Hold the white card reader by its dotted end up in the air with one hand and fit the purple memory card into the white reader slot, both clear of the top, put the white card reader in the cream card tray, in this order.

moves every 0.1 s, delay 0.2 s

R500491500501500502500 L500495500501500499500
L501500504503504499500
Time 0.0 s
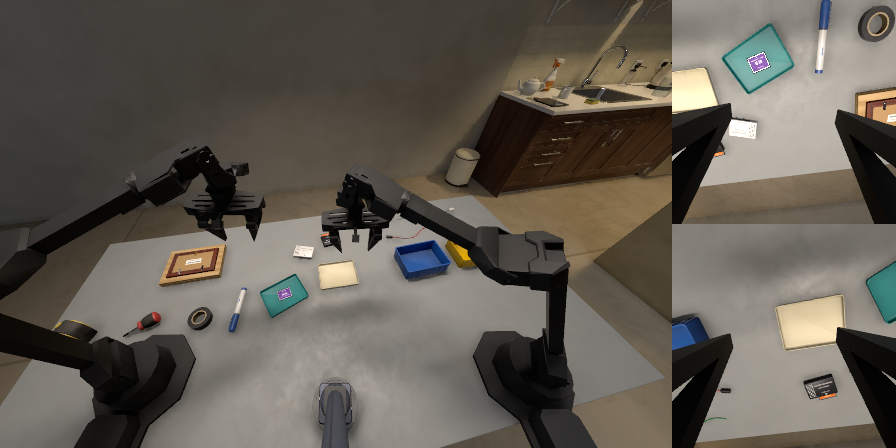C544 R512611343501600499400501499066 L445596341499600499400499500066

L503508511506511499500
L505518521511521497500
L508526529516531495500
L510531535518537493500
L511532538519539490500
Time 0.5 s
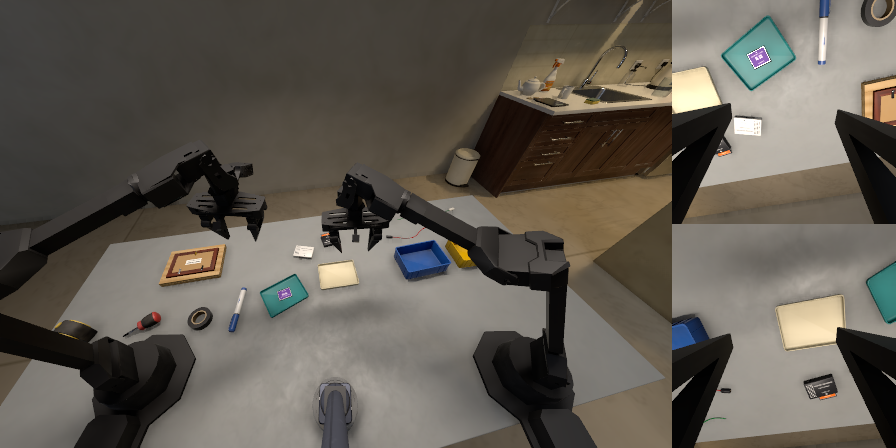C544 R512611343501600499400501499066 L446598344500600503401499510066

L511534539518539488500
L512538541516539487500
L513538539514537486500
L513537537512535486500
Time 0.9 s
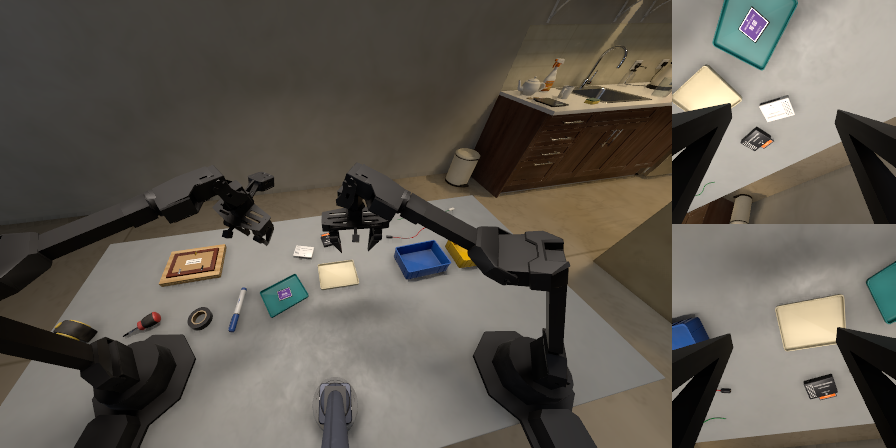C544 R512611343501600499400501499066 L450612355512598518415501553066

L512537534509531486500
L512533532507528486500
L512530531505527485500
L514527531505526485500
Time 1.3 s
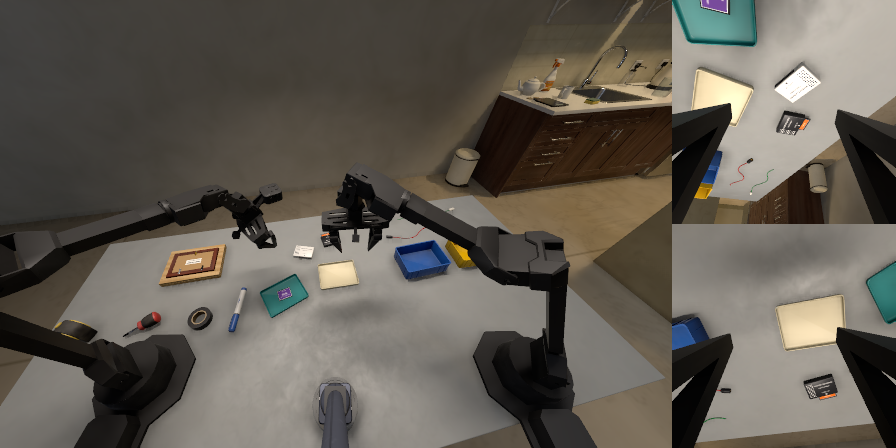C544 R512611343501600499400501499066 L454624366534592520447501585066

L514529532503527484500
L515531534503528484500
L515533534501527484500
L513534532500523486500
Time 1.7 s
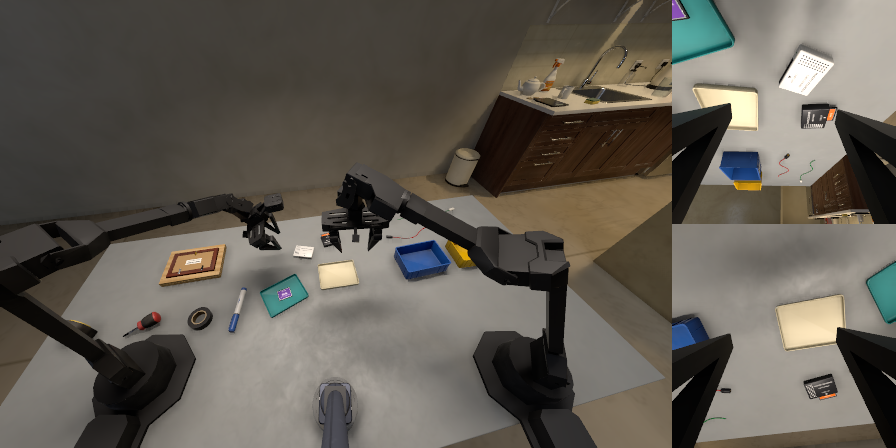C544 R512611343501600499400501499066 L457636375552585510479502598066

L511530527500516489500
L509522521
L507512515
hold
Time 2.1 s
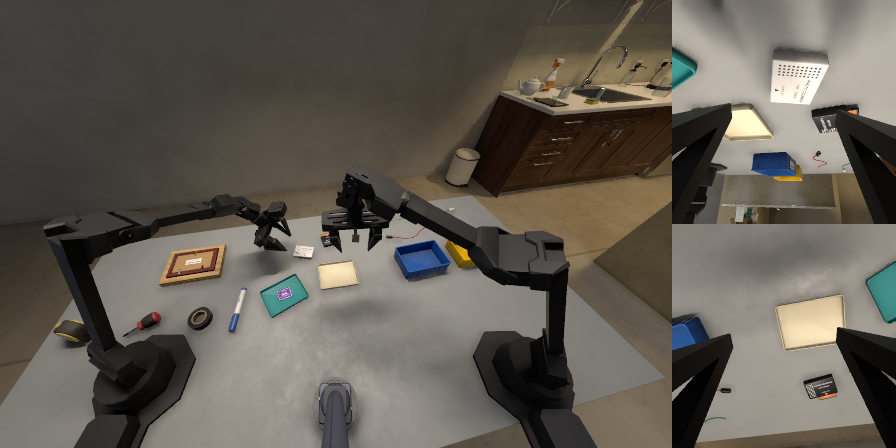C544 R512611343501600499400501499066 L461650385564576493509502600066

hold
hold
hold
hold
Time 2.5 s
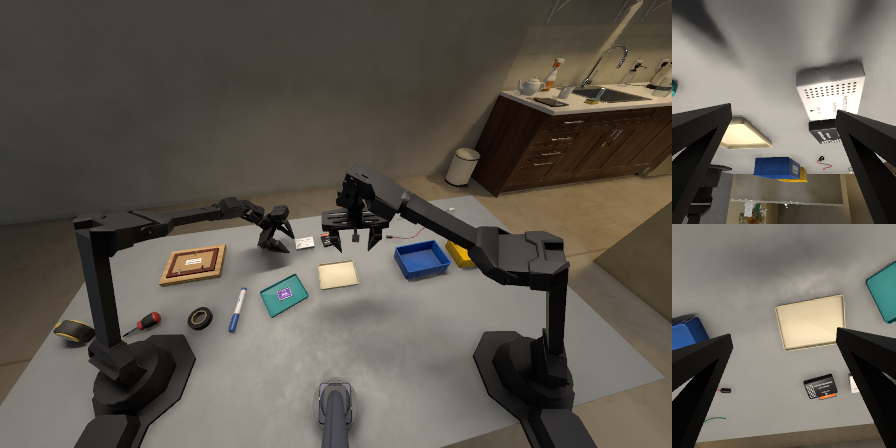C544 R512611343501600499400501499066 L462654387565576491510503599066

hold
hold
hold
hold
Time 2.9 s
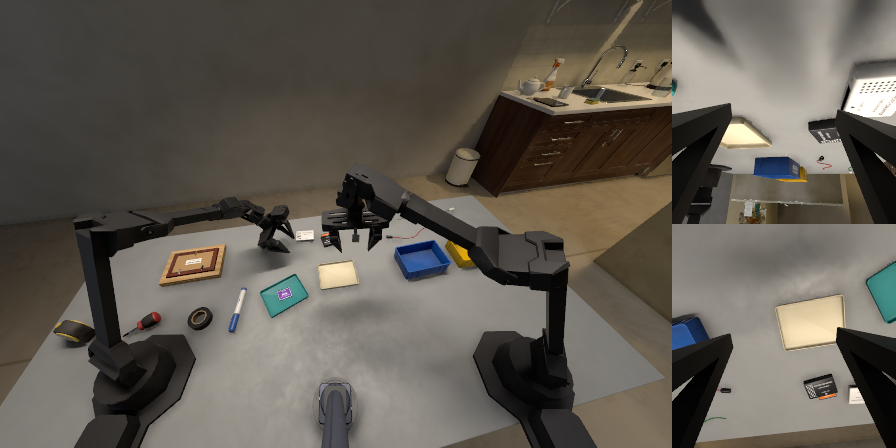C544 R512611343501600499400501499066 L462654387565576491510503599066

L502480511503498497500
L501469520503496494500
L498469539501491490500
L494477555501488487500
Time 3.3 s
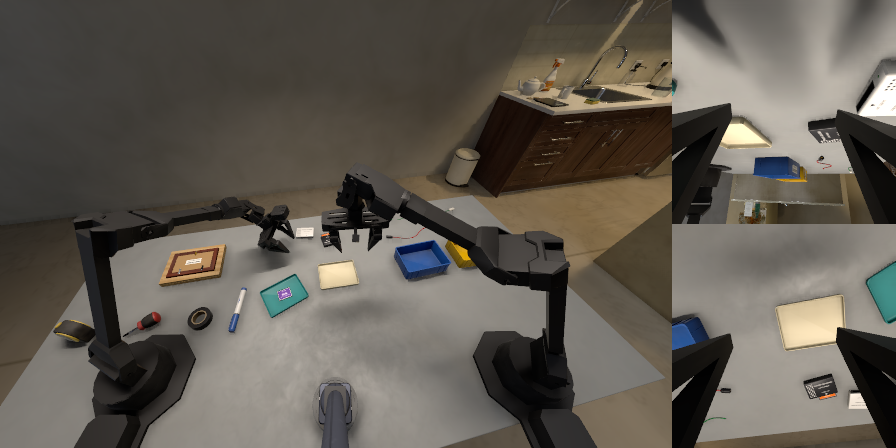C544 R512611343501600499400501499066 L462653388565575491510503599066

L492492561500487488500
L492503555501489490500
L497506540502492493500
L501505525502496495500
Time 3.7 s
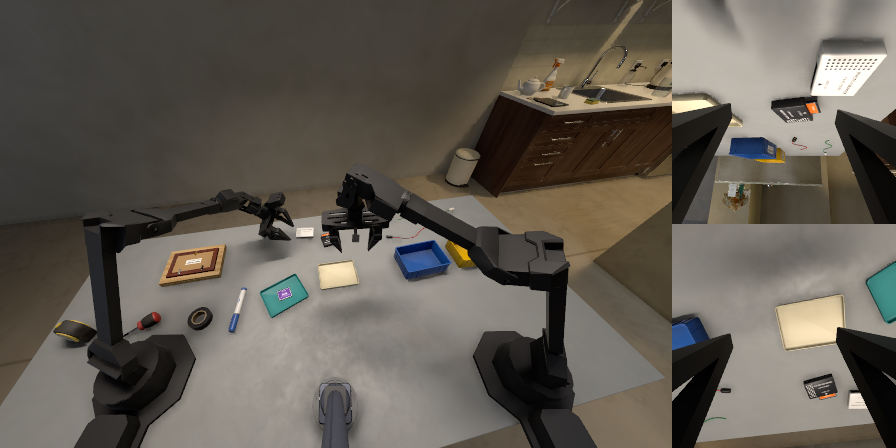C544 R512611343501600499400501499066 L461649400573569498500503600066

L503501515
hold
hold
hold
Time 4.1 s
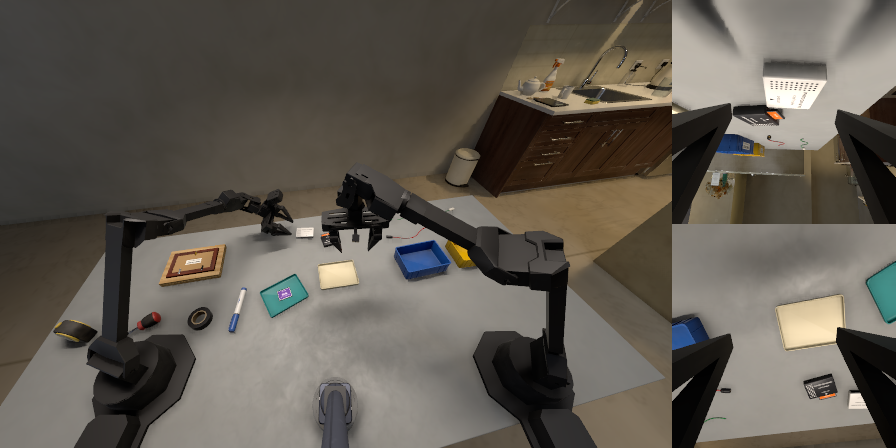C544 R512611343501600499400501499066 L460654409576565502494504600066

L508493507502500498500
L515496509501501498500
L519503510
L519508508502501498500
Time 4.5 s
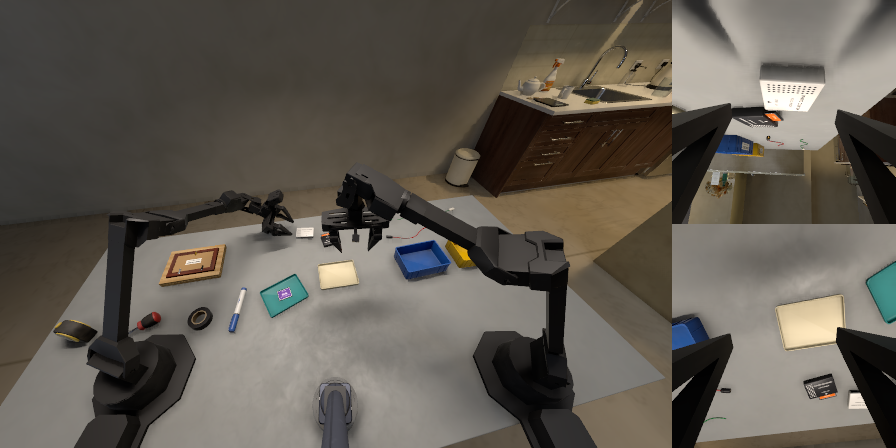C544 R512611343501600499400501499066 L460655410576565502494504600066

L515509506
L510508507503500498500
L505504507
L503500506502500498460
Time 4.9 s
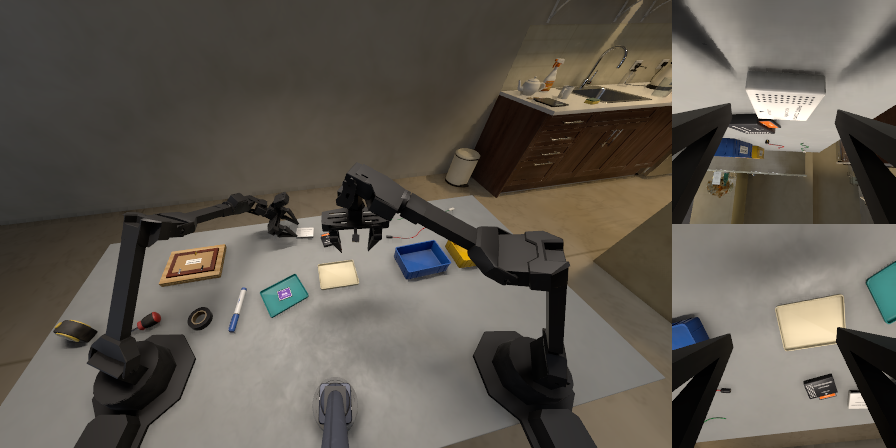C544 R512611343501600499400501499066 L464659411577564501495505600066

L503496506503500498460
L502492506503499498460
L502490506503499499460
L502490506502499499490
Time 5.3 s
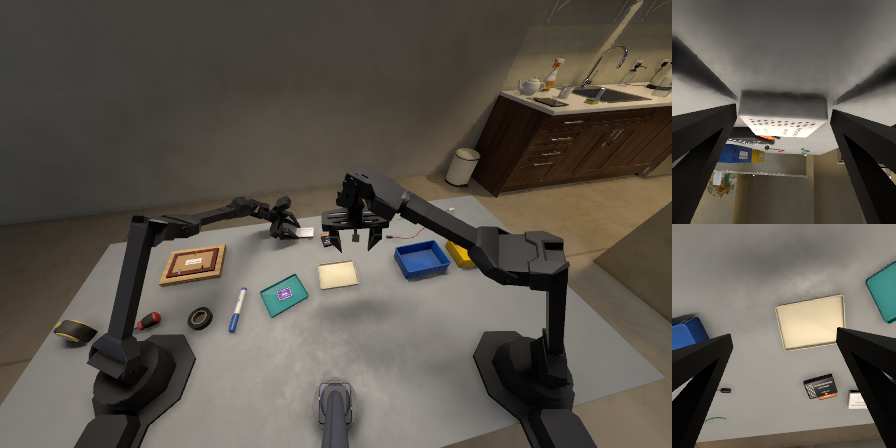C544 R512611343501600499400501499066 L465663411577564500496505600055

L502490505502500499490
L502490505502500499490
hold
hold
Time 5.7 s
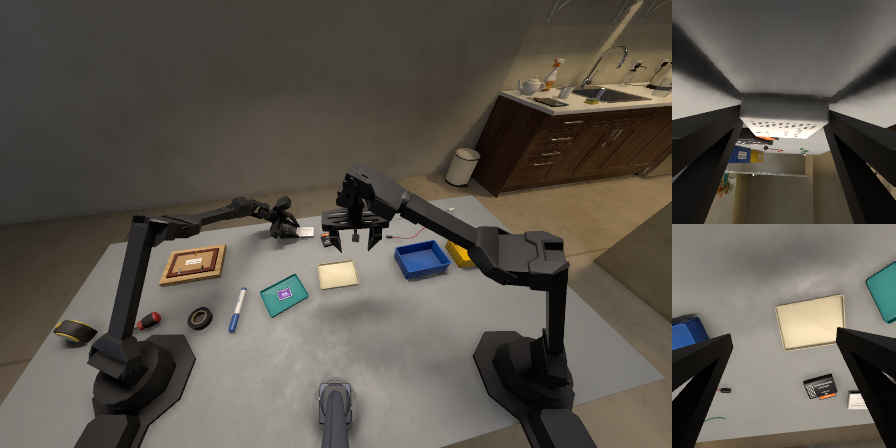C544 R512611343501600499400501499066 L465663412577564501495504600049

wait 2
R502493497503495504500 L504478498
R504495494505490506500 L506466489502501499500
R506498489508481509500 L512455468503508499500
R508499484510475513500 L519445446504518498500
R508503480509471515500 L524447429505529498500
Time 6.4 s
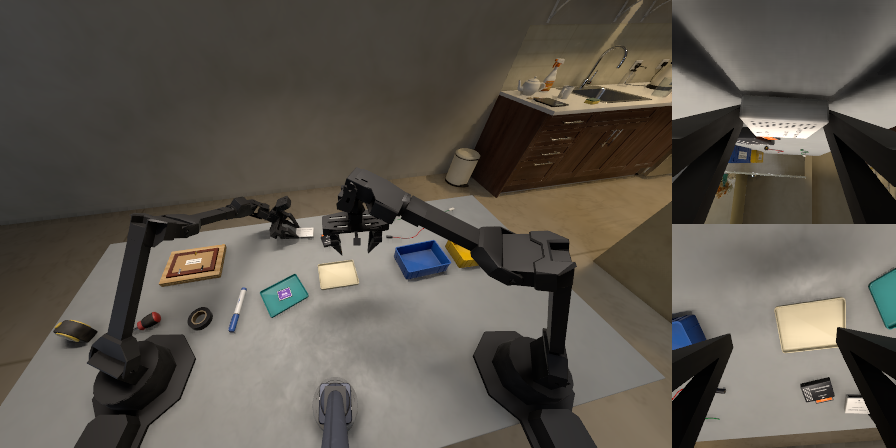C544 R512614343501600500400501493066 L465662410577564500495506600049

R509507478508470516500 L526456419504537498500
R510508480507470516500 L524466419505542498500
R510509481506471516500 L523472422505545497500
R510509481505471516500 L521479424504547498500
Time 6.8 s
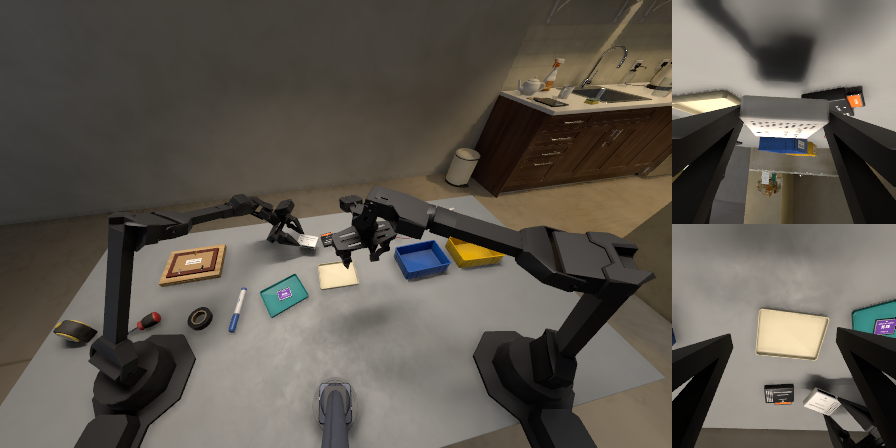C544 R515619337485599506410489457066 L472651385572564474531504595049

R509510481504471517500 L520485424502547498500
R508510482503472517500 L520489425502547498500
R507511483502473516500 L519496425501547499500
R507510483500474515500 L517500427501547499500
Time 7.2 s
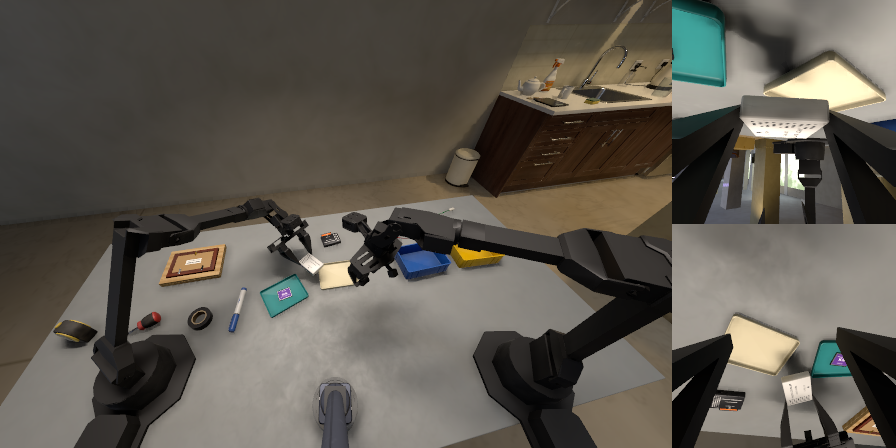C544 R518626331471596503430481431066 L478649363555564446570502572049

R507510483499476515500 L517501429501547499500
R508509483498477514500 L518504429501547499500
R508509483497479513500 L518506430501546499500
R508509484497482511500 L517508436501540499500
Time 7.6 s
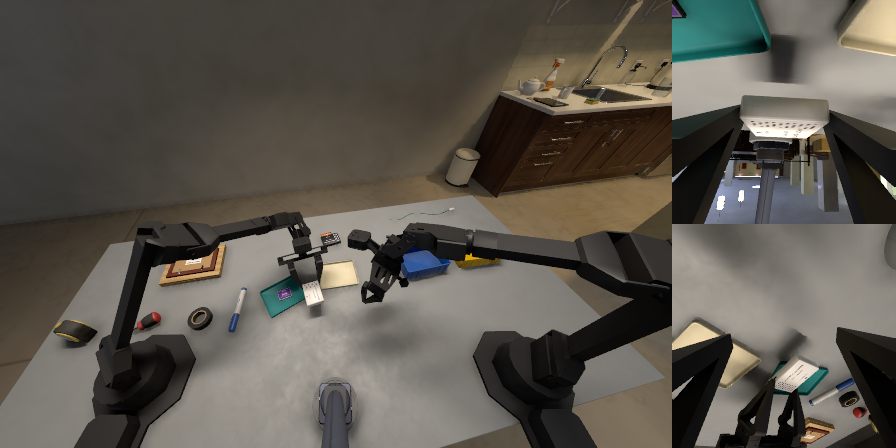C544 R520633324458590490462472412066 L483651336515564424598501521049

R507510485496485508500 L515510446501533499500
R505507489497490506500 L511514460501521500500
R503504492498493505500 L507518473501512500500
R502502496 L505517485
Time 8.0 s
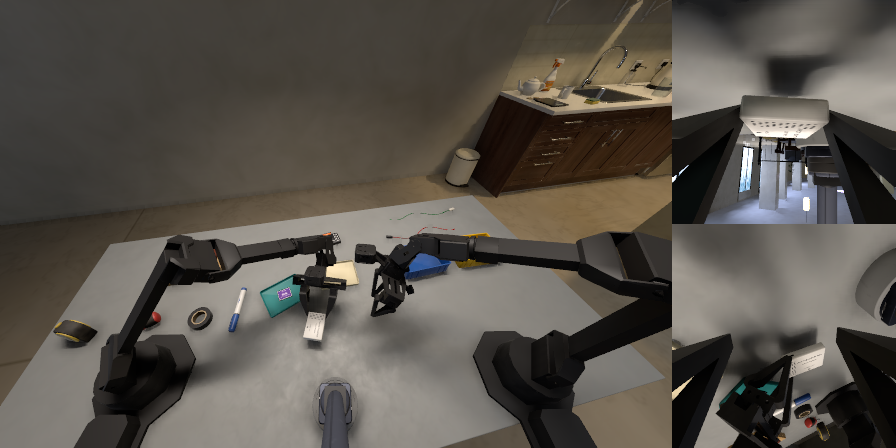C544 R523638320454586478481467407066 L487655318487563424599502484049

L504515494
L502512498500501499500
R499498501 L501508500
L501504500
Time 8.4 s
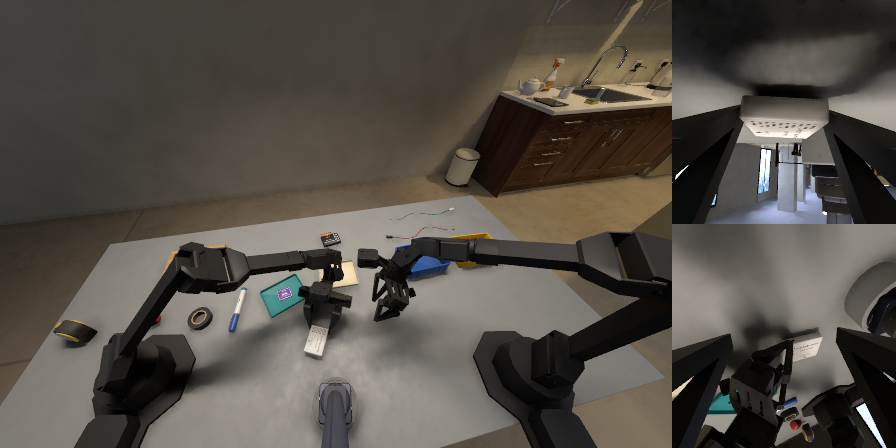C544 R524639318454585475487465407066 L488661313481564425597502477049

L501502500
hold
hold
L503492501501500498500
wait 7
L503492501501500498514
hold
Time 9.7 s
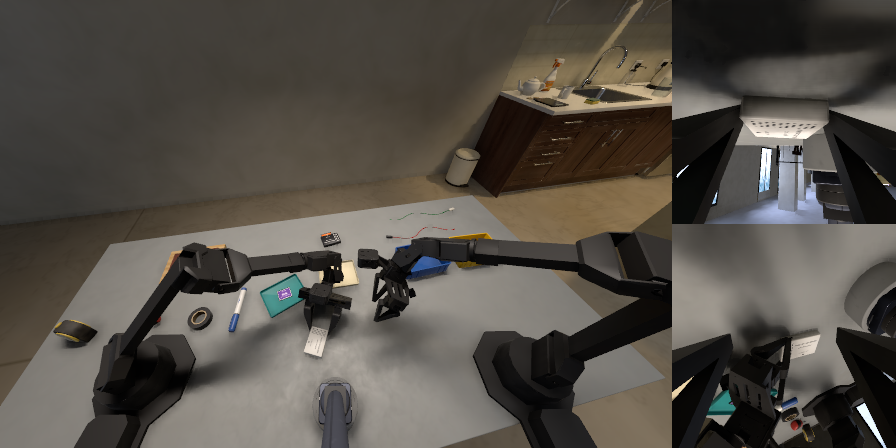C544 R524640318454585475487465407066 L488663313481563425597502477049

hold
hold
R497497501501499502500 L503489502
R491495501503493504500 L504481506502500498500
R482493501506486507500 L503470511503499497500
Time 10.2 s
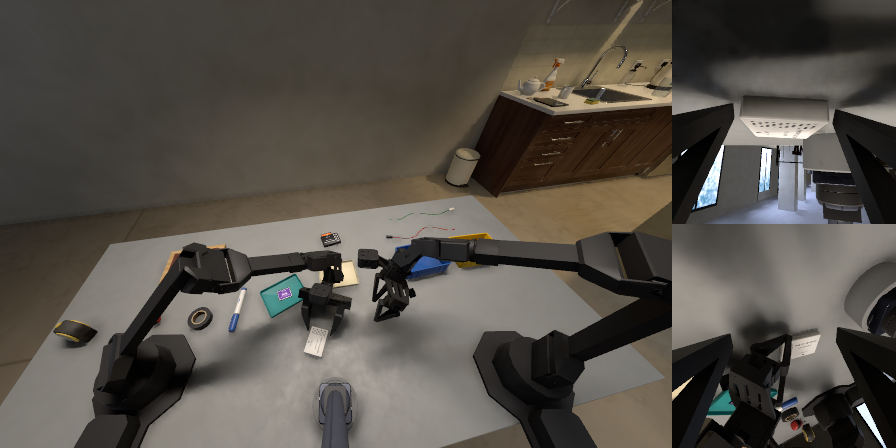C544 R524640318454585475487465407066 L488663313481563425597502477063

R472494500508476510500 L497460518504497497500
R465496498509468513500 L488452526505494497494
R461499497509464514500 L480450533508489496500
R460500497508463516500 L473456537511484496500
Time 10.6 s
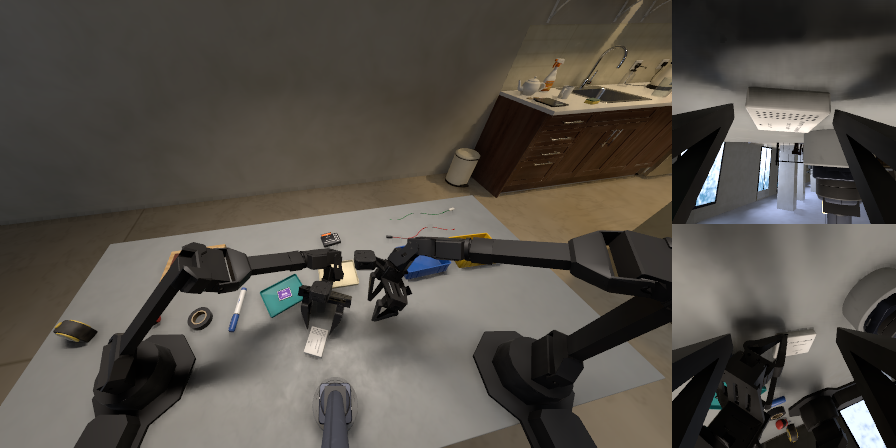C544 R521640318453584473500470405066 L488660314480563425597504477063

R460500498506463516500 L469465539514479496500
R460501498504462517500 L467474541516476496500
R460502498502462517500 L465481541517474497500
R460503498499462517500 L464486542518474499500
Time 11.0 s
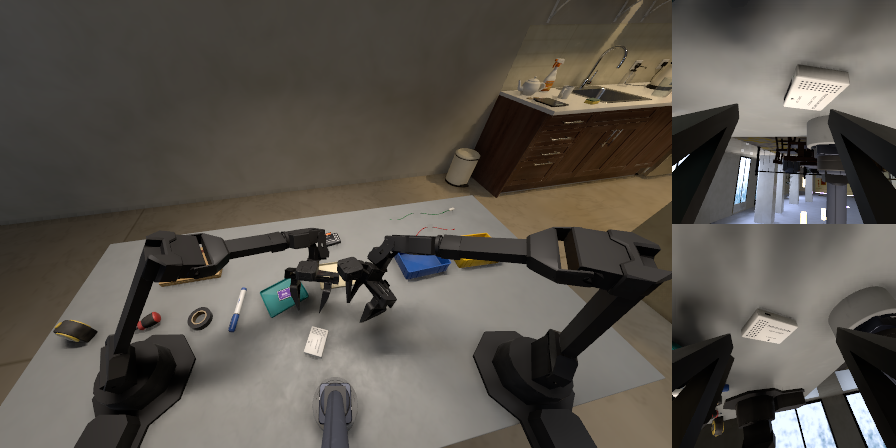C544 R508642318455580460549484414066 L479649326494571430600504496057

R459505497497462517500 L464492542518473500500
R459507496496462516500 L466496541517474501500
R462509496495467514500 L470501536515478501500
R467510496495473512500 L475505529511484501500
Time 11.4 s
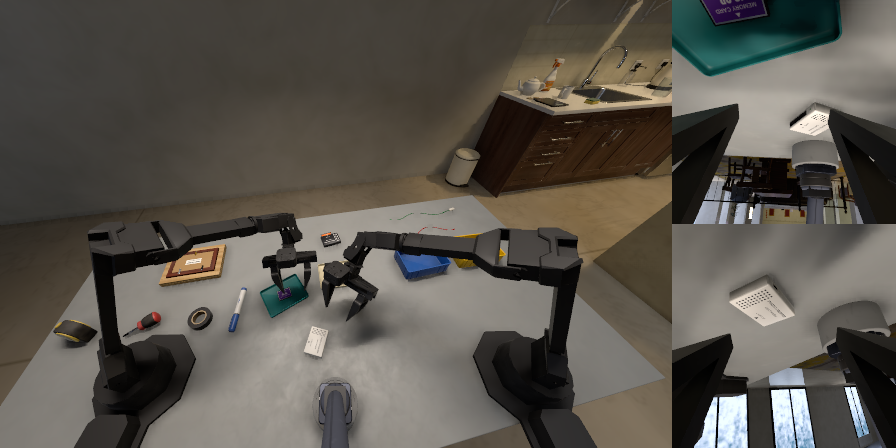C544 R496646318463572441582496443066 L467648339511582444597504525057

R476510497496482508500 L483508518
R483508499 L490509510
L495504505503499499500
hold
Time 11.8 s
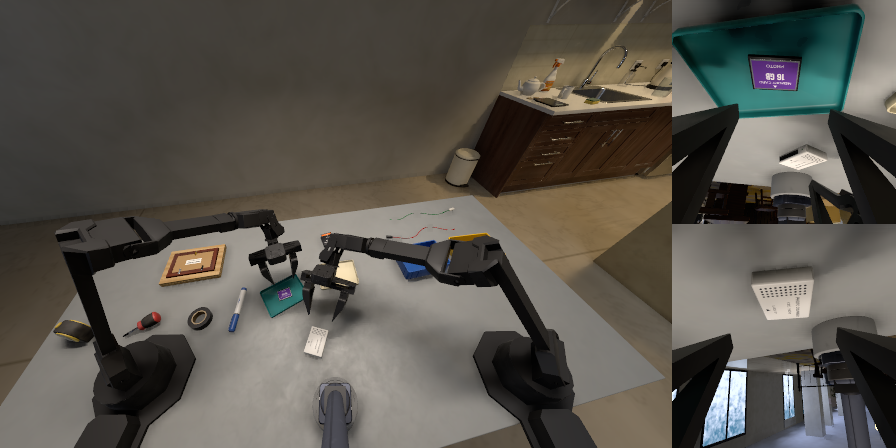C544 R488651317474566430594503467066 L460652347517587454591503541057

R495493499500499503500
hold
R496492498 L501498501
R497493494501500503500 L502504498
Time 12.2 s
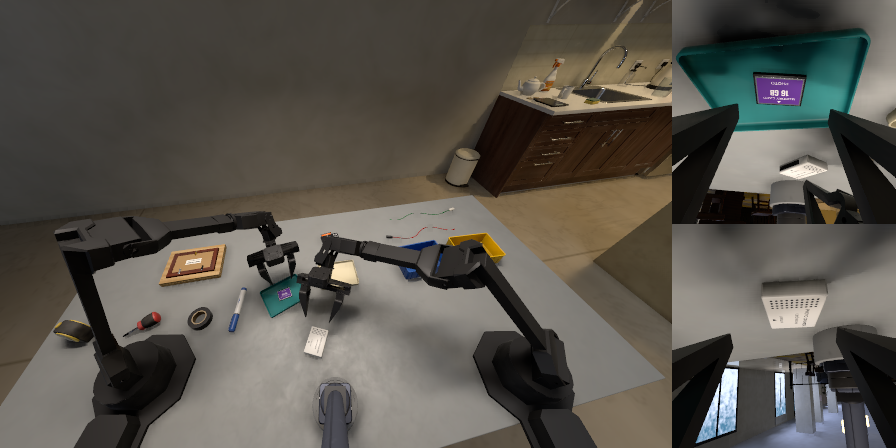C544 R486654317476565428595503470066 L459654348518588455591503542057

R497497490501501502500 L503510495
R499507487501501501500 L503517492500500499500
R499512487501501501500 L504520492
R499511490 L503520494
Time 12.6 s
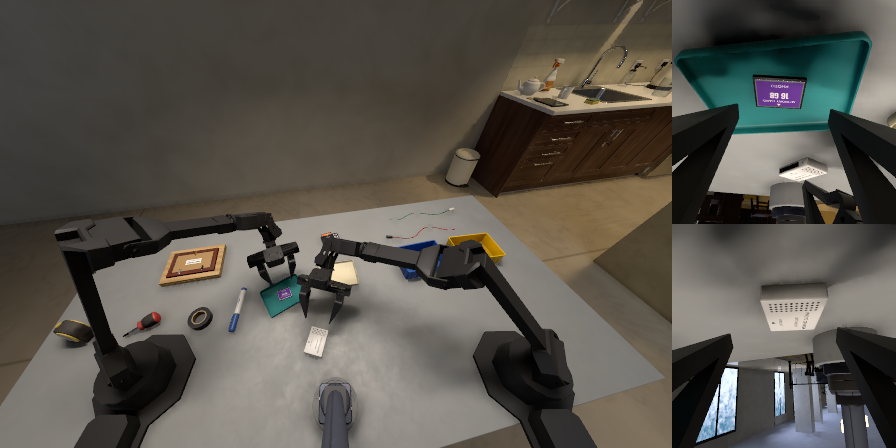C544 R486655316476565428595503470066 L458655348518588456591502542057

R498509494500500502500 L502517497
R498506497 L502513499
R498504498 L502508499
R498501499 L502504499
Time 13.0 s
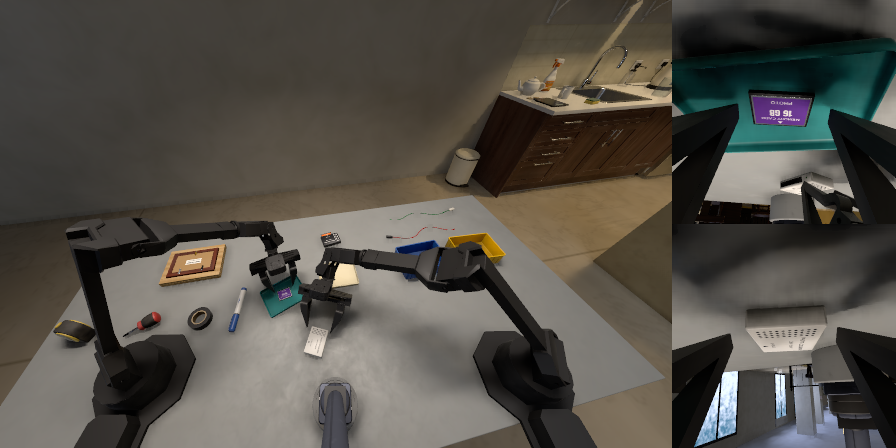C544 R487661313476566429595502470066 L459662346518588456591503542057

hold
hold
R497496499500500502460 L502500499500500499460
R497496499500500502460 L502500499500500499460
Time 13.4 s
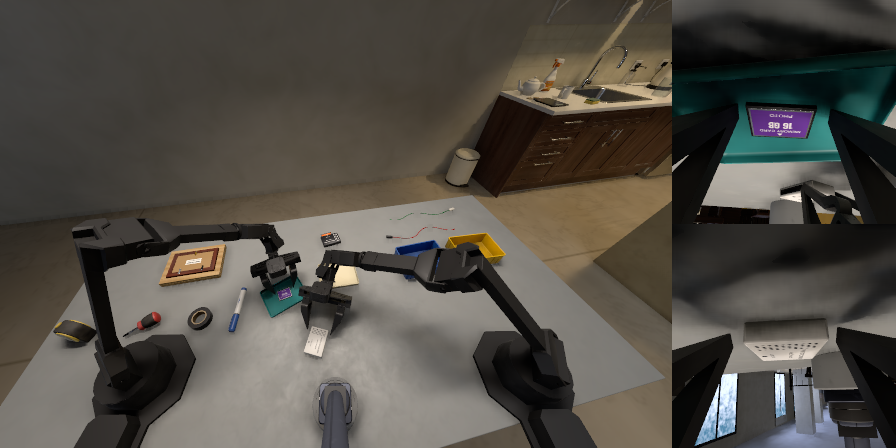C544 R487663313476566428595502470066 L459664346518588456591503542057

R497496499500501501460 L502500499500500499460
R497496499500501501460 L501500500500500499460
R498496499500501501490 L501500500501500499490
R498496499500501501490 L501500500501500499490
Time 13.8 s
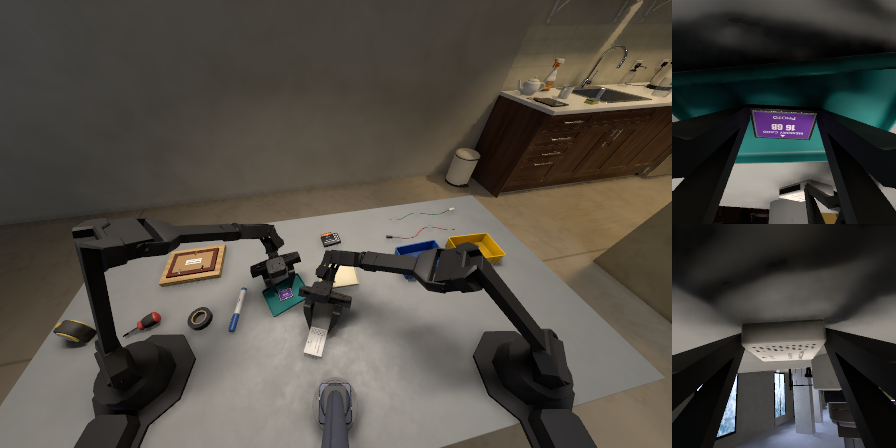C544 R487664313476565428595502470050 L459664346519588455591502542042

R498496499500500501490 L501500500501500499490
hold
R498496499501500501500 L501500500501501500500
hold
hold
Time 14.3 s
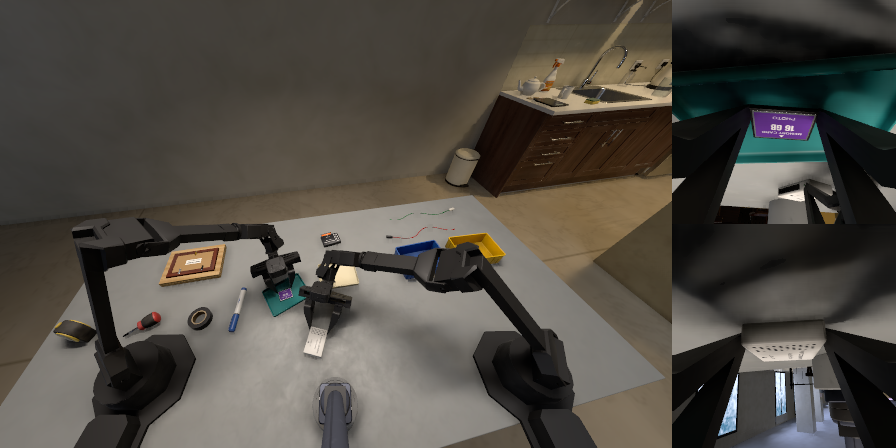C544 R487664313475565428595502469049 L459664346519587455590502543042

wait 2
R496483502502500502500 L504483502502501499500
R495470506502500503500 L507466503503499498500
R496456509503501504500 L509449495503491498500
R497444513 L513436487504481497500
R499437520503502506500 L515439479503471498500
R501436525502504506500 L515450473502465498500
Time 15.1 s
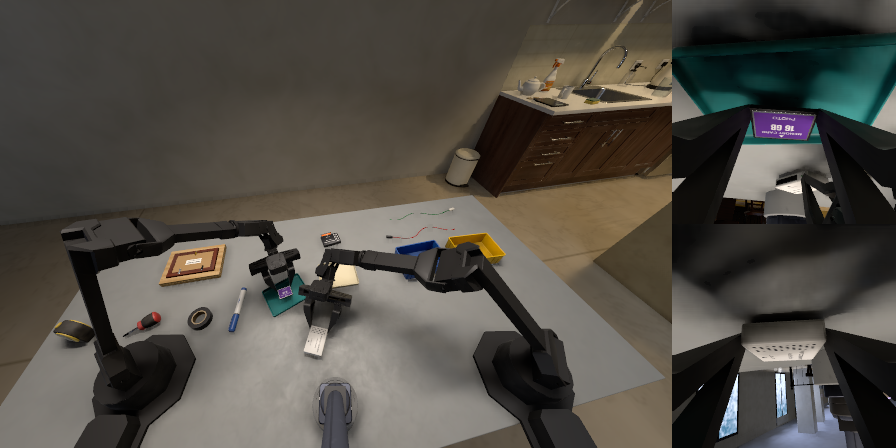C544 R487661313477566428595500469049 L460657345520588457588503548042

R504441530502505505500 L517463474502461498500
R506446533502506505500 L518471475502461498500
R506452532502506505500 L517478478502465498500
R505458528503506506500 L516483480502471498500
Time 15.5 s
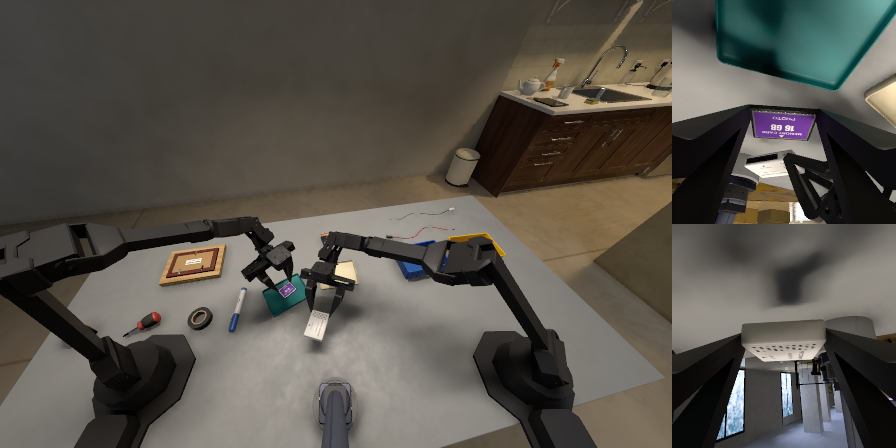C544 R489649320473566429594501466049 L464644337534589468562504578042

R503463521 L516487483503479498500
R501467514503503506500 L516490486503485498500
R499471508 L516491491
L515491496
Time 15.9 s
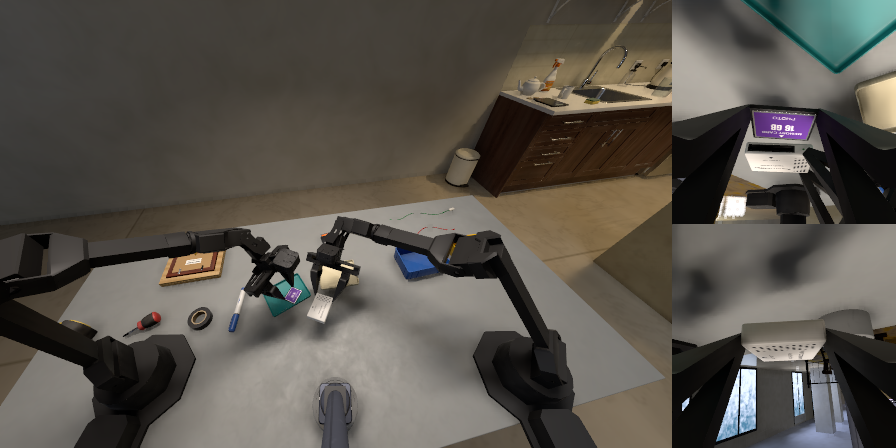C544 R491643328468566431592502460049 L469641330542589482532505595042

L511491501
hold
hold
hold
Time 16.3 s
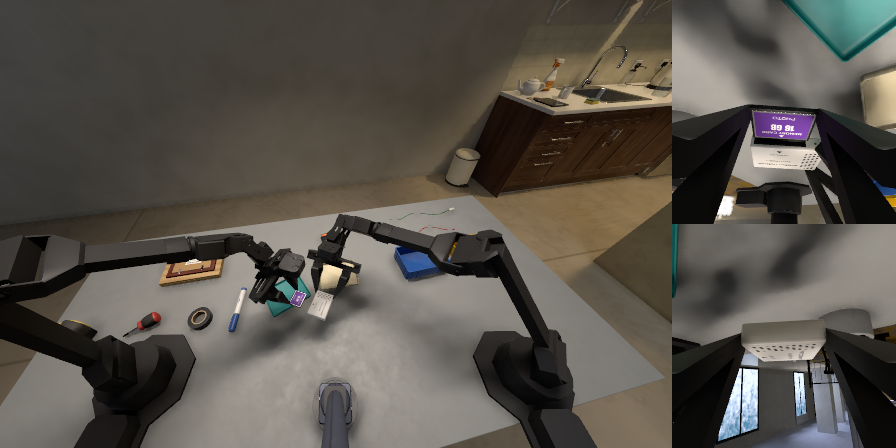C544 R492642329468566432591502459049 L472641329542589483529504596042

L506498500501499498500
L508502497500499499500
L512502496500499498500
L514500496
L514498499501500498500
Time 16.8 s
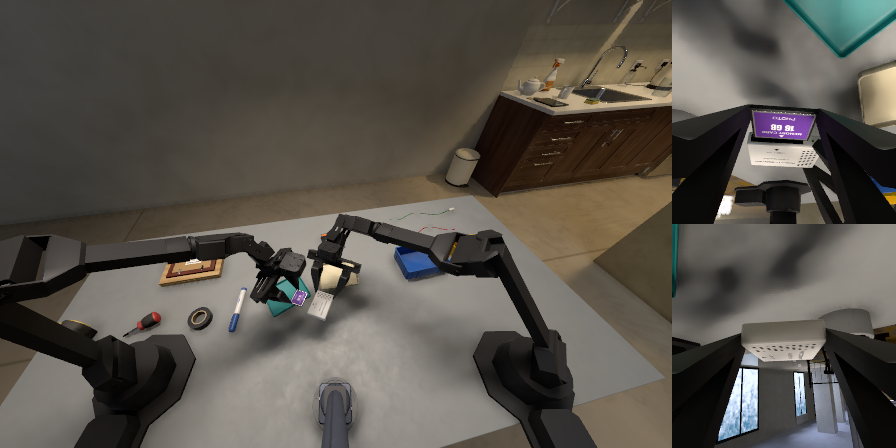C544 R492642329468566432591502459049 L473641329543589484529503596042

L512496501
L510494502
hold
hold
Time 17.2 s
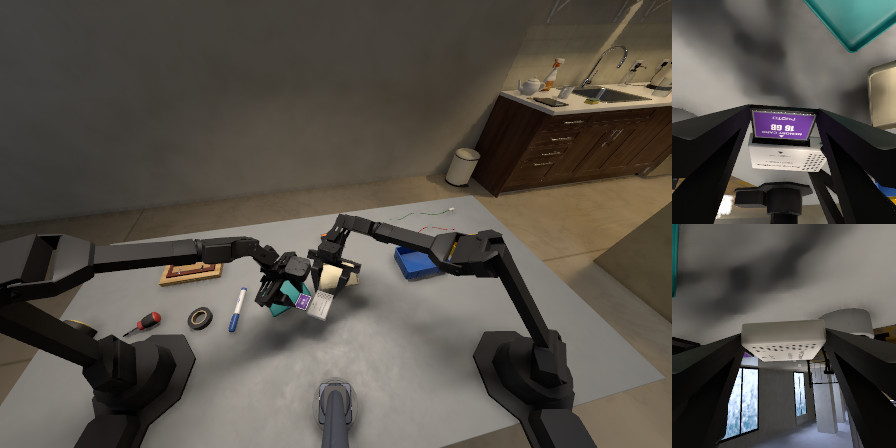C544 R491642329468566432591502459049 L475643327542589483529504596042

hold
L506494503502500498500
L507494502
L508495502
hold
L508494502
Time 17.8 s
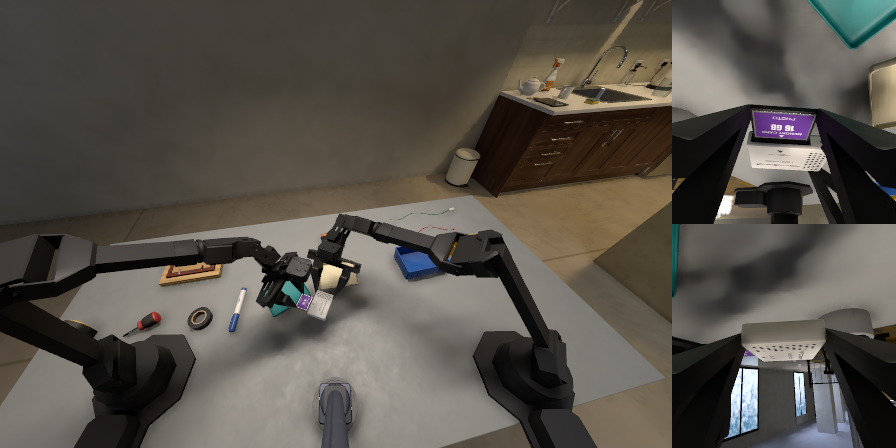C544 R491642329468566432591502459049 L476643327542589483529504596042

L508494502
hold
L508493501
L508493501
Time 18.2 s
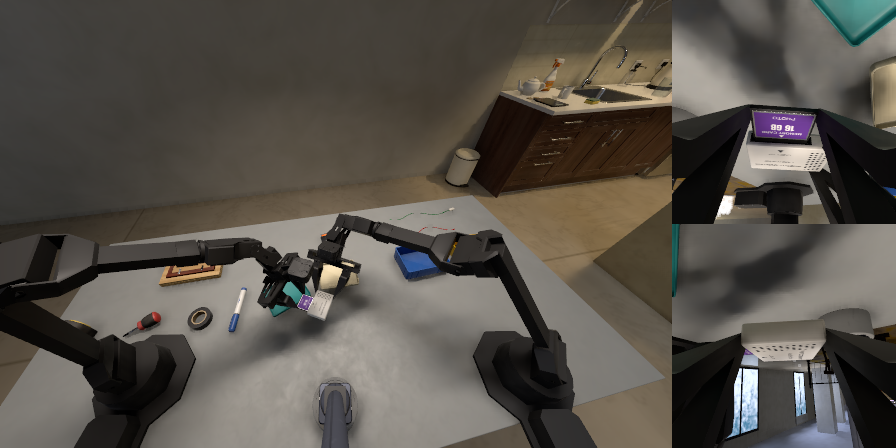C544 R491642329468566432591502459049 L477643327542589484529504596042

L509493501
L510493501
L511493501
L511493501
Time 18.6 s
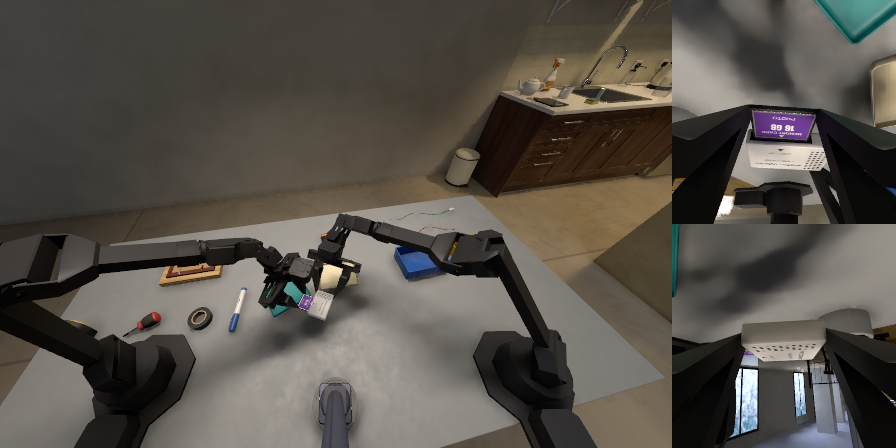C544 R492642329468566432591502459049 L477643327542589484529504596042

hold
hold
hold
R496482501502500504500 L506492501
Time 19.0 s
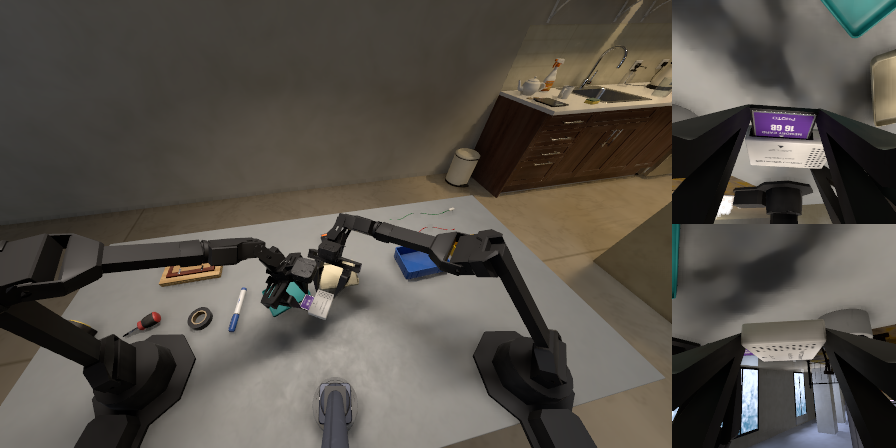C544 R492642329468566432591502459049 L479643326542589484529504596042

R497487502502501503500 L506492501502500498500
L508492500
R496487502 L511492498
R495486503501502503500 L515491495501501497500
R494485505501502504500 L518490491501502496500
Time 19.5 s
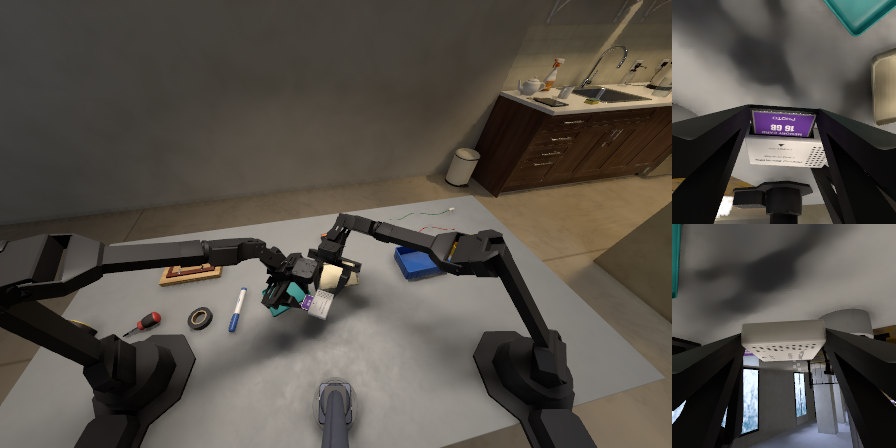C544 R492642329468566432591502459049 L479643326542589484529503596042

R493484507501503504500 L519488488501503495500
R492483508501504505500 L521487484500503495500
R491482509501505505500 L524486480500504494500
R490481509500506505500 L526486476500505494500
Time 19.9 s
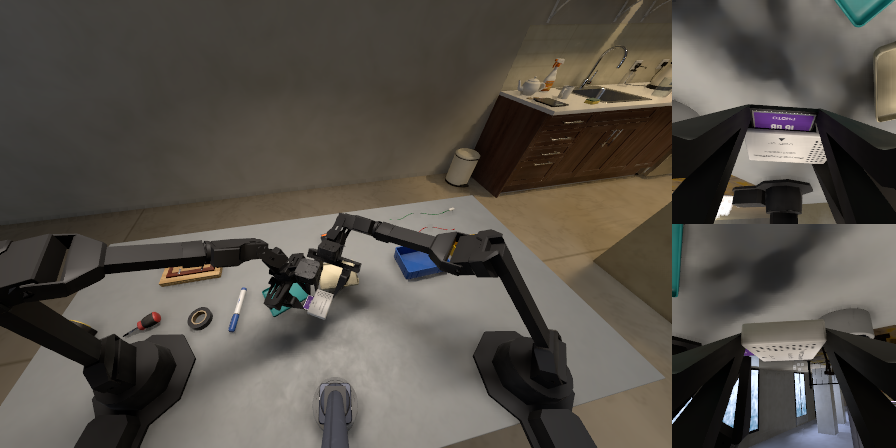C544 R492642330468566432591503459049 L481643326543589484529503596042

R490481509 L527485474
R490481510 L526485474499506493500
R489481510500507505500 L526485474
R489481509
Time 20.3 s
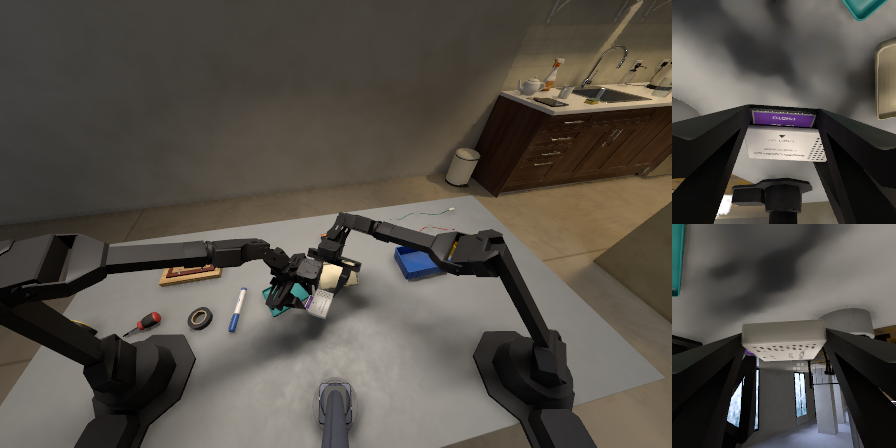C544 R492642330467566432591503459049 L482643325543589484528503596042

hold
hold
R491483507501505505500 L517487482501504495500
R493484505501503504500 L511488490501502496500
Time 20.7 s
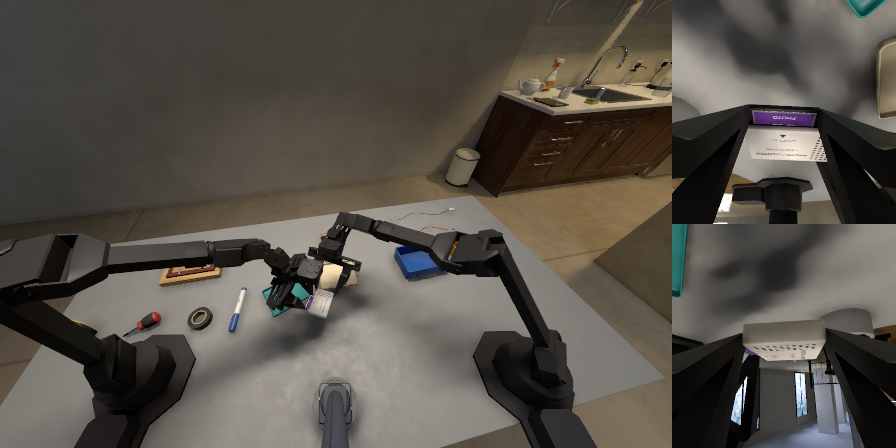C544 R492641330467566432591503459050 L482643325543589484528504596042

R495486503501502503500 L506491496501501497500
R497487501502500503500 L502493501502500498500
R498488500 L500493504
R499489499502499502500 L499494506502499499500
L500493505
R498488499501500503500 L502492503502500498500
hold
R498488500
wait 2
L502491503501499498511
hold
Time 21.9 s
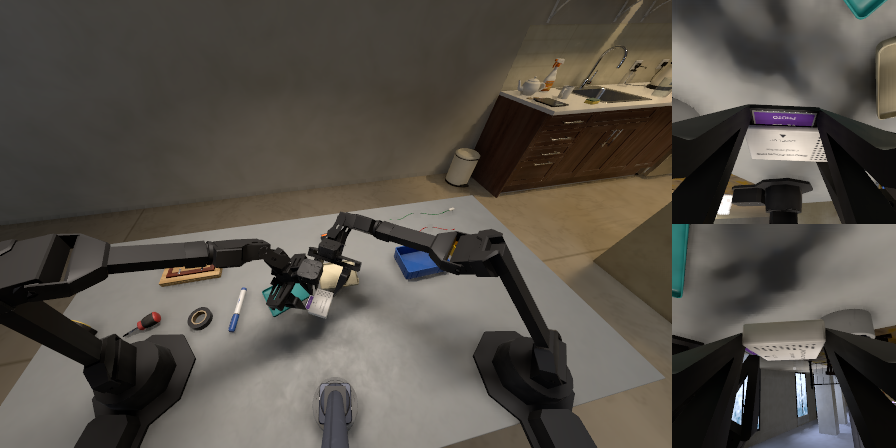C544 R492642330467566432591503459049 L482643325543589484529503596042

hold
hold
L499491503
L493491504502500498500
L485490505
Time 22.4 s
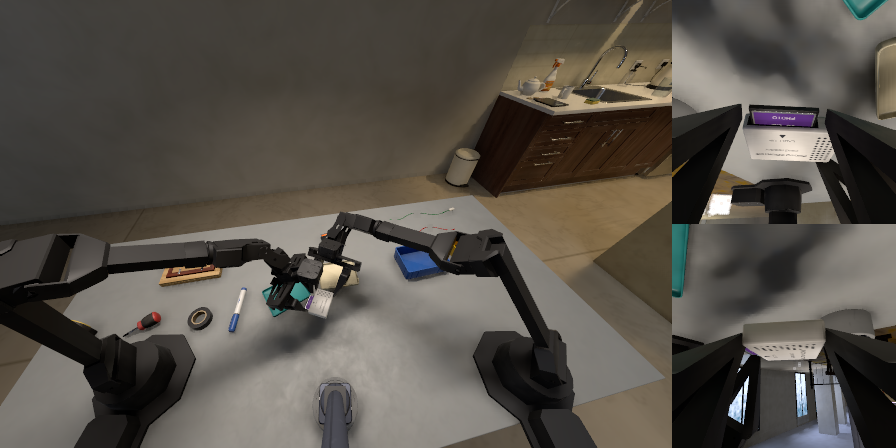C544 R492642330467566432591503459049 L482643326543589484528503596053

L477486508
R500488503501504503500 L473481509501500497513
R505487510501510503500 L471478510
R511487520501521504500 L470475509
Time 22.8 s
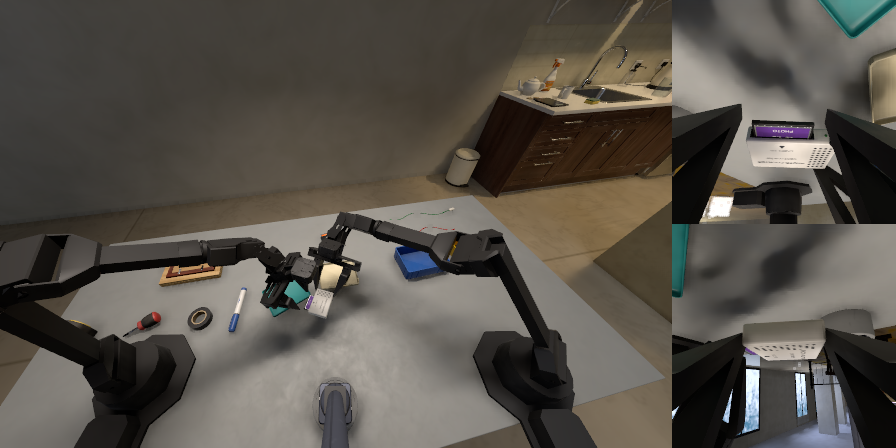C544 R492642330467566432591503459049 L477642327542589485529502596053

R516484534502532505500 L471473508501500498500
R520487544502541505500 L474471508502500498500
R522493549502545504500 L480470509503501497500
R523498550501546503500 L485472508
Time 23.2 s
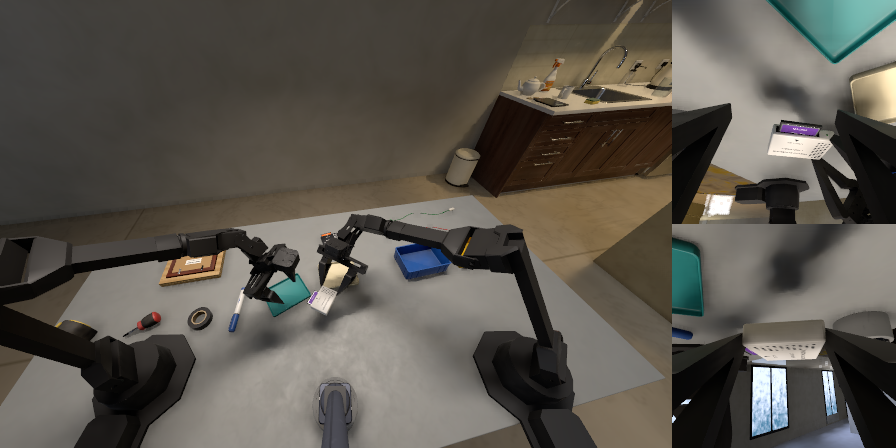C544 R496644337450565443576502435049 L467636331543589485529503596066

R522502550501545503500 L490477506
R521508547502542503500 L495481504
R519514543502536503500 L499484504
R516517534502527502500 L501486503503500497500
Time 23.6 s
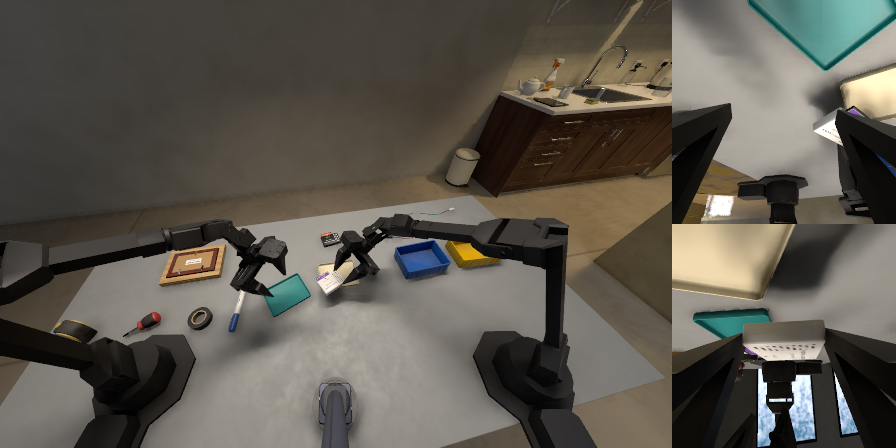C544 R503649351431565469542502409049 L463632332543589485529502596066

R511516525502517502500
R505514517 L502487503
R501515510
R500513506500503501500
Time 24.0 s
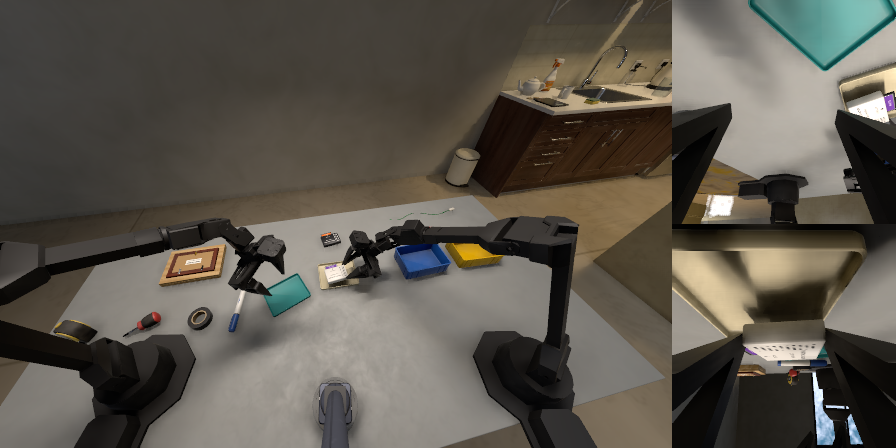C544 R508657361425565491515503401049 L462632332543589485529502596066

R499509504
R499505503
R499503503
R499501503
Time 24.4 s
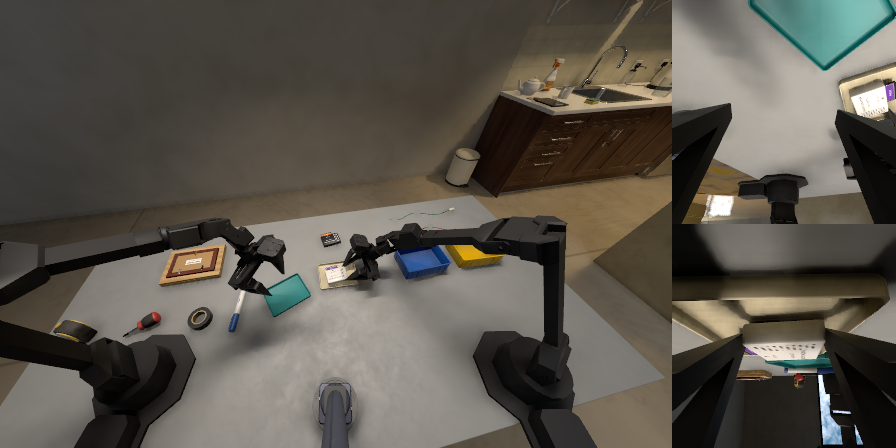C544 R508662362424565492513504401049 L462632332543589485529502596066

hold
hold
R500500502501500500514
hold
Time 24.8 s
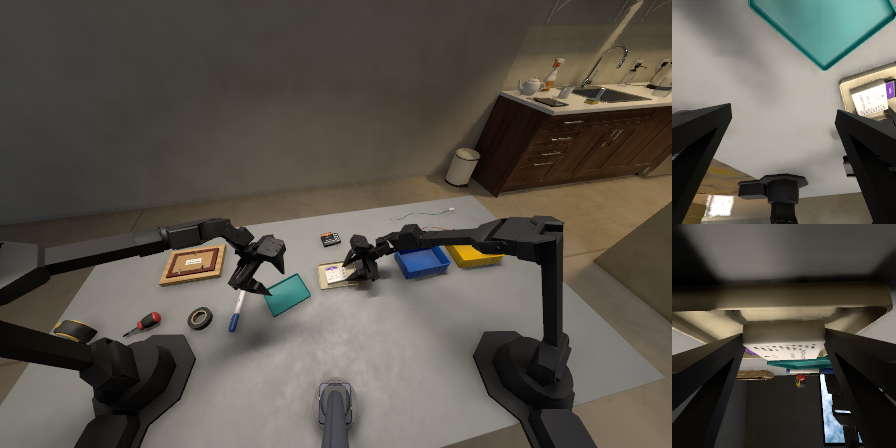C544 R508663362424565493512503401049 L462632332543589485529502596066

hold
hold
R500488502501500501500
R502473501501500502500
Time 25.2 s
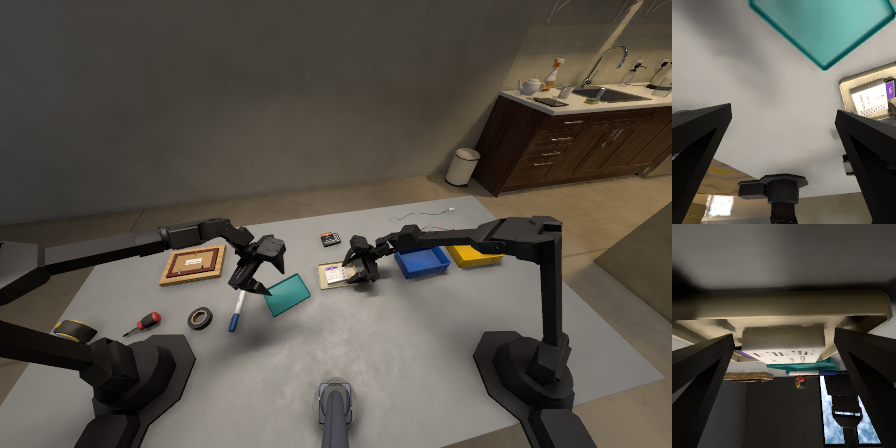C544 R508664362424565493512503401063 L462632332543589485529502596066

R505456502
R509438503503500504500
R511430506
R511433508505500505500
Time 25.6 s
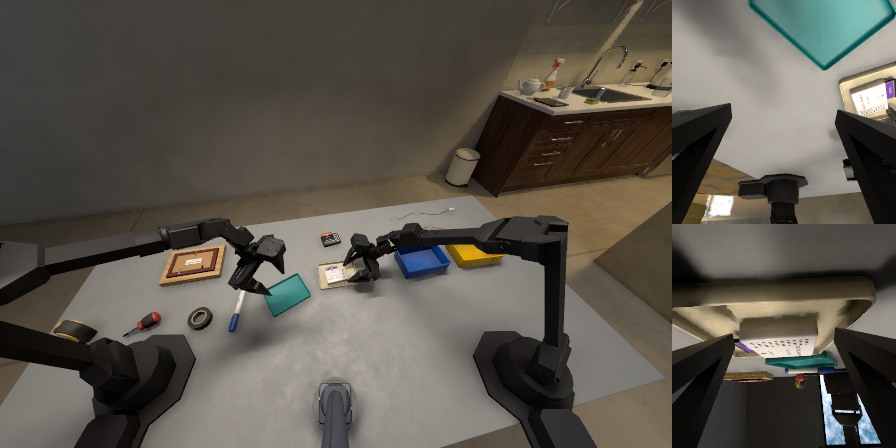C544 R510660362425565491512501401063 L462631332543589485529502596066

R510442507
R507452506
R504462505
hold
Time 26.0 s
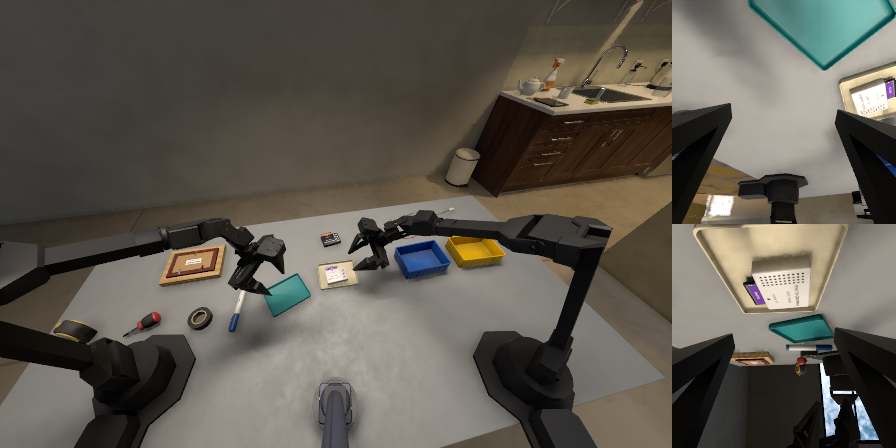C544 R514645363424564493512502401063 L462631332543589485529502596066

R499476504
hold
R498479504
hold
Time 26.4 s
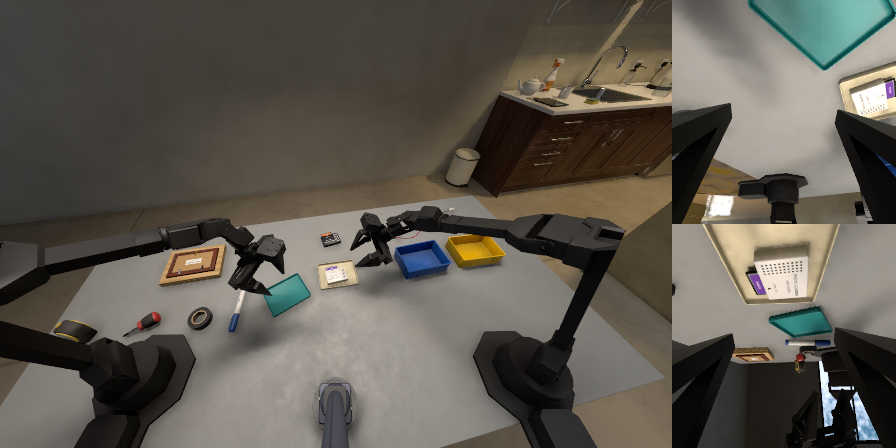C544 R515641363424564492512503401063 L462631332543589485529502596066

hold
hold
hold
hold
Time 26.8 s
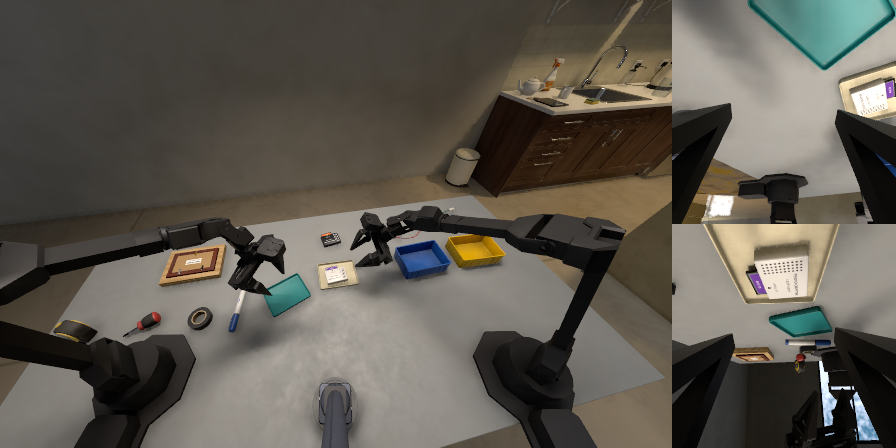C544 R515641363424564492512503401063 L462631332543589485529502596066

hold
hold
hold
hold
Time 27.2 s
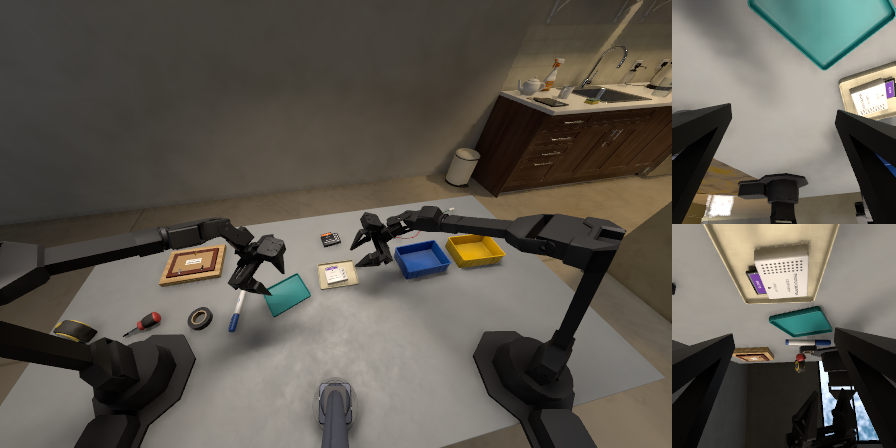C544 R515641363424564492512503401063 L462631332543589485529502596066

done
